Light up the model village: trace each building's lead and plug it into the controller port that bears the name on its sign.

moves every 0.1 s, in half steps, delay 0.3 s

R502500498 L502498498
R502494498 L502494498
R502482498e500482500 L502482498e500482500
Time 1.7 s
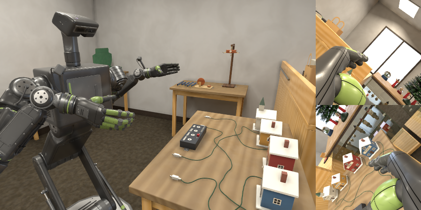C518 R470550401574512566560532427096t515488623i521606624m504606625r487607622l472604602e372591363 L516538541555497416421530447096t515512623i521394624m504394625r487393622l472396602e412595566

R502468498e498466502 L502466498e500466498
R502454498e500454500 L502452498e500454502
R500448498e506450496 L502446498e501450508
R500450498e506454496 L500450498e500452506
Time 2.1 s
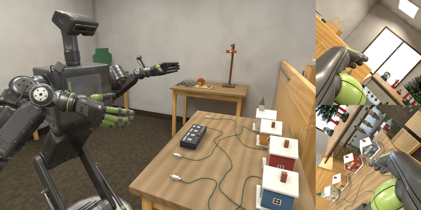C518 R470547401574512566560532427096t515488623i521606624m504606625r487607622l472604602e372589363 L516535541555497416421530447096t515512623i521394624m504394625r487393622l472396602e412594567

R502460498e500462500 L500460498e500462500
R502462498e498462502 L500462498e500462498
R500460498e498460500 L502460498e500460498
R500466498e494464502 L502466498e500466494
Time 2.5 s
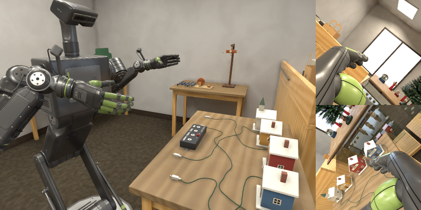C518 R470536401574512566560532426096t515488623i521606624m504606625r487607622l472604602e373579362 L516524541555497416421530447096t515512623i521394624m504394625r487393622l472396602e412583568

R502480498e490476507 L500478498e499478488
hold
hold
hold
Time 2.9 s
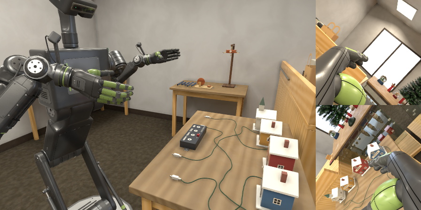C518 R470529401574512566560532427096t515488623i521606624m504606625r487607622l472604602e373570362 L516516541555497416421530447096t515512623i521394624m504394625r487393622l472396602e412575567

hold
hold
L502498498 B502503502
B506511508
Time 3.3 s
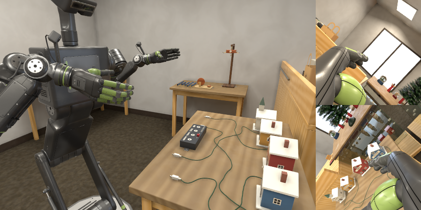C518 R470529401574512566560532427096t515488623i521606624m504606625r487607622l472604602e372569363 L516516541555497416421530447096t515512623i521394624m504394625r487393622l472396602e412574566

B513523516
R510500503 B519536524
B524545529
B527551533
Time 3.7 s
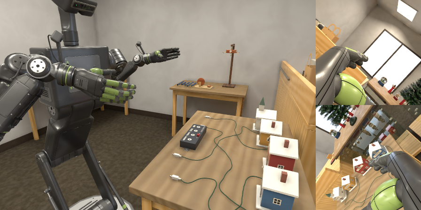C518 R473528403573512567561532428096t515488623i521606624m504606625r487607622l472604602e375569364 L517515544556497417422531446096t515512623i521394624m504394625r487393622l472396602e413574567

B528553535
B527553536
B525549534
B522542529
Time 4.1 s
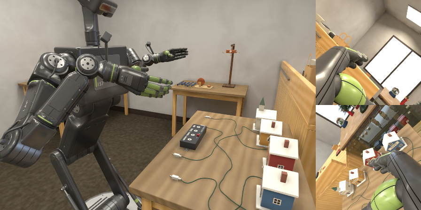C518 R503529420567512574567532433096t515488623i521606624m504606625r487607622l472604602e405569370 L534516564564497423427530439096t515512623i521394624m504394625r487393622l472396602e425574576

B518533522
B512522515
B505510507
hold
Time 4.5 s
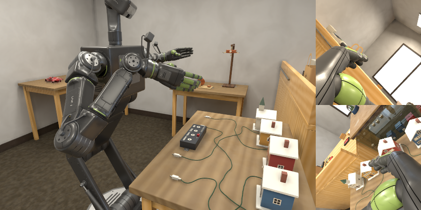C518 R529529440559512580574532440096t515488623i521606624m504606625r487607622l472604602e437569381 L546516587571497429433530432096t515512623i521394624m504394625r487393622l472396602e436574588

hold
hold
hold
hold
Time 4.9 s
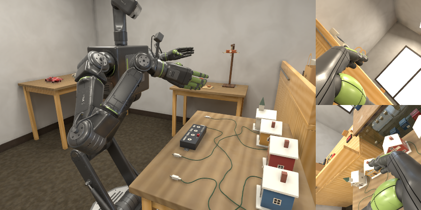C518 R533529444558512581575532442096t515488623i521606624m504606625r487607622l472604602e445569385 L547516590572497431434530431096t515512623i521394624m504394625r487393622l472396602e439574591

hold
hold
hold
hold
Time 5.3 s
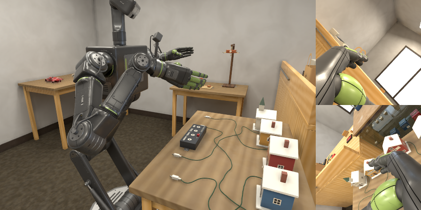C518 R533528444558512581575532442096t515488623i521606624m504606625r487607622l472604602e446569385 L547516591572497431435530431096t515512623i521394624m504394625r487393622l472396602e439574591

Ri499500500m500496500
Ri497500500m500476497r500484501l500495502
Ri496500500m501449480r500456492l502471507
Ri495500500m502444456r502437465l506442492
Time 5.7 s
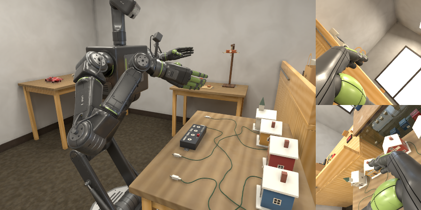C518 R533528444558512581575532442096t515488623i521606624m504606625r487607622l472604602e446569385 L547516591572497431435530431096t515512623i521394624m504394625r487393622l472396602e440574592

Rm502464456r503451448l507440464
Rm501486471r503476456l505465455
Rr501496478l501492466
Rm500499495l500501488
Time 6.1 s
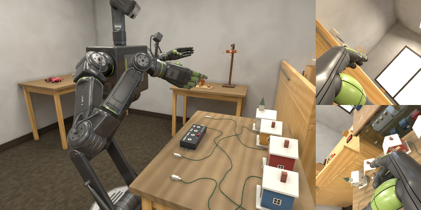C518 R533528444558512581575532442074t515488623i516605624m505549596r488551603l475560605e446569385 L547516591572497431435530431096t515512623i521394624m504394625r487393622l472396602e440574592

Rr500501496l501500494
Li499500500m500504500
Rr500500498l500500498 Li498500500m500524497r500516501l500505502
Rr500500499l500500499 Li496500500m501551480r500543492l502529507
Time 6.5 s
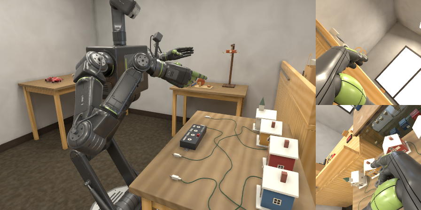C518 R533528444558512581575532442072t515488623i515605624m506544576r490540569l479539563e446569385 L547516591572497431435530431096t515512623i521394624m504394625r487393622l472396602e440574592

Li495500500m502556456r502563465l506558492
Lm502536456r503550448l507560464
Lm501514472r503524456l505535455
Lm501503491r501504478l501508466
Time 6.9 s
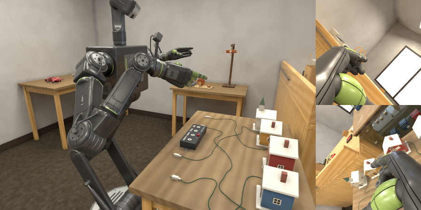C518 R533528444558512581575532442072t515488623i515605624m506544575r490540567l479539560e446569385 L547516591572497431435530431084t515512623i518395624m505432616r487423619l473413608e440574592

Lm500501495l500499488
Lr500500496l501500494
hold
Ll500500498
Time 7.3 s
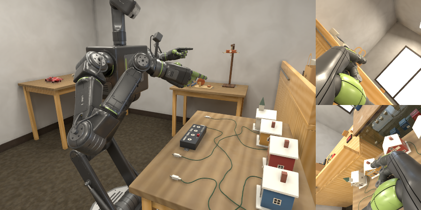C518 R533528444558512581575532442072t515488623i515605624m506544575r490540566l479539560e446569385 L547516591572497431435530431071t515512623i515396624m506457578r490460570l478461564e440574592

Lm500500499l500500499
hold
hold
hold
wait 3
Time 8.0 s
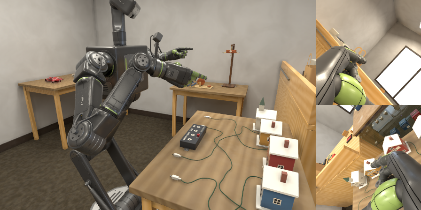C518 R533528444558512581575532442072t515488623i515605624m506544575r490540566l479539560e446569385 L547516591572497431435530431071t515512623i515396624m506456574r490460566l479461560e440574592

hold
R498506498515502511500t500506502i500488502 L507504489510516495500t500494501i500507501
R496516496532504524500t500512502i500483502 L514510477521532490500t500488501i500512501
R494526496547508537500t500511501i500484501 L522518466529542488500t500487501i500512500
R492534495558512546500t500511500i500489500 L525524458533548486500t500487500
R490540495560514550500t500509500i500489500 L527528452535550483500t500487500i500508499
R488542497558516552500t500510500i500488500 L526534450537550483500t500487500i500512500
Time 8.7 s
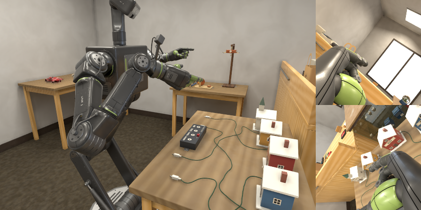C518 R532531443559506581568550447057t515496625i515592626m506544575r490540566l479539560e446570385 L548518587560502420426540445058t515504624i515406627m506456574r490460566l479461560e447579593

R486548497556520554500t500511500i500489500 L526540446537550483500t500487500i500513500
R486550495554524554500t500509500i500495500 L526544444535550485500t500489500i500512500
R486552497552526554500t500509500i500495500 L526550444535550485500t500490500i500505500
R486552497550526556500t500509500i500496500 L526554444535550483500t500499500i500504500
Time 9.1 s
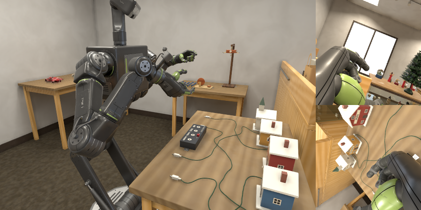C518 R530539443568495573536589473039t515507625i515578626m506544575r490540566l479539560e444573388 L553526576528520406420558488037t515489624i515418625m506456574r490460566l479461560e467583597

R488554497546528559500t500501500i500498500 L526560442535550483500t500498500i500503500e570470527
R488556497544532559500t501508499i501488498m500500498r500500499l500500499 L525566438537550485500e568464527
R488556499542534559500t500504500i500499500m500500499r499500500l500500499 L525570438535548485500t501486497i501514497m500500498r500499498l500500498e572462521
R488556499541536561500t501512498i501489498m500500499r500500499 L525576436535548483500t500495499i500505499m500501500r500500499l500500499
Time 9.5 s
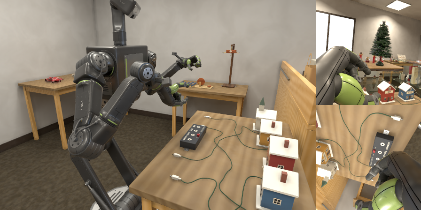C518 R527551442583501556493599508025t515518625i515572626m506544575r490540566l479539560e442577391 L558539564495543410432564534024t515480624i516426625m506456574r490460566l479461560e485580603

R492554499535536560500t499501500i499505501m500500501r500500501l500500501e513514515 L523582436535550483500t501484496i502516496m500500498r500499498l500500498
R492554499533536560500e515514517 L523588432535550483500t499506502i499493502m500500501r500500501l500500501
R494554498531538560500i499506501e515512515 L523594434535548483500
R494554498527540560500e515510515 L521596436535548483500m500500502
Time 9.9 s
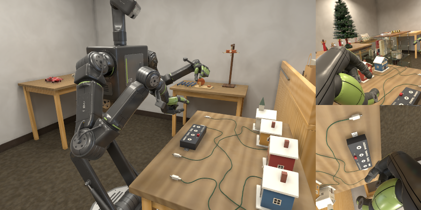C518 R525565441589527537458579544014t516526624i516565625m506544573r490540566l479539559e443579393 L563557551471567432460556572011t516472623i516435624m506457573r490460565l479461559e501572607

R494552498525542560500r500500499 L519604434535548483500
R496552498525544562500 L517610435535548483500t500501500
R496554498523546564500e514494495 L514610439533548484500
R498552498519546565500e516490493 L512602447533546484500
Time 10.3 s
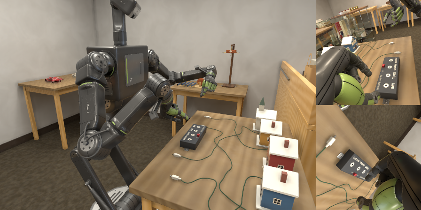C518 R524579440578559521447544573019t515523624i515570626m506544574r490540567l479539560e446582397 L568579539460585466497536593019t515477625i515430626m506457574r490460566l479461559e520564604

R498548498515546563500 L507586459531544486500e549504430
R500544500512546559500 L502564474525536486500e536496449
R502544500512548559500e521502510 L499536488515522491500
R502544500511548563500e520490497 L496510496
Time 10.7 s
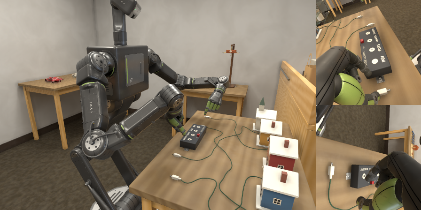C518 R522592439546588511465507593019t515523624i515570626m506544574r490540566l479539560e450582397 L572603528464593503534510593019t515477625i515429626m506457574r490460566l479461560e535568586

R504540500507550564500e524490498
R506538498505552562500
R504532498504546556500
R502526496502540550500
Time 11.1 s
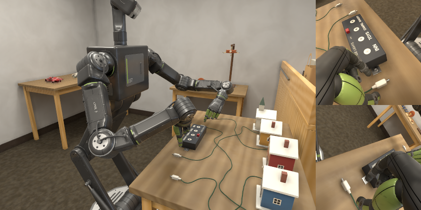C518 R522603439504599509502491600019t515523624i515570626m506544574r490540566l479539560e454582399 L572610526470594517547500588019t515477625i515429626m506457574r490460566l479461560e540567579

R502516498501532538500
R502510498500522526500
R500504498499512514500
R498500500 L498498500
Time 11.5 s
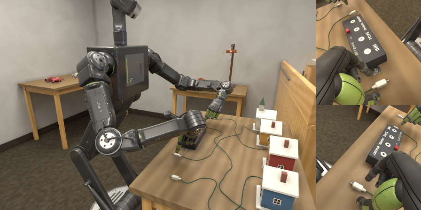C518 R521610439467593517538496593019t515523624i515570626m506544574r490540566l479539560e459582401 L572610526470594516547500588019t515477625i515429626m506457574r490460566l479461560e540567579

hold
hold
hold
hold
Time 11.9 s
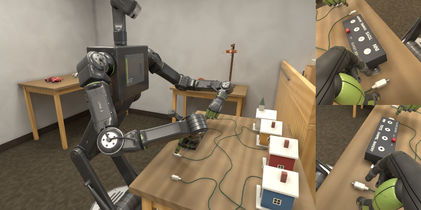C518 R522610439460590520545501589019t515523624i515570626m506544574r490540566l479539560e460582402 L572611527470594516547500588019t515477625i515429626m506457574r490460566l479461560e540567579

R496498498 L496496498
hold
R496496498
hold
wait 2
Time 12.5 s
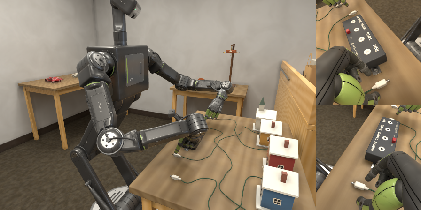C518 R521610439460590519545500589019t515523624i515570626m506544574r490540566l479539560e460582402 L572610526470594516547500588019t515477625i515429626m506457574r490460566l479461560e540567579

R499508508502500502500t500503499i500497499l500500499
R499516516502500504500t501511498i501489498m500500498r500500498l500500498
R501524520504500506500t500505499i500495499m500499500r499500500l500500499
R501528518505500508500t501512497i501488497m500500498r500501498l501500498
R499528514505500508500t500496501i499505501m500500501r500500501l501500501
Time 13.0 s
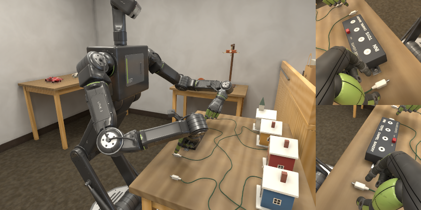C518 R521611439460589520545500589019t515523624i515570625m506544574r490540566l479539560e460582402 L572610526470594516547500588019t515477625i515429626m506457574r490460566l479461560e540567580

R499526510503500508500
R500522504503500508500i499508502
R500514502502502506500r500500501
R498506500502502502500
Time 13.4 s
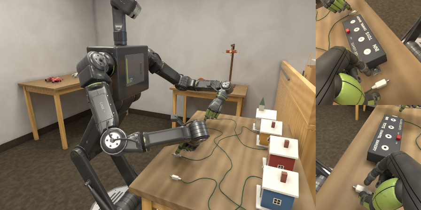C518 R522617444455586523545500589004t516533622i516560623m506543573r490540564l479539558e462584405 L572610526470594516547500588019t515477625i515429626m506457574r490460566l479461560e540567580

hold
hold
hold
R498500500
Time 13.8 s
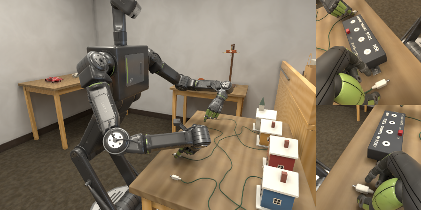C518 R522621444451584525546500589015t515526624i515568625m506544574r490540566l479539560e463584407 L572610526470594516547500588019t515477625i515429626m506457574r490460566l479461560e540567580

R498504502
R498506502
R498506502
R498506502
R498498498t499500500
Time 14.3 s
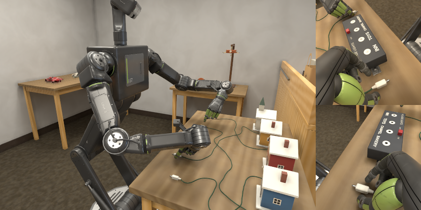C518 R522621445452584525546500589015t515526624i515568625m506544574r490540566l479539560e463584407 L572610526470594516547500588019t515477625i515429626m506457574r490460566l479461560e540567580

hold
hold
hold
R496498500
hold
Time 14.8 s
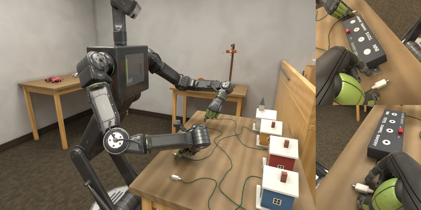C518 R522622445451584525546500589015t516526624i515568625m506544574r490540566l479539560e463584407 L572610526470594516547500588019t515477625i515429626m506457574r490460566l479461560e540567579

R498498500t500504500i500495500
hold
Rt500504500i500495500
Rt499504500i500495500
Ri500495500
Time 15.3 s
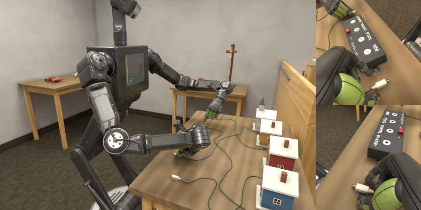C518 R522622445452584525546500589014t515526624i515567625m506544574r490540566l479539560e463584407 L572610526470594516547500588019t515477625i515429626m506457574r490460566l479461560e540567579

Rt499503500i500495500
Rt500504500i501495500
Rt500504500i501495500
Rt500501500i500498500
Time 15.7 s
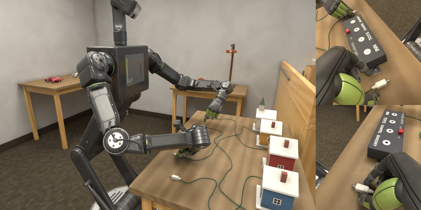C518 R522622445452584525546500589006t515531624i516560626m506544574r490540566l479539560e463584407 L572610526470594516547500588019t515477625i515429626m506457574r490460566l479461560e540567579

Rt500507498i501492497m500500499r500500499l500500499
Rt501513495i502486494m500500497r500500497l500500497
Rt501512496i502488495
Rt501507498i501494498m500500497r500500497
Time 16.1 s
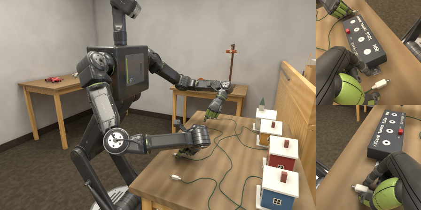C518 R522622445452584525546500589003t515532625i516557626m506544574r490540566l479539560e463584407 L572610526470594516547500588019t515477625i515429626m506457574r490460566l479461560e540567580

Rm500500497r500500497l501501497
Rm500500497
Rm500500497r500500497
Rm500500497r500500497l500500498
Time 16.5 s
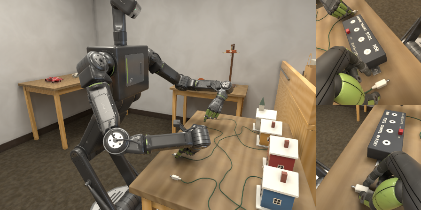C518 R522622445452584525546500589002t515533624i516556625m506544571r490540563l479539557e463584407 L572610526470594516547500588019t515477625i515429626m506457574r490460566l479461560e540567580

hold
Rm500500497r500501498l500501498
hold
hold
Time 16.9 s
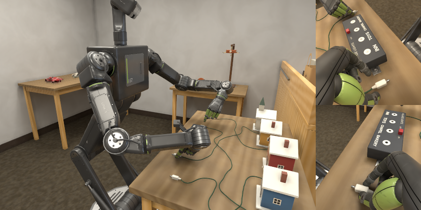C518 R522622445452584525546500589003t515533624i516556625m506544567r490540559l479540554e463584407 L572610526470594516547500588019t515477625i515429626m506457574r490460566l479461560e540567580

Rm500501498r499501499l500501499
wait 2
R496484500497498490500r500501499
R496468502494496478500
R496456506492496471500
R497450510491494467500
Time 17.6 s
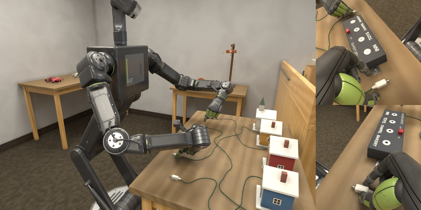C518 R522622445452584524545500589003t515533624i516556625m506545563r490541557l478542552e463584407 L572610526470594516547500588019t515477625i515429626m506457574r490460566l479461560e540567580

R499450516491494465500
R504452522491496465500
R508456525489496465500
R510460529489494465500
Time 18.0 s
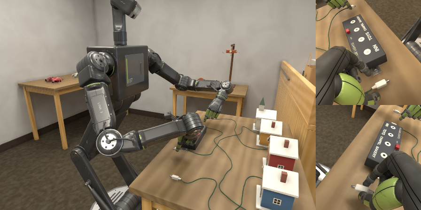C518 R523612447472595517541496591003t515533624i516556625m506545563r490542557l478542551e459584404 L572610526470594516547500588019t515477625i515429626m506457574r490460566l479461560e540567580

R511466535491494467500
R511470537491494467500
R513474539491494465500
R515478541491496465500
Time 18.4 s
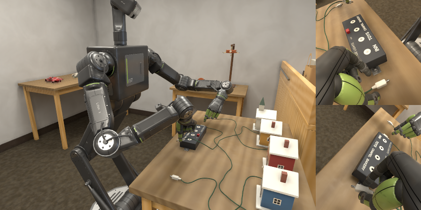C518 R526604452498600508536493593003t515533624i516556625m506545563r490542557l478542551e456584403 L572610526470594516547500588019t515477625i515429626m506457574r490460566l479461560e540567579

R517482543491496465500
R517486545489494465500
R515492545489494465500
R517496545491494465500
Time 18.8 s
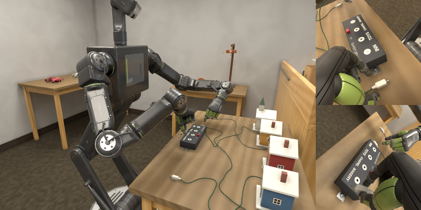C518 R531598461524597501530491595003t515533624i516556625m506545563r490542557l478542551e457586405 L572610526470594516547500588019t515477625i515429626m506457574r490460566l479461560e540567579

R517500543491494465500
R517506543489494465500
R517512543491496465500r500501500
R517516543491496463500
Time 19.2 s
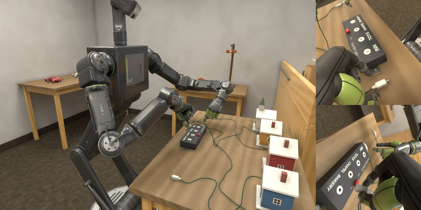C518 R536597471549587496523492597003t515533624i516556625m506545563r490542557l478542551e457589410 L572610526470594516547500588019t515477625i515429626m506457574r490460566l479461560e540567579

R513522535489494465500t500508498i501493498
R510528527491494467500t500507498
R505528516492496469500
R498524506494496474500
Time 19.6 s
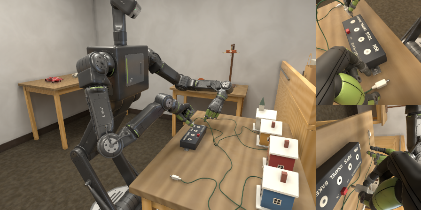C518 R541600480570571492517494598003t515533624i516556625m506545563r490543557l478542551e453594417 L572610526470594516547500588019t515477625i515429626m506457574r490460566l479461560e540567579

R496512502497498486500
hold
R498498500500500498500
hold
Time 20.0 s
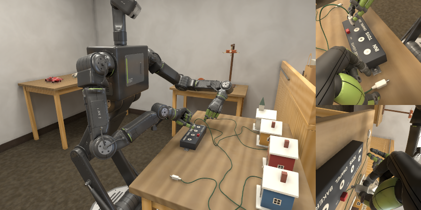C518 R543605484584554491513497599003t515533624i516557626m506545563r490543557l478542551e445597420 L572610526470594516547500588019t515477625i515429626m506457574r490460566l479461560e540567579

hold
R498498498
R496502496
R492510497
R492516497e484504507
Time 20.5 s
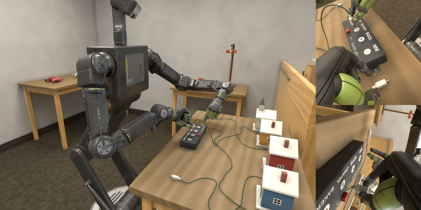C518 R543605484584553491513497599003t515533624i516557626m506545563r490543557l478542551e444597421 L572610526470594516547500588019t515477625i515429626m506457574r490460566l479461560e540567579

R494516498e485506513
R496514500e489506511
R498512498e494502506
R498508498
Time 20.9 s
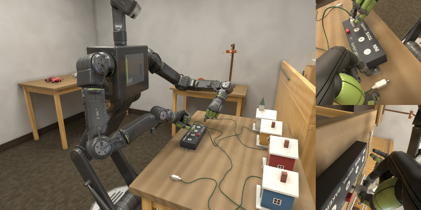C518 R542608483584553491513497599003t515533624i516557626m506545563r490543557l478542551e442597421 L572610526470594516547500588019t515477625i515429626m506457574r490460566l479461560e540567579

Rt502507498i501492497
Rt503509497i502490496
Rt504511497i502489496r500500499
Rt503512496i502487495
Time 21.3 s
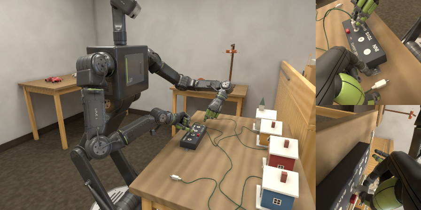C518 R542610483584553491513496599003t514533624i516557626m506545563r490543557l478542551e440598422 L572610527470594516547500588019t515477625i515429626m506457574r490460566l479461560e540567579

Rt504514496i503486494
Rt504520493i504480491
R500506496t505528488i505472486
R500512494i505472486
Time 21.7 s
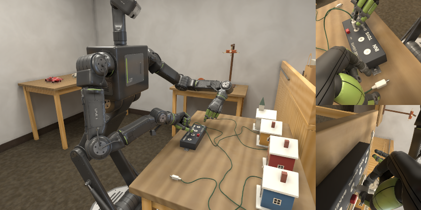C518 R542610483584553491513497599002t514534624i516556625m506545563r490543556l478542551e440598423 L572610526470594516547500588019t515477625i515429626m506457574r490460566l479461560e540567579

R499516492t506528488
R499518490i506471485e492502503
R499516490m500500499e494504504
hold
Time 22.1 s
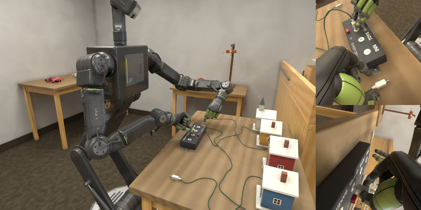C518 R542611483585552491513496599001t514535623i516556625m506545563r490543556l478542551e440598422 L572610526470594516547500588019t515477625i515429626m506457574r490460566l479461560e540567579

hold
hold
R499520490
R499526488
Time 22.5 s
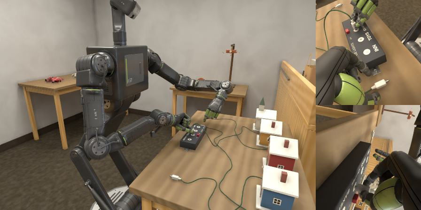C518 R542611483585552491513496599000t514535623i516557625m506545563r490543556l478542551e439599423 L572610527470594516547500588019t515477625i515429626m506457574r490460566l479461560e540568579

R499526488
hold
hold
R500512494 L498508496502498502500t500498500i499501500
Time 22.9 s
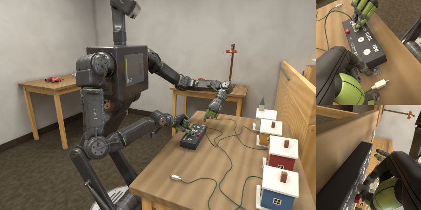C518 R542612482585552492513495599000t514536623i516557625m506545563r490543556l478542551e439598423 L572610527470594516547500588019t515477625i515429626m506457574r490460566l479461560e540568579

R500504496t507526489 L494520496502498506500t501493499i501507499m500500499r500500499
R498500498 L492528497505498508500t500498500i500502500m500499500r499500500
R498496500 L492530499505498508500t501491498i501509498m500500499r500500499l500500499
R498494500 L494528498505496508500t500501500i499499500m500500501r500500501l501500500
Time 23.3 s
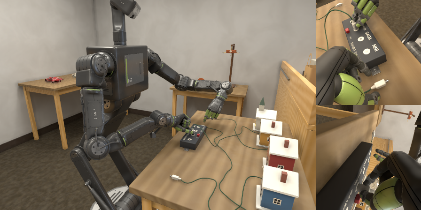C518 R542612483585552491513496599000t514536623i516557625m506545563r490543556l478542551e439598423 L571612526469594517546500589019t515476625i515429626m506457574r490460566l479461560e540568579

R498494498 L494524498505496508500
Rt505520493i504478490l500500499 L496516498502498506500l500500501
Rt504515495i503482493 L498510498502498504500
Rt504519493i504479491 L498504498
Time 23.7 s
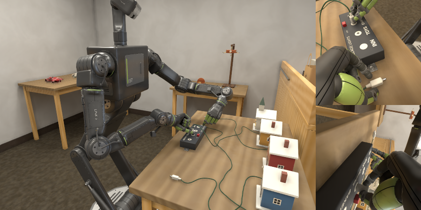C518 R542612483584553491513497599001t516535623i516556625m506545562r490543556l478542551e439599424 L570619526462591519544500590010t516471624i516435625m506457574r490460566l479461559e540570576

Rt504522491i504476489
Rt504525490i505474487 L498498500500500500500
Rt504528488i506471485
L498498498
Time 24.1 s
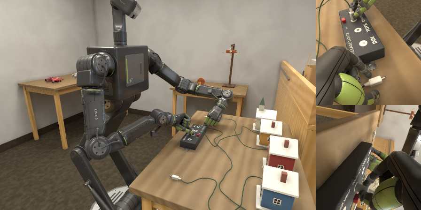C518 R542611483584553491513497599001t516534624i516556625m506545562r490543556l478542550e439599424 L570621526459589520543500590014t515474624i515432625m506456575r490460567l478461560e540571574

hold
L498500498
L496504496
L496506496
L498498500
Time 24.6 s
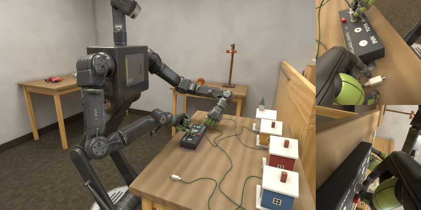C518 R542611483584553491513497599001t516535624i516556625m506545562r490543556l478542550e439599424 L570621526459589520543500590014t515474624i515432625m506456575r490460567l478461560e540571574

Lt499500500
Lt499500500
hold
hold
hold
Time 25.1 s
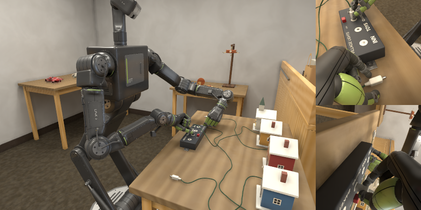C518 R542611483584553491513497599001t516535624i516556625m506545562r490543556l478542550e439599424 L570621526459589520543500590015t516474624i515432625m506456575r490460567l478461560e540571574

R498498498t503520492i504479490 L494496500t499496500i500504500
R498500498t501506498i501494498 L492496503
Rt500499500i500501500 Lt500496500i500505500
R498502498t500497500i500503500 Lt500496500i500505500
Rt500495500i499506500m500500501 Lt500496500i500505500
R496500500t500487500i499514499m500500502r500497503l500499501 Li501505500
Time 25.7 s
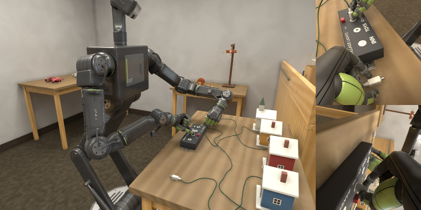C518 R542611483584553491513497599002t516534624i516557625m506545562r490543556l478542550e439599424 L569621526459589520543500590010t515471624i515435625m506457575r490460567l478461560e540571574

R484492499t499490500m500499507r500498506l501498505 Lt500496500i501505500
R470484498t499494500i499508500m500499505r500499505l500498504 Lt500496500i501505500
R462478497m500499508r500500503l501499506 Lt500498499i500503499r500500499
R459476493r500500502 Lt501492497i501509496m500500498r500500498l501500498
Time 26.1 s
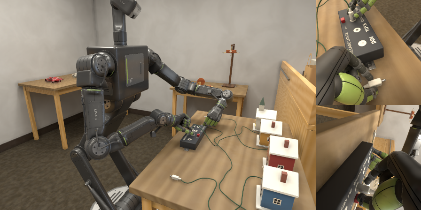C518 R542612483584553491513497599015t516526624i515567625m506545564r490541557l478541551e439599424 L569621526459589520543500590004t515467624i516441626m506457575r490460567l478461560e540571575

R465478493m500500502r500500502l501500504e468502506 Lt501486495i502515494m500500497r500500497l501500497
R475482494m500500502r500500502l500500502e473504514 Lt502483494i503516494r500500497
R486488497m500500502r500500502l500500502 Lm500500497r500500497l501500497
R494496498r500500502 Lm500500497r500500497
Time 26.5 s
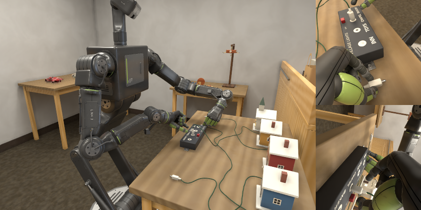C518 R534607482584553491513497599020t515522624i515572625m507543572r490540562l479539557e433599423 L569621526459589520543500590002t515467624i516443625m506456574r490460565l479461559e540571575

Rr500500502 Lm500500497r500500497l501500498
Lm500500497r500500497l500500498
R498496498500500502500 L496494498500500498500
R496482496503502510500 L496484500493502492500m500500497r500500497l500500498
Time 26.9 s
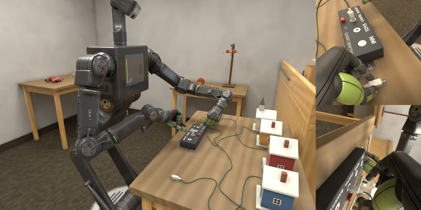C518 R532606481584553491513497599020t515522624i515572625m507543574r490541565l479539559e429599425 L569621526459589520543500590001t515466624i517443625m506456570r490460562l479461556e540571574

R493466492505504520500 L494474500487502483500
R493456480508504529500 L492464499482502475500m500500497r499499498l500499498
R491454467509504535500 L490456497480504473500
R493460456509506535500e562486471 L487454493478504472500m500500497
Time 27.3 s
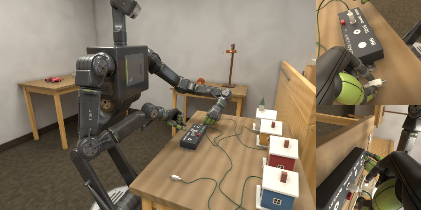C518 R532604481582556491514496599020t515522624i515572625m507543574r490541565l479539560e430599425 L569620526461590518544501590001t515466624i517443625m506456568r491460559l479461554e539571576

R496468448509506535500e558482466 L485456489478504472500m500499498r500499499l500499499
R498474444509506535500 L483458485478504472500
R498480444511504535500 L481460481478504474500
R498484442511504537500 L476464480478504472500t503484495r500498499l500499499
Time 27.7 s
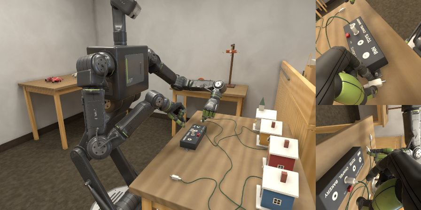C518 R530595473563577492519494598020t515522624i515572625m507543574r490541566l479539560e442598423 L568611525484599503547505588001t515466624i517443625m506456564r490459557l479460552e534569587

R500486440509506537500 L476468476478504472500
R500490440509506535500 L474474474478504472500
R502494440509506535500 L474478470478504472500
R502496440509506535500 L472482468478504472500
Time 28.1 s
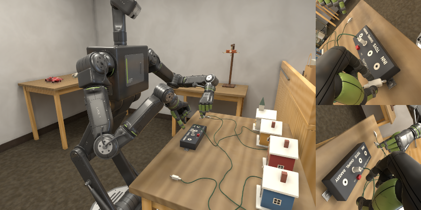C518 R529592461540592497525492597020t515522624i515572625m507543574r490541566l479539560e452593416 L565602520506599487551509585002t515465624i517443625m506455563r490458556l478459551e527567596

R502498440509504535500e525466460 L471486466476504472500
R500502440509504535500e518454445 L471492466476504472500
R500506440509506535500e514450443 L471496466478504472500
R502508440509506535500e515454455 L471500464478504472500
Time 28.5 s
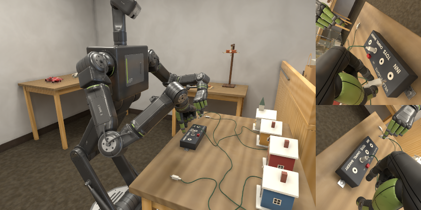C518 R528591449517599502531493595020t515522624i515572625m507543574r490541566l479539560e459588410 L561598514524593472556510582002t516465624i517443625m506455563r490457556l478458551e520568601

R502510442509504535500e517454463 L471506464478506472500
R502512446509504535500e518456467 L471512466478506472500
R500514452509506533500e518462475 L472518468478504472500
R499514462506506530500e519468483 L476524474478504472500
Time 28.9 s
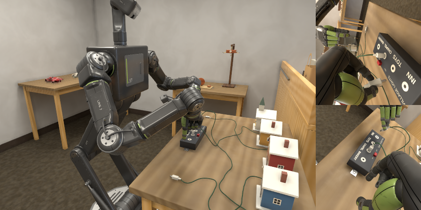C518 R528593435486599510536496593020t515522624i515572625m507543574r490541566l479539560e462578398 L555597504544577454561512578002t516465624i517443625m506455563r490457556l478458551e510573603

R500510474506504524500e517470487 L483528481478504474500
R499504486503502514500 L489528489482504475500
L494522496484502479500
L496512500491502489500
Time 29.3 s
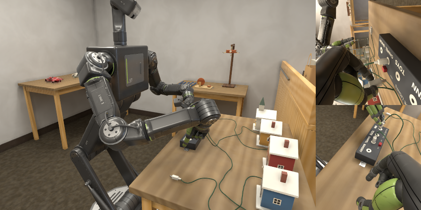C518 R528596425463591517541499591020t515522624i515572625m507543574r490541566l479539560e466569393 L551601498556558441566510574002t516465624i517443625m506455563r490457556l478458551e498580601

L496502500498500496500
L498498500
hold
hold
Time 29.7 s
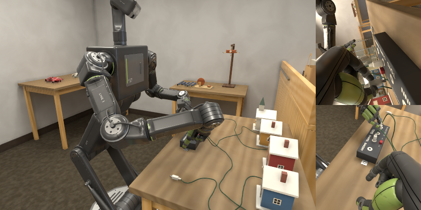C518 R527596424460590518541500591020t515522624i515572625m507543574r490541566l479539560e468567392 L550605497562545436569509572002t516465624i517443625m506455563r490457556l478458551e489583599

L496504504502500498500
L492510507504500496500
L494512504
L496510502
L498508500
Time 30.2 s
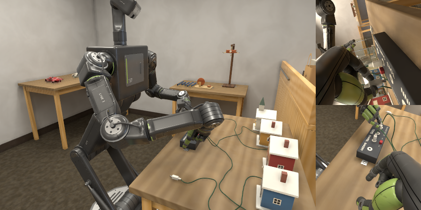C518 R528596424460590518541500591020t515522624i515572625m507543574r490541566l479539560e468567392 L550605497562545436568508573002t516465624i517443625m506455563r490457556l478458551e488583599

L498508500
hold
hold
hold
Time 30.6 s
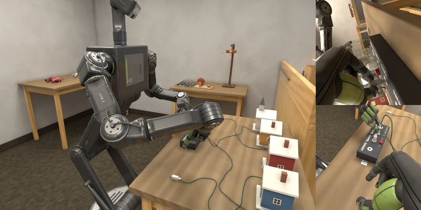C518 R527596424460590518541500591020t515522624i515572625m507543574r490541566l479539560e468567392 L549608497563545437568506573001t515465624i517443625m506455563r490457556l478458551e487583599

hold
L500502500
L502506502t505477491i504524489l500500501
L504510504t506472488i505528486
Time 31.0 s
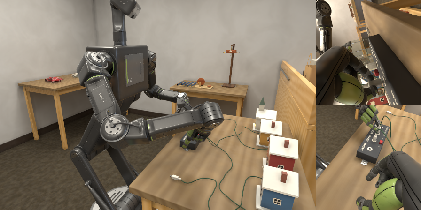C518 R527596424460590518541500591020t515522624i515572625m507543574r490541566l479539560e468567392 L549609497563545437569506573001t515465624i517443625m506455563r490457556l478458551e487584599

L504516506t506471487i506529485
L504520504l501500500
L504518504
hold
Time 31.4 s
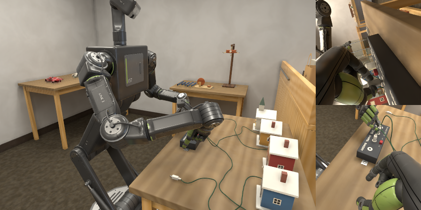C518 R527596424460590518541500591020t515522624i515572625m507543574r490541566l479539560e468567392 L550609498563544436569507573000t515464624i516443625m506455563r490457556l478458551e487584599

hold
L504510504
hold
R500500498
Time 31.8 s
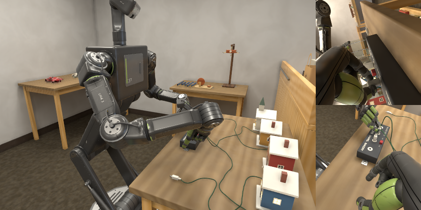C518 R527596424460590518541500591020t515522624i515572625m507543574r490541566l479539560e468567392 L550610498563544436569507572000t514464623i516442625m506455563r490457556l478458551e486584598

R491502481e489486483 L502506502
R481504457e476478470 L500502502
R471514436 L498498500
R462526427 L496494500
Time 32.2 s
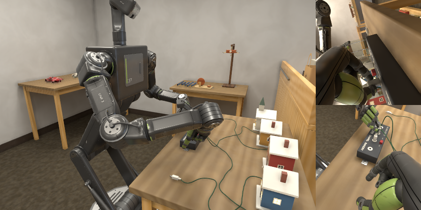C518 R527596424460590518541500591020t515522624i515572625m507543574r490541566l479539560e468567392 L550610498563544436569507572000t514463623i516442625m506455563r490457556l478458551e487584598

R463540433
R470550446 L498494502
R479548463 L498494502
R486538477
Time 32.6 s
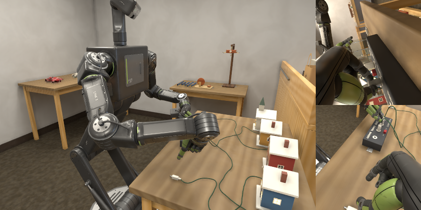C518 R520601409460590518542500591020t515522624i515572625m507543574r490541566l479539560e461564386 L550610498563545437568506573000t516464624i516443625m506455563r490457556l478458551e487584599

R493522488
hold
hold
hold
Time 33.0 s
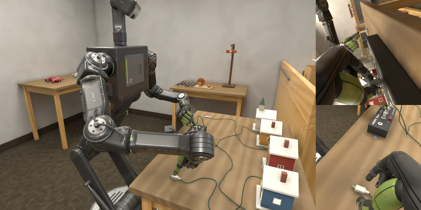C518 R516611402460590518541500591020t515522624i515572625m507543574r490541566l479539560e457565385 L550610498563545437568506573000t516464624i516443625m506455563r490457556l478458551e487584599

hold
hold
R498496504
hold
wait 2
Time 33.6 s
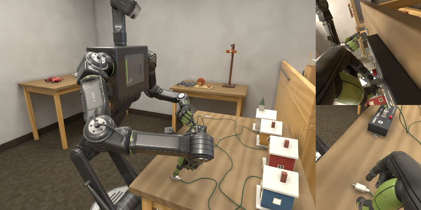C518 R516611402460590518541500591020t515522624i515572625m507543574r490541566l479539560e457565385 L550610498563545437568506573000t516464624i516443625m506455563r490457556l478458551e487584599

R499508508502500502500t500501500i501498500 Lt502484494i503517493
R501518514502500506500t500506499i501493499m500500499r500500499l500500499 Lt500498500i500502500
R501526518503500508500t500501500i501497500m499500500r500500501l500499500 L496498502t500502500i500498500
R501530518503502508500t501508499i501492498m500500499r500500499l500500499 Lt500504500i500496500
R501532516505502508500t500500501i500499500m500500501r500500501l501500500 L498500500t500508499i500491499m500500502r500501502l500501501
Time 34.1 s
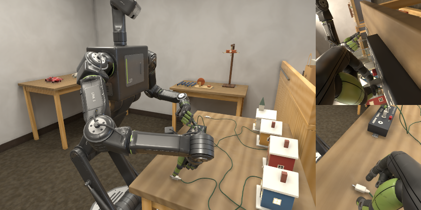C518 R516611403460590519541500591020t515522624i515572625m507543574r490541566l479539560e457566386 L550610498563545437568506573000t516464624i516443625m506455563r490457556l478458551e487584599

R501528510505500508500t500506499i500493499m500500499r500500499l500500499 L498500502t499513500i499486499m500502504r500503503l501502503
R500520504503500508500t499499500i499501500m500500501r500500501l500500501 L491494511t499509500i499490500m500503505r500502506l500502506
R500512502502500506500t499498501i499503501 L482486523i499495500m500501507r500501504l500500504
R500506502 L478480532m500500506r500500503l500501503
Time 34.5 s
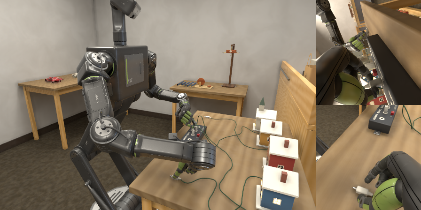C518 R517618406454586522542500591011t516528624i516565624m506543573r490540565l479539559e461568389 L549610498563545437568506573007t516469624i516439625m506455563r490457556l478458551e487584599

Rt500498501 L478476534i500501500m500499505r500500502l500500502
Rt500499500 L484478529t500499500r500500502
L490482521m500499502r500500502l500500502
L493490511r500500502
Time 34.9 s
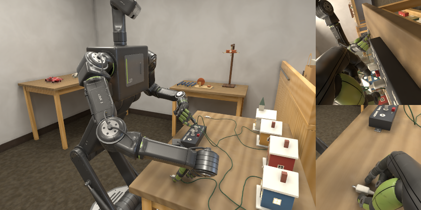C518 R517622407450584523542500591014t515526624i515567625m506543574r490540566l478539560e464569391 L547607502563545437568506573020t515478624i515429625m506457571r490459562l478460556e483581603

Lr500500502
Lr500500502l501500501
L500498500
hold
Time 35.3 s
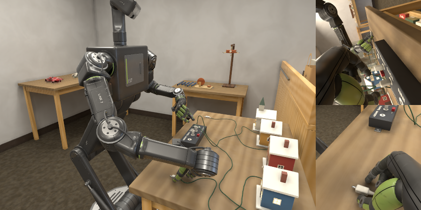C518 R517622407451584523542500591014t515526624i515567626m506543574r490540566l478539560e464569391 L544604507563545437569506573020t515477624i515429625m507456574r490459564l478461559e480577606

hold
L498498502
R498500498
Rt499499500 L500498502
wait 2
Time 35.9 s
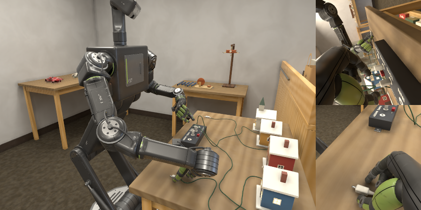C518 R517622407451584523542500591014t515526624i515567626m506543574r490540566l478539560e464569391 L544604507563545437568506573020t515477624i515429625m507456574r490459566l479461560e480577606

hold
R498498500t499504500i500495500
hold
Ri500494500
Rt500504500i501494500
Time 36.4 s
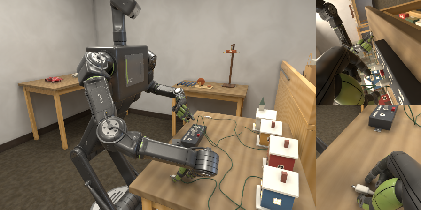C518 R517622407451584523542500591014t516526624i515568626m506543574r490540566l478539560e464569391 L544604507563545437569506573020t515477624i515429625m507456574r490459566l479461560e480577606

Rt500504500i501494500
Rt500504500i501494500
Rt499504500i500494500
Rt499502499i500497499
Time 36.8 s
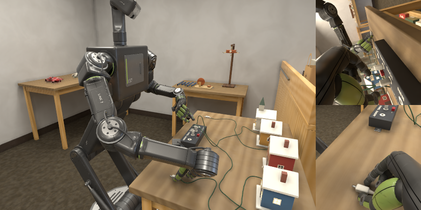C518 R517622407451584523542500591006t516531624i516560626m506543574r490540566l478539560e464569391 L544604507563545437569506573020t515477624i515429625m507456574r490459566l479461560e480577606

Rt500508498i501492497m500500499r500500498l501500498
Rt501513496i502488495m500500497r500500497l501500497
R498498500t500508497i501493497
Rm500500497r500500497l501500497
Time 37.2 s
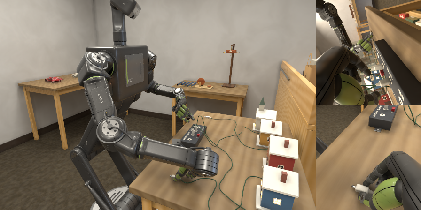C518 R517622407451584523542500591003t515532625i516557626m506543574r490540566l478539560e464569391 L544604507563545437569506573020t515477624i515429625m507456574r490459566l479461560e480577606

Rm500500497r500500497
Rm500500497l500500498
Rt501507499m500500497r500500497l500500498
hold
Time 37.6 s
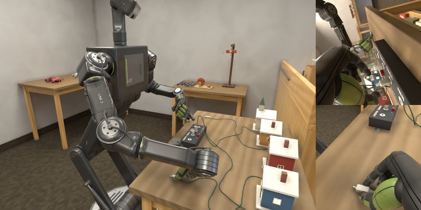C518 R517622407451584523542500591002t515533624i516557625m506543571r491540562l479539556e464569391 L544604507563545437569506573020t515477624i515429625m507456574r490459566l479461560e480577606

R498494502500500498500m500500497r499500497l500501498 L498496502500500502500
R498474504497498490500 L504480506507498510500
R499450510497496480500 L515462513511498517500
R504430528496496472500t502507498m500501498r500501499l500501499 L530454528516498525500
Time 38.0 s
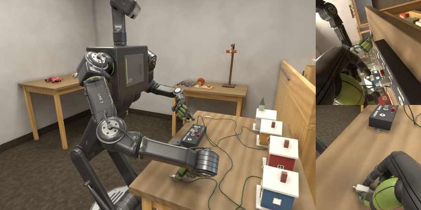C518 R517622407451584523542500591002t515533624i516557625m507544568r491540559l479539554e464569391 L544604507563545437568506573020t515477624i515429625m507456574r490459566l479461560e480577606

R510422547494496468500 L543458541518498529500
R515428563494494468500e477502494 L550466548520498531500
R519438573496494468500t501509497i501492497m500500499r500501499l500501499 L552472552520498531500
R522450581495494466500t501508498i501494498m500500498 L554478554518498531500
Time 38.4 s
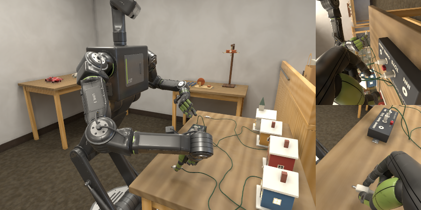C518 R519610411465592519539496592003t515533624i516556625m507544565r490541558l478541553e458568387 L549597511556560443566510574020t515477624i515429625m507456574r490459566l479461560e490570611

R524458582493494466500i501493498m500500499r500501499 L554484554518496531500e561446508
R524466586493494466500i501494498r500501499 L552490556520496529500e558444504
R525472588496494468500i501492498 L550494556520498529500e556452496
R525476590495492466500i501493498 L550496556520498531500
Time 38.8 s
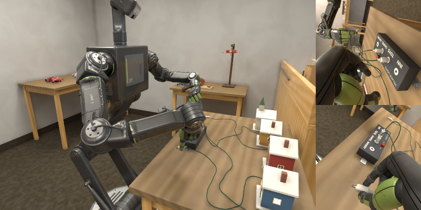C518 R524598427488598513533492594003t516533624i516557625m507545563r490542557l478542552e454568386 L560592523539579453562514577020t515477624i515429625m507456574r490459566l479461560e505559615

R527482588495494466500i501492498 L548500557520498531500
R525486588495494466500 L546504557520498529500
R525490588495494466500t501510497i502490497 L546508557520498529500
R525494590493494466500t500508497i501492497m500500499 L544512557520496531500
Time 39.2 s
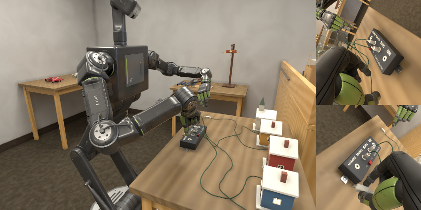C518 R532593446512599508526489596003t516533624i516557626m507545563r490542556l478542551e459571390 L572592536520592467557516580020t515477624i515429625m507456574r490459566l479461560e518549614

R527498588493494466500 L542516557520498531500
R527500590495494466500 L540520557520498529500
R527504588495494466500t501510497i502491497 L536524555520498529500
R525510588493494466500t501512497i502489496 L528528552520498529500
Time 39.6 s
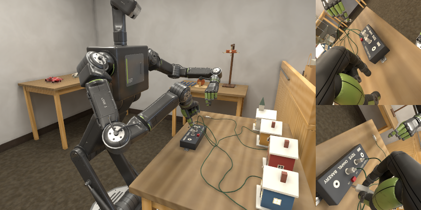C518 R539591466536593504519489598003t516533624i516556626m507545563r490542556l478542551e465576398 L581595550498598481551517584020t515477624i515429625m507456574r490459566l479461560e528552606

R524514586493494466500t501514496i502488495 L521528545520498527500e557484436
R522518577496494470500t501515495i502486494 L512524533518500523500e552474442
R519522567496494472500t502516495i503484494 L506518522513500517500e544472449
R519530563496494472500 L501510514511500511500e537474459
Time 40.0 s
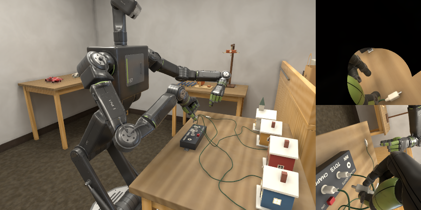C518 R547593486558582502511490599002t516533624i516556625m507545563r490542556l478542551e471583410 L588601563475597494546517587020t515477624i515429625m507456574r490459566l479461560e540554593

R519536561496494470500 L501500508506500504500
R514544549494494470500t501517494i502483493
R506544532494496472500
R501534514497496480500
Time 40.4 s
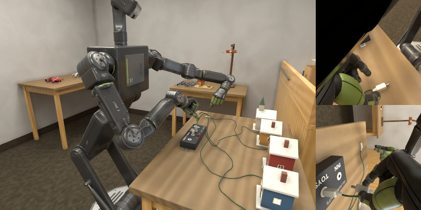C518 R552598502573568502505492600002t516534624i518556626m507545562r490542556l478542551e472588422 L589605568463593503543515589020t515477624i515429625m507456574r490459566l479461560e549548582

R498516502499498490500t501511497i500488496l500500499
R498502496t501507498i499492497
hold
Rm500500501l501500501
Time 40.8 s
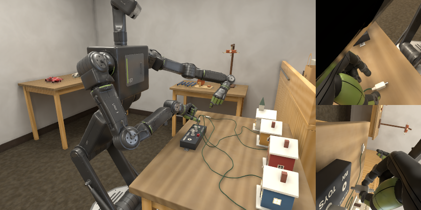C518 R554607508584554503500495600001t514534624i519556626m507545562r490542556l478542551e467593428 L589605569464593503544514589020t515477624i515429625m507456574r490459566l479461560e550548581

hold
hold
L492496497
hold
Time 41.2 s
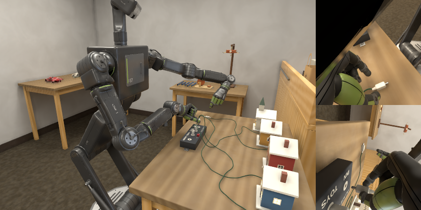C518 R555607508584554502500495600002t514533624i517556626m507545563r490543556l478542551e466593428 L590605569464593503544514589020t515477624i515429625m507456574r490459566l479461560e550548581

R496496498 L494496498
hold
R498498498
hold
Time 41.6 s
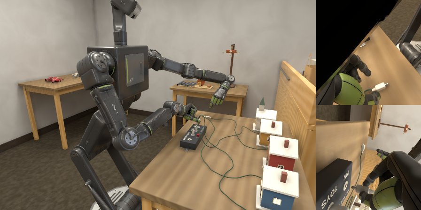C518 R554607508584554502500495600002t514533624i517556626m507545563r490543556l478542551e466593428 L589605568464593503544514589020t515477624i515429625m507456574r490459566l479461560e549548582

Rt500508498 L492500501502500494500
L486502503501500484500
L480504505500502476500
L478504506500502470500
L480504503500502470500
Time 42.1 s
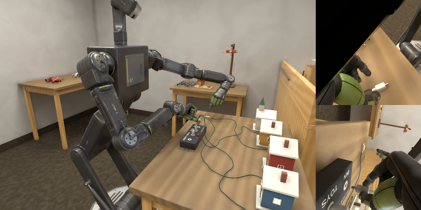C518 R554607507584554502500495600003t514533624i517556626m507545563r490543556l478542551e466593428 L589605568465594504544513589020t515477624i515429625m507456574r490459566l479461560e548548585

L484502501500500476500
L490500499501500484500
hold
hold
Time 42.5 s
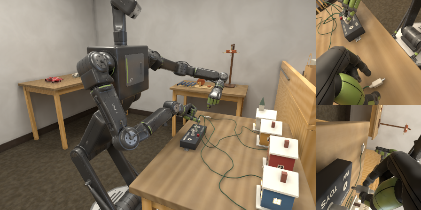C518 R554606508584554503500495600003t514533624i517556625m507545563r490543556l478542551e466593428 L586607570485599505547503588020t515477624i515429625m507456574r490459566l479461560e537546600

L498498500
hold
Rt499508498
hold
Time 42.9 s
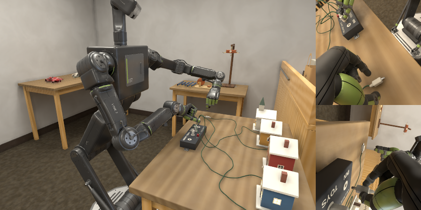C518 R554607508584554502500495600003t514533624i517556625m507545563r490543556l478542551e466593428 L585607570492600505547499588020t515477624i515429625m507456574r490459566l479461560e534544604

L498496500
hold
hold
hold
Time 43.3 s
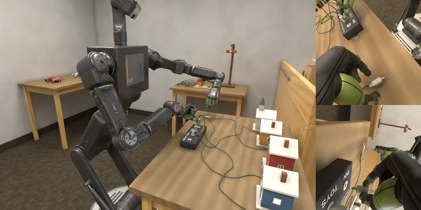C518 R554606508584554502500495600003t513533624i517556625m507545563r490543556l478542551e466593428 L585607570492600505547499588020t515477624i515429625m507456574r490459566l479461560e534544604

R496506498512500499500
R496512498520500501500e489500487
R498514498514500501500t502509497i501491497e495500488
R498510498506500500500t502509498i501492498
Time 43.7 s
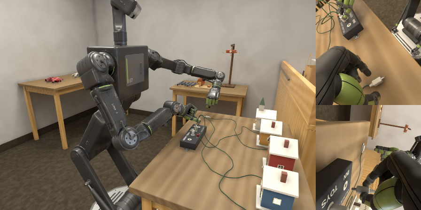C518 R554606508584554502500495600003t512533624i517556625m507545563r490543556l478542551e466593428 L585607570492600505547499588020t515477624i515429625m507456574r490459566l479461560e534544604

R498512500 L498498500
R498508500t501508498i501492497
hold
Rt503509497i502489496
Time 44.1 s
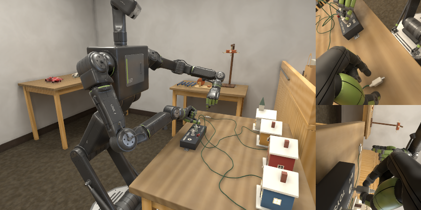C518 R554610508584554508501485599002t512533624i516556626m507545563r490543556l478542551e464594426 L585607570492600505547499588020t515477624i515429625m507456574r490459566l479461560e534544604

R498502498t503511497i502488496
Rt504513496i503486495
Rt504517495i503482493
R498504496t506526490i505473487
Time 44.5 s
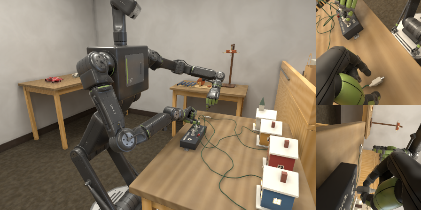C518 R554610508584553508500485599002t511534624i516557625m507545563r490543556l478542551e464594426 L585607570492600505547499588020t515477624i515429625m507456574r490459566l479461560e534544604

R497504492t506528488i504470484
Rt507528487i504469483
R500502494m500500499l500500499
hold
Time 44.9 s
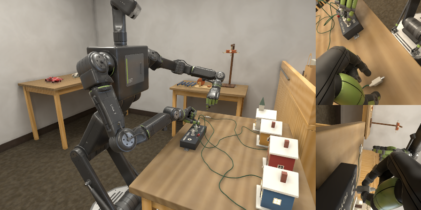C518 R554611508584553508500484599000t511536623i518556626m507545563r490543556l478542551e464594426 L585607570492600505547499588020t515477624i515429625m507456574r490459566l479461560e534544604

hold
hold
R499504492
R501504490
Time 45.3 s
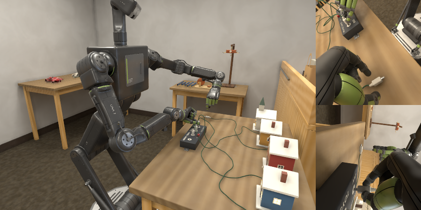C518 R554611508584553508500484599000t511536623i517557626m507545563r490543556l478542551e464594426 L585607570492600505547499588020t515477624i515429625m507456574r490459566l479461560e534544604

R501504490498500500500
hold
hold
hold
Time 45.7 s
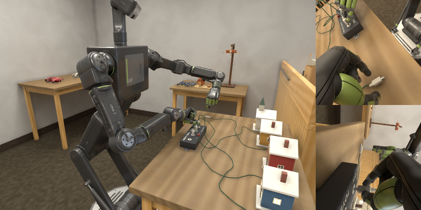C518 R554611507584553509500484599000t511536623i517557626m507545563r490542556l478542551e464594425 L585607570492600505547499588020t515477624i515429625m507456574r490459566l479461560e534544604

R501508492
R501514490
R501518488
R501522486
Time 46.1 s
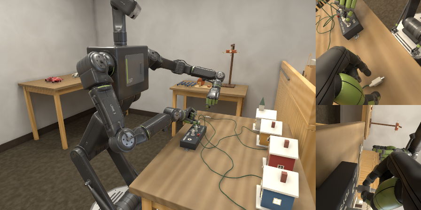C518 R554611507584553509500484599000t512536623i517557626m507545563r490542556l478542551e464593425 L585607570492600505547499588020t515477624i515429625m507456574r490459566l479461560e534544604

R501520488t508527488i506468484
hold
hold
R501524488
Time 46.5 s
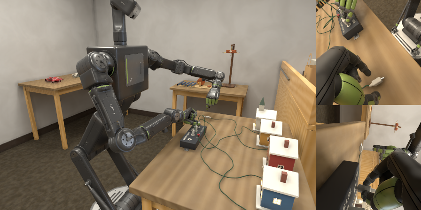C518 R555611506585552509500483599000t512537623i516557626m507545563r490542556l478542551e464593425 L585607570492600505547499588020t515477624i515429625m507456574r490459566l479461560e534544604

R501528488
R501528488
Rt507526488
hold
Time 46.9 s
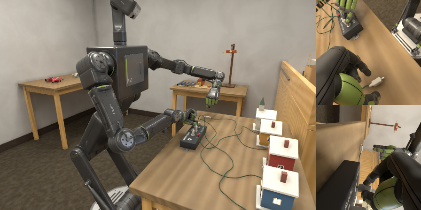C518 R555612506585552509499483599000t511537623i516558626m507545562r490542556l478542551e464593424 L585607570492600505547499588020t515477624i515429625m507456574r490459566l479461560e534544604

hold
R501512492 L501510490503500508500t500498500i501502500
R500504496 L503524480507498516500t501489498i502512498m500500498r500500498l500500498
R500498498 L502536476512498521500t500497500i500504500m499500500r500501500l500501500
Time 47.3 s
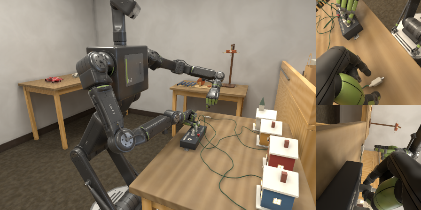C518 R554613506585552509499483599000t510538622i516559626m507545562r490542556l478542551e463593424 L585607570492600505547499588020t515477624i515429625m507456574r490459566l479461560e534544604

R500496498 L502538476514498525500t501486497i501514497m500500498r500500498l500500498
R498494498 L503538480514496527500t499499500i499501500m500500501r500500501l500500501
R498494498 L501534486514496525500t499504501i499496501m500500501
L499526490512498521500
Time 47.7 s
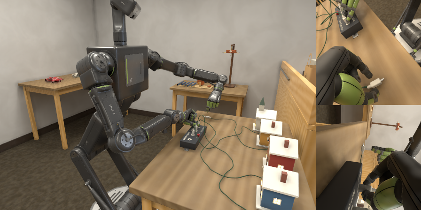C518 R554613506584553508500484599000t511538623i516558626m507545562r490542556l478542551e463594425 L585612567482598509546500589009t516470623i516437624m506456573r490460565l479461559e539549597

L498514494509498517500i499494501
L498504498
L496500498502500502500
hold
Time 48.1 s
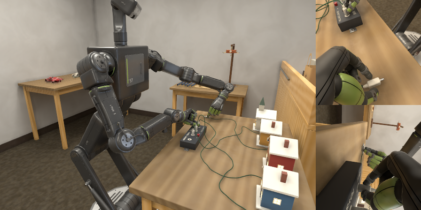C518 R554613506584554508500485599000t512537623i516558626m507545562r490542556l478542551e463594425 L585620564463591517544501590012t515472624i515435625m506456574r490460566l479461559e548555580

hold
Rt504521492i504474489 Lt500495500i500504500
R498498498t501507498i501491497
Rt500499500i500501500 Li500504500
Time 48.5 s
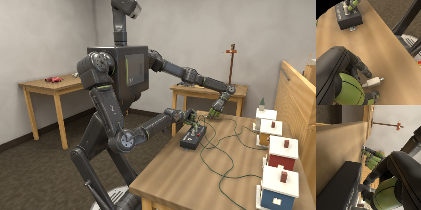C518 R554613506584554508500485599000t512537623i516558626m507545562r490542556l478542551e463594426 L585621564459589519543501590015t515474624i515433625m506456574r490460566l479461559e550555575

R498500498t500497500i499503500 Lt500496500i500505500
Rt500495500i499505500
R496498498t502485500i499514498m500499505r500500503l500498504 Lt500497500i500505500
R484492497t502488501i499513498m500499504r500499504l500499503e495498492 Lt500497500i501505500
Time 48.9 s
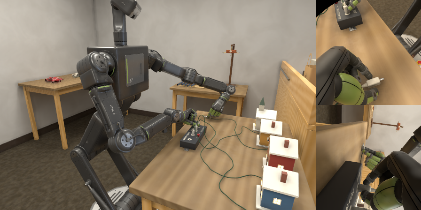C518 R554612506584554508500485599002t512536623i516560627m507545562r490542556l478542551e463594426 L585621564459589519543500590008t515469624i515437625m506456574r490460566l479461559e550555575

R471486494t502490501i499508499m500499508r500498507l501498506 Lt500496500i501505500
R465482487t502492501i500501500m499499507r500499504 Lt500499499i500503499
R461478483i500498501m499500506r500500504l500500503e467508490 Lt501492498i501509497m500500498r500500499l500500499
R465478485t501498500i500498500m500500504r500500502l500500502e468510498 Lt501486495i502514494m500500497r500500497l501500497
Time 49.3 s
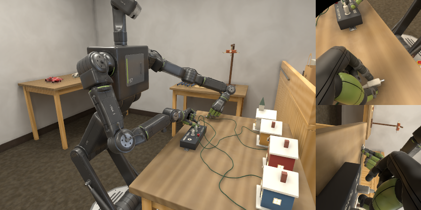C518 R552612506584554508500485599017t514526623i515573625m507544566r490542559l478541554e462594425 L585621564459589519543500590003t515467624i516441626m506456574r490460566l479461559e550555575

R475482490t499500500r500500502l500500502e476508502 Lt502483494i503515494
R488490495t499502500r500500502 L498498500t502482494i503516494m500500497r500500497
Rr500500502 Lt502483494m500500497r500500497l500500498
R498498498r500499501l500500501 Lm500500497l500500498
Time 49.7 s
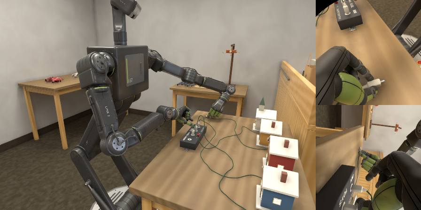C518 R545607503584554508500485599022t516520624i515572626m506543573r490541564l478540558e456596423 L585621564459589519543500590002t515466624i516443625m506456572r490460564l479461558e550555575

Rt500501500r500499501 Lm500500497r500500497l500500498
R496494498 L496492498500500498500m500500497r500500497l501499498
R494474496500498500500 L498472494493502490500
R489452493498498500500 L499448488487502483500m500500497r499499497l500499498
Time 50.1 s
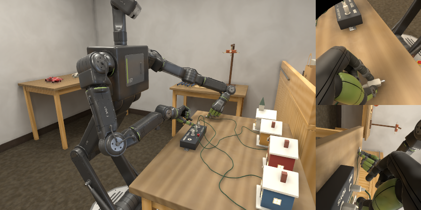C518 R544607503584554508500485599020t515522624i515571625m507543574r490540566l478540559e454596423 L585622564459589519543500590001t515465624i517443625m506456569r491460561l479461555e550555574

R487434481496496500500 L494430472484502477500
R484426467494496500500e525476462 L485422457482504475500
R480428449494496500500e522468446 L476424442478506474500m500499498r500499499l500499499
R477438436496496500500e511464435 L467434428478504472500e464468561
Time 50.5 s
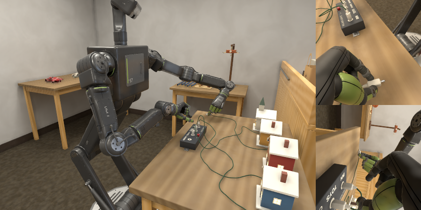C518 R543600502584554509499486599020t515523624i515571625m507543574r490540566l478540559e455595422 L586614562467593514544502590001t515465624i517443625m506456565r490459558l479459553e547553583

R476446426496494500500e501456426 L458444421478504472500e464468553
R478454419494494502500e488450423 L452454417476504472500r500499499e467472543
R478464415494496502500e474444420 L448462416476504472500
R477474411496496500500e460440419 L448470416476504472500
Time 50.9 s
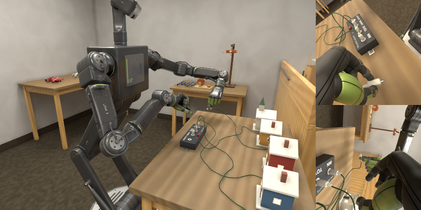C518 R539585490583554509495490599020t515523624i515571625m507543574r490540566l478540559e458589411 L581599548488599501549505587001t515465624i517443625m506455563r490458557l478458552e538547599

R477480409496496500500e450436421 L445478412476504472500
R479486409494496500500e445432430 L443484412476504472500
R479490409494494500500 L445488414476504470500
R479494407496494502500 L443494412476504470500
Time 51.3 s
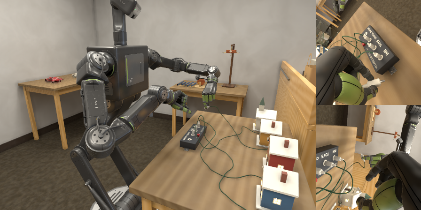C518 R535578471583556510492494599020t515523624i515571625m507543574r490540566l478540559e453577393 L571592529509598484553509584001t515465624i517443625m506455563r490458556l478458551e531541607

R478498413496496502500 L443500412478504472500
R480502421496496500500 L443504414478506472500
R483504437496496500500 L441510414476506470500t503484495r500499500l500500499
R486504453496496500500 L442514416478504470500
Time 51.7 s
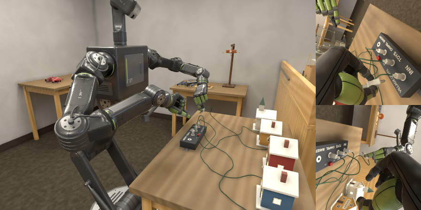C518 R530576451582557511488497599020t515523624i515571625m507543574r490540566l478540559e439561379 L560590510529590468558510581001t515465624i517443625m506455563r490458556l478458551e529541609

R490502475 L442520418478504472500
R495500490 L444528418478506472500
L448538428478506470500t501484494i502517493
L458544441478504470500
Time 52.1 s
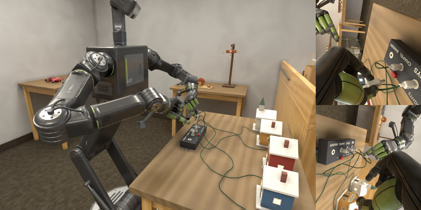C518 R527577438581557512486500599020t515523624i515571625m507543574r490540566l478540559e428554376 L548592490546575452563510577001t516465624i517443625m506455563r490457556l478458551e530551605

L471548460480502473500
L482546479484502477500
L492528495491502485500
L496510500496502494500
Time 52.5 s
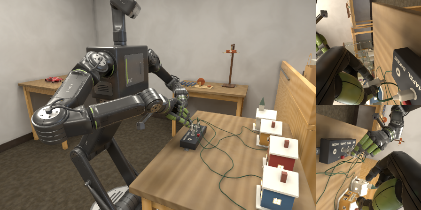C518 R527577437581557512486500599020t515523624i515571625m507543574r490540566l478540559e427553375 L538600474558555440568509573001t515465624i516443625m506455563r490457556l478458551e524571596

R500498502
hold
hold
hold
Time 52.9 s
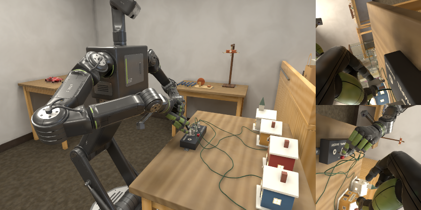C518 R527577438581557512485500599020t515523624i515571625m507543574r490540566l478540559e427553375 L537605473562545436569507572001t515465624i516443625m506455563r490457556l478458551e519576594

L500498502
R500500504 L502500502
hold
L500498502
R498498500
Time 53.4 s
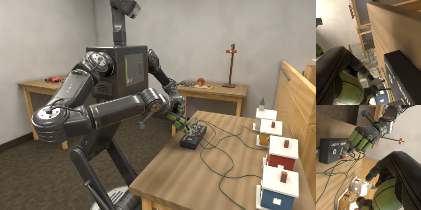C518 R527577438581557512486500599020t515523624i515571625m507543574r490540566l478540559e428553375 L537605473562546436569507572001t515465624i516443625m506455563r490457556l478458551e519576594

hold
L498500500
L496508500502500496500
L494514500
L496512500500500498500
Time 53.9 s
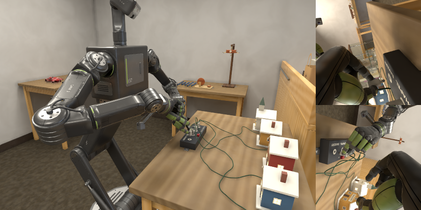C518 R527577438581557512486500599020t515523624i515571625m507543574r490540566l478540559e428554376 L537605473562546436569507572001t515465624i516443625m506455563r490457556l478458551e519576595

L498510500
L500510502
L500508502
hold
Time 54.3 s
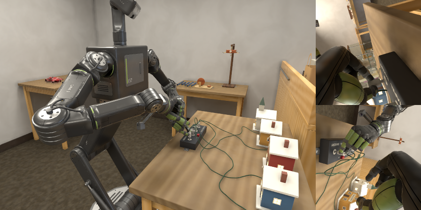C518 R527577438581557512486500599020t515523624i515571625m507543574r490540566l478540559e428554376 L537608473563545436569506572001t515465624i516443625m506455563r490457556l478458551e518577594

hold
L500508502
L502512502t505476490i505525488l500500501
L504516504t506471487i506529485
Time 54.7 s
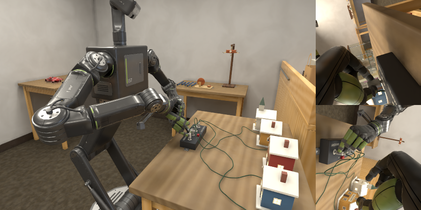C518 R527577438581557512486500599020t515523624i515571625m507543574r490540566l478540559e428554376 L537609473563544436570506572001t515465624i516443625m506455563r490457556l478458551e518577594

L506520506502500500500i506530485
Ll501500500
hold
hold
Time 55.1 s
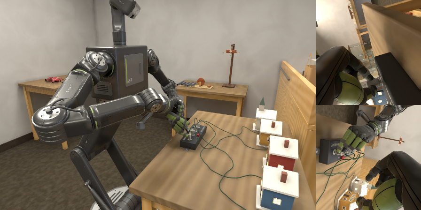C518 R527577438581557512486500599020t515523624i515571625m507543574r490540566l478540559e428554376 L537610473563544435570506571000t514464623i516443625m506455563r490457556l478458551e518577594

L502506504
L500500504
L498498502
L498496502
L498494504
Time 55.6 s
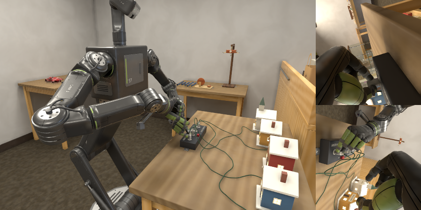C518 R527577438581557512486500599020t515523624i515571625m507543574r490540566l478540559e428554376 L537611473563544435570506571000t514464623i516442626m506455563r490457556l478458551e518577594

hold
L498494504
hold
hold
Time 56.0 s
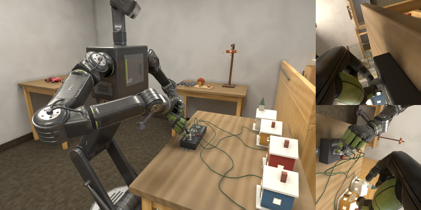C518 R527577438581557512486500599020t515523624i515571625m507543574r490540566l478540559e428554376 L537610473562545436570505572000t516464624i516443626m506455563r490457556l478458551e518577594

R492498501 L498496502t502485495i503516494
R484498497 Lt499500500i500501500
R478498496 L498498504t500502500i500498500
R475498494 L498500502t500504500i499496500
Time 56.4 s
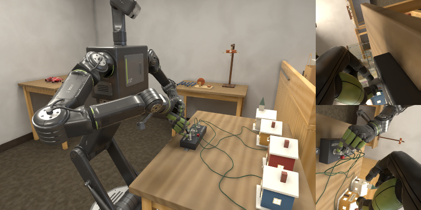C518 R527577438581557512485500599020t515523624i515571625m507543574r490540566l478540559e428554376 L537610473562545436570505572000t516464624i516443626m506455563r490457556l478458551e518577594

R475498494 Lt500510500i499490499m500500502r500501502l500501501
R475500494 L498494504t500512500i499487499m500501506r500500504l500502504
R475498492 L489474513502500504500t499508500i499491499m500501504r500501505l500501503
R473498492 L481448519507500508500i499496500m500501507r500501503l501501506
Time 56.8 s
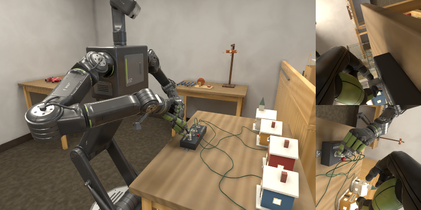C518 R523577436581557512486500599020t515523624i515571625m507543574r490540566l478540559e423551375 L537610473563544436570505572005t516467624i516440626m506455563r490457556l478458551e518577594

R475498494 L483424517509500509500m500500506r500503504
R479500494 L491412511511500509500r500502503l501501504
R484500495 L496420504509500509500i500501500r500502503l500500502e529486490
R488498497 L500440500507500508500m500500502r500500502
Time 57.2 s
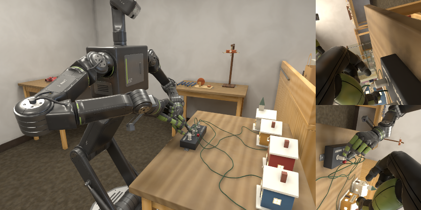C518 R517577435581557512485500599020t515523624i515571625m507543574r490540566l478540559e417546375 L535605475561548437569506572020t515477624i515429625m506456568r490458561l478460555e518575596

R494498498 L500466500504500504500r500500502l500500501
hold
hold
R498498502
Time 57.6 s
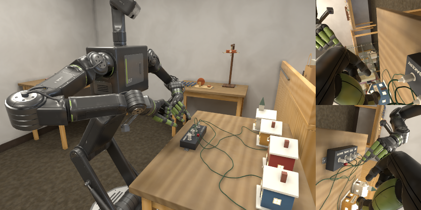C518 R514577433581557512485501599020t515523624i515571625m507543574r490540566l478540559e413542375 L533589476558556440569505572020t515477624i515429625m506456573r490460564l479461559e524571595

hold
hold
hold
hold
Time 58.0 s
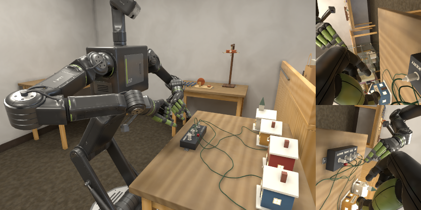C518 R513577433581557512485501599020t515523624i515571625m507543574r490540566l478540559e412542375 L533587476558557441569505572020t515477624i515429625m506456574r490460566l479461560e525571595

hold
hold
hold
hold
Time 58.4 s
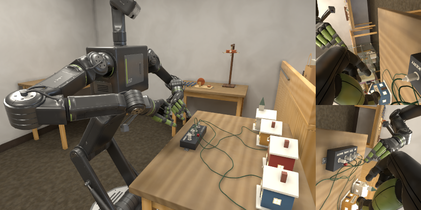C518 R513577433581557512485501599020t515523624i515571625m507543574r490540566l478540559e412542375 L533588476558556441569505572020t515477624i515429625m506456574r490460566l479461560e525571595

hold
hold
hold
hold
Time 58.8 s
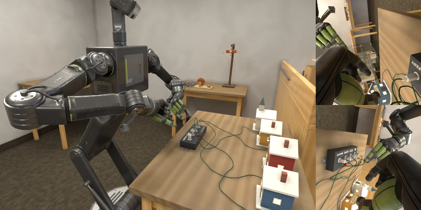C518 R513577433581557512485501599020t515523624i515571625m507543574r490540566l478540559e412542375 L533588476558556441569505572020t515477624i515429625m506456574r490460566l479461560e525571595

done
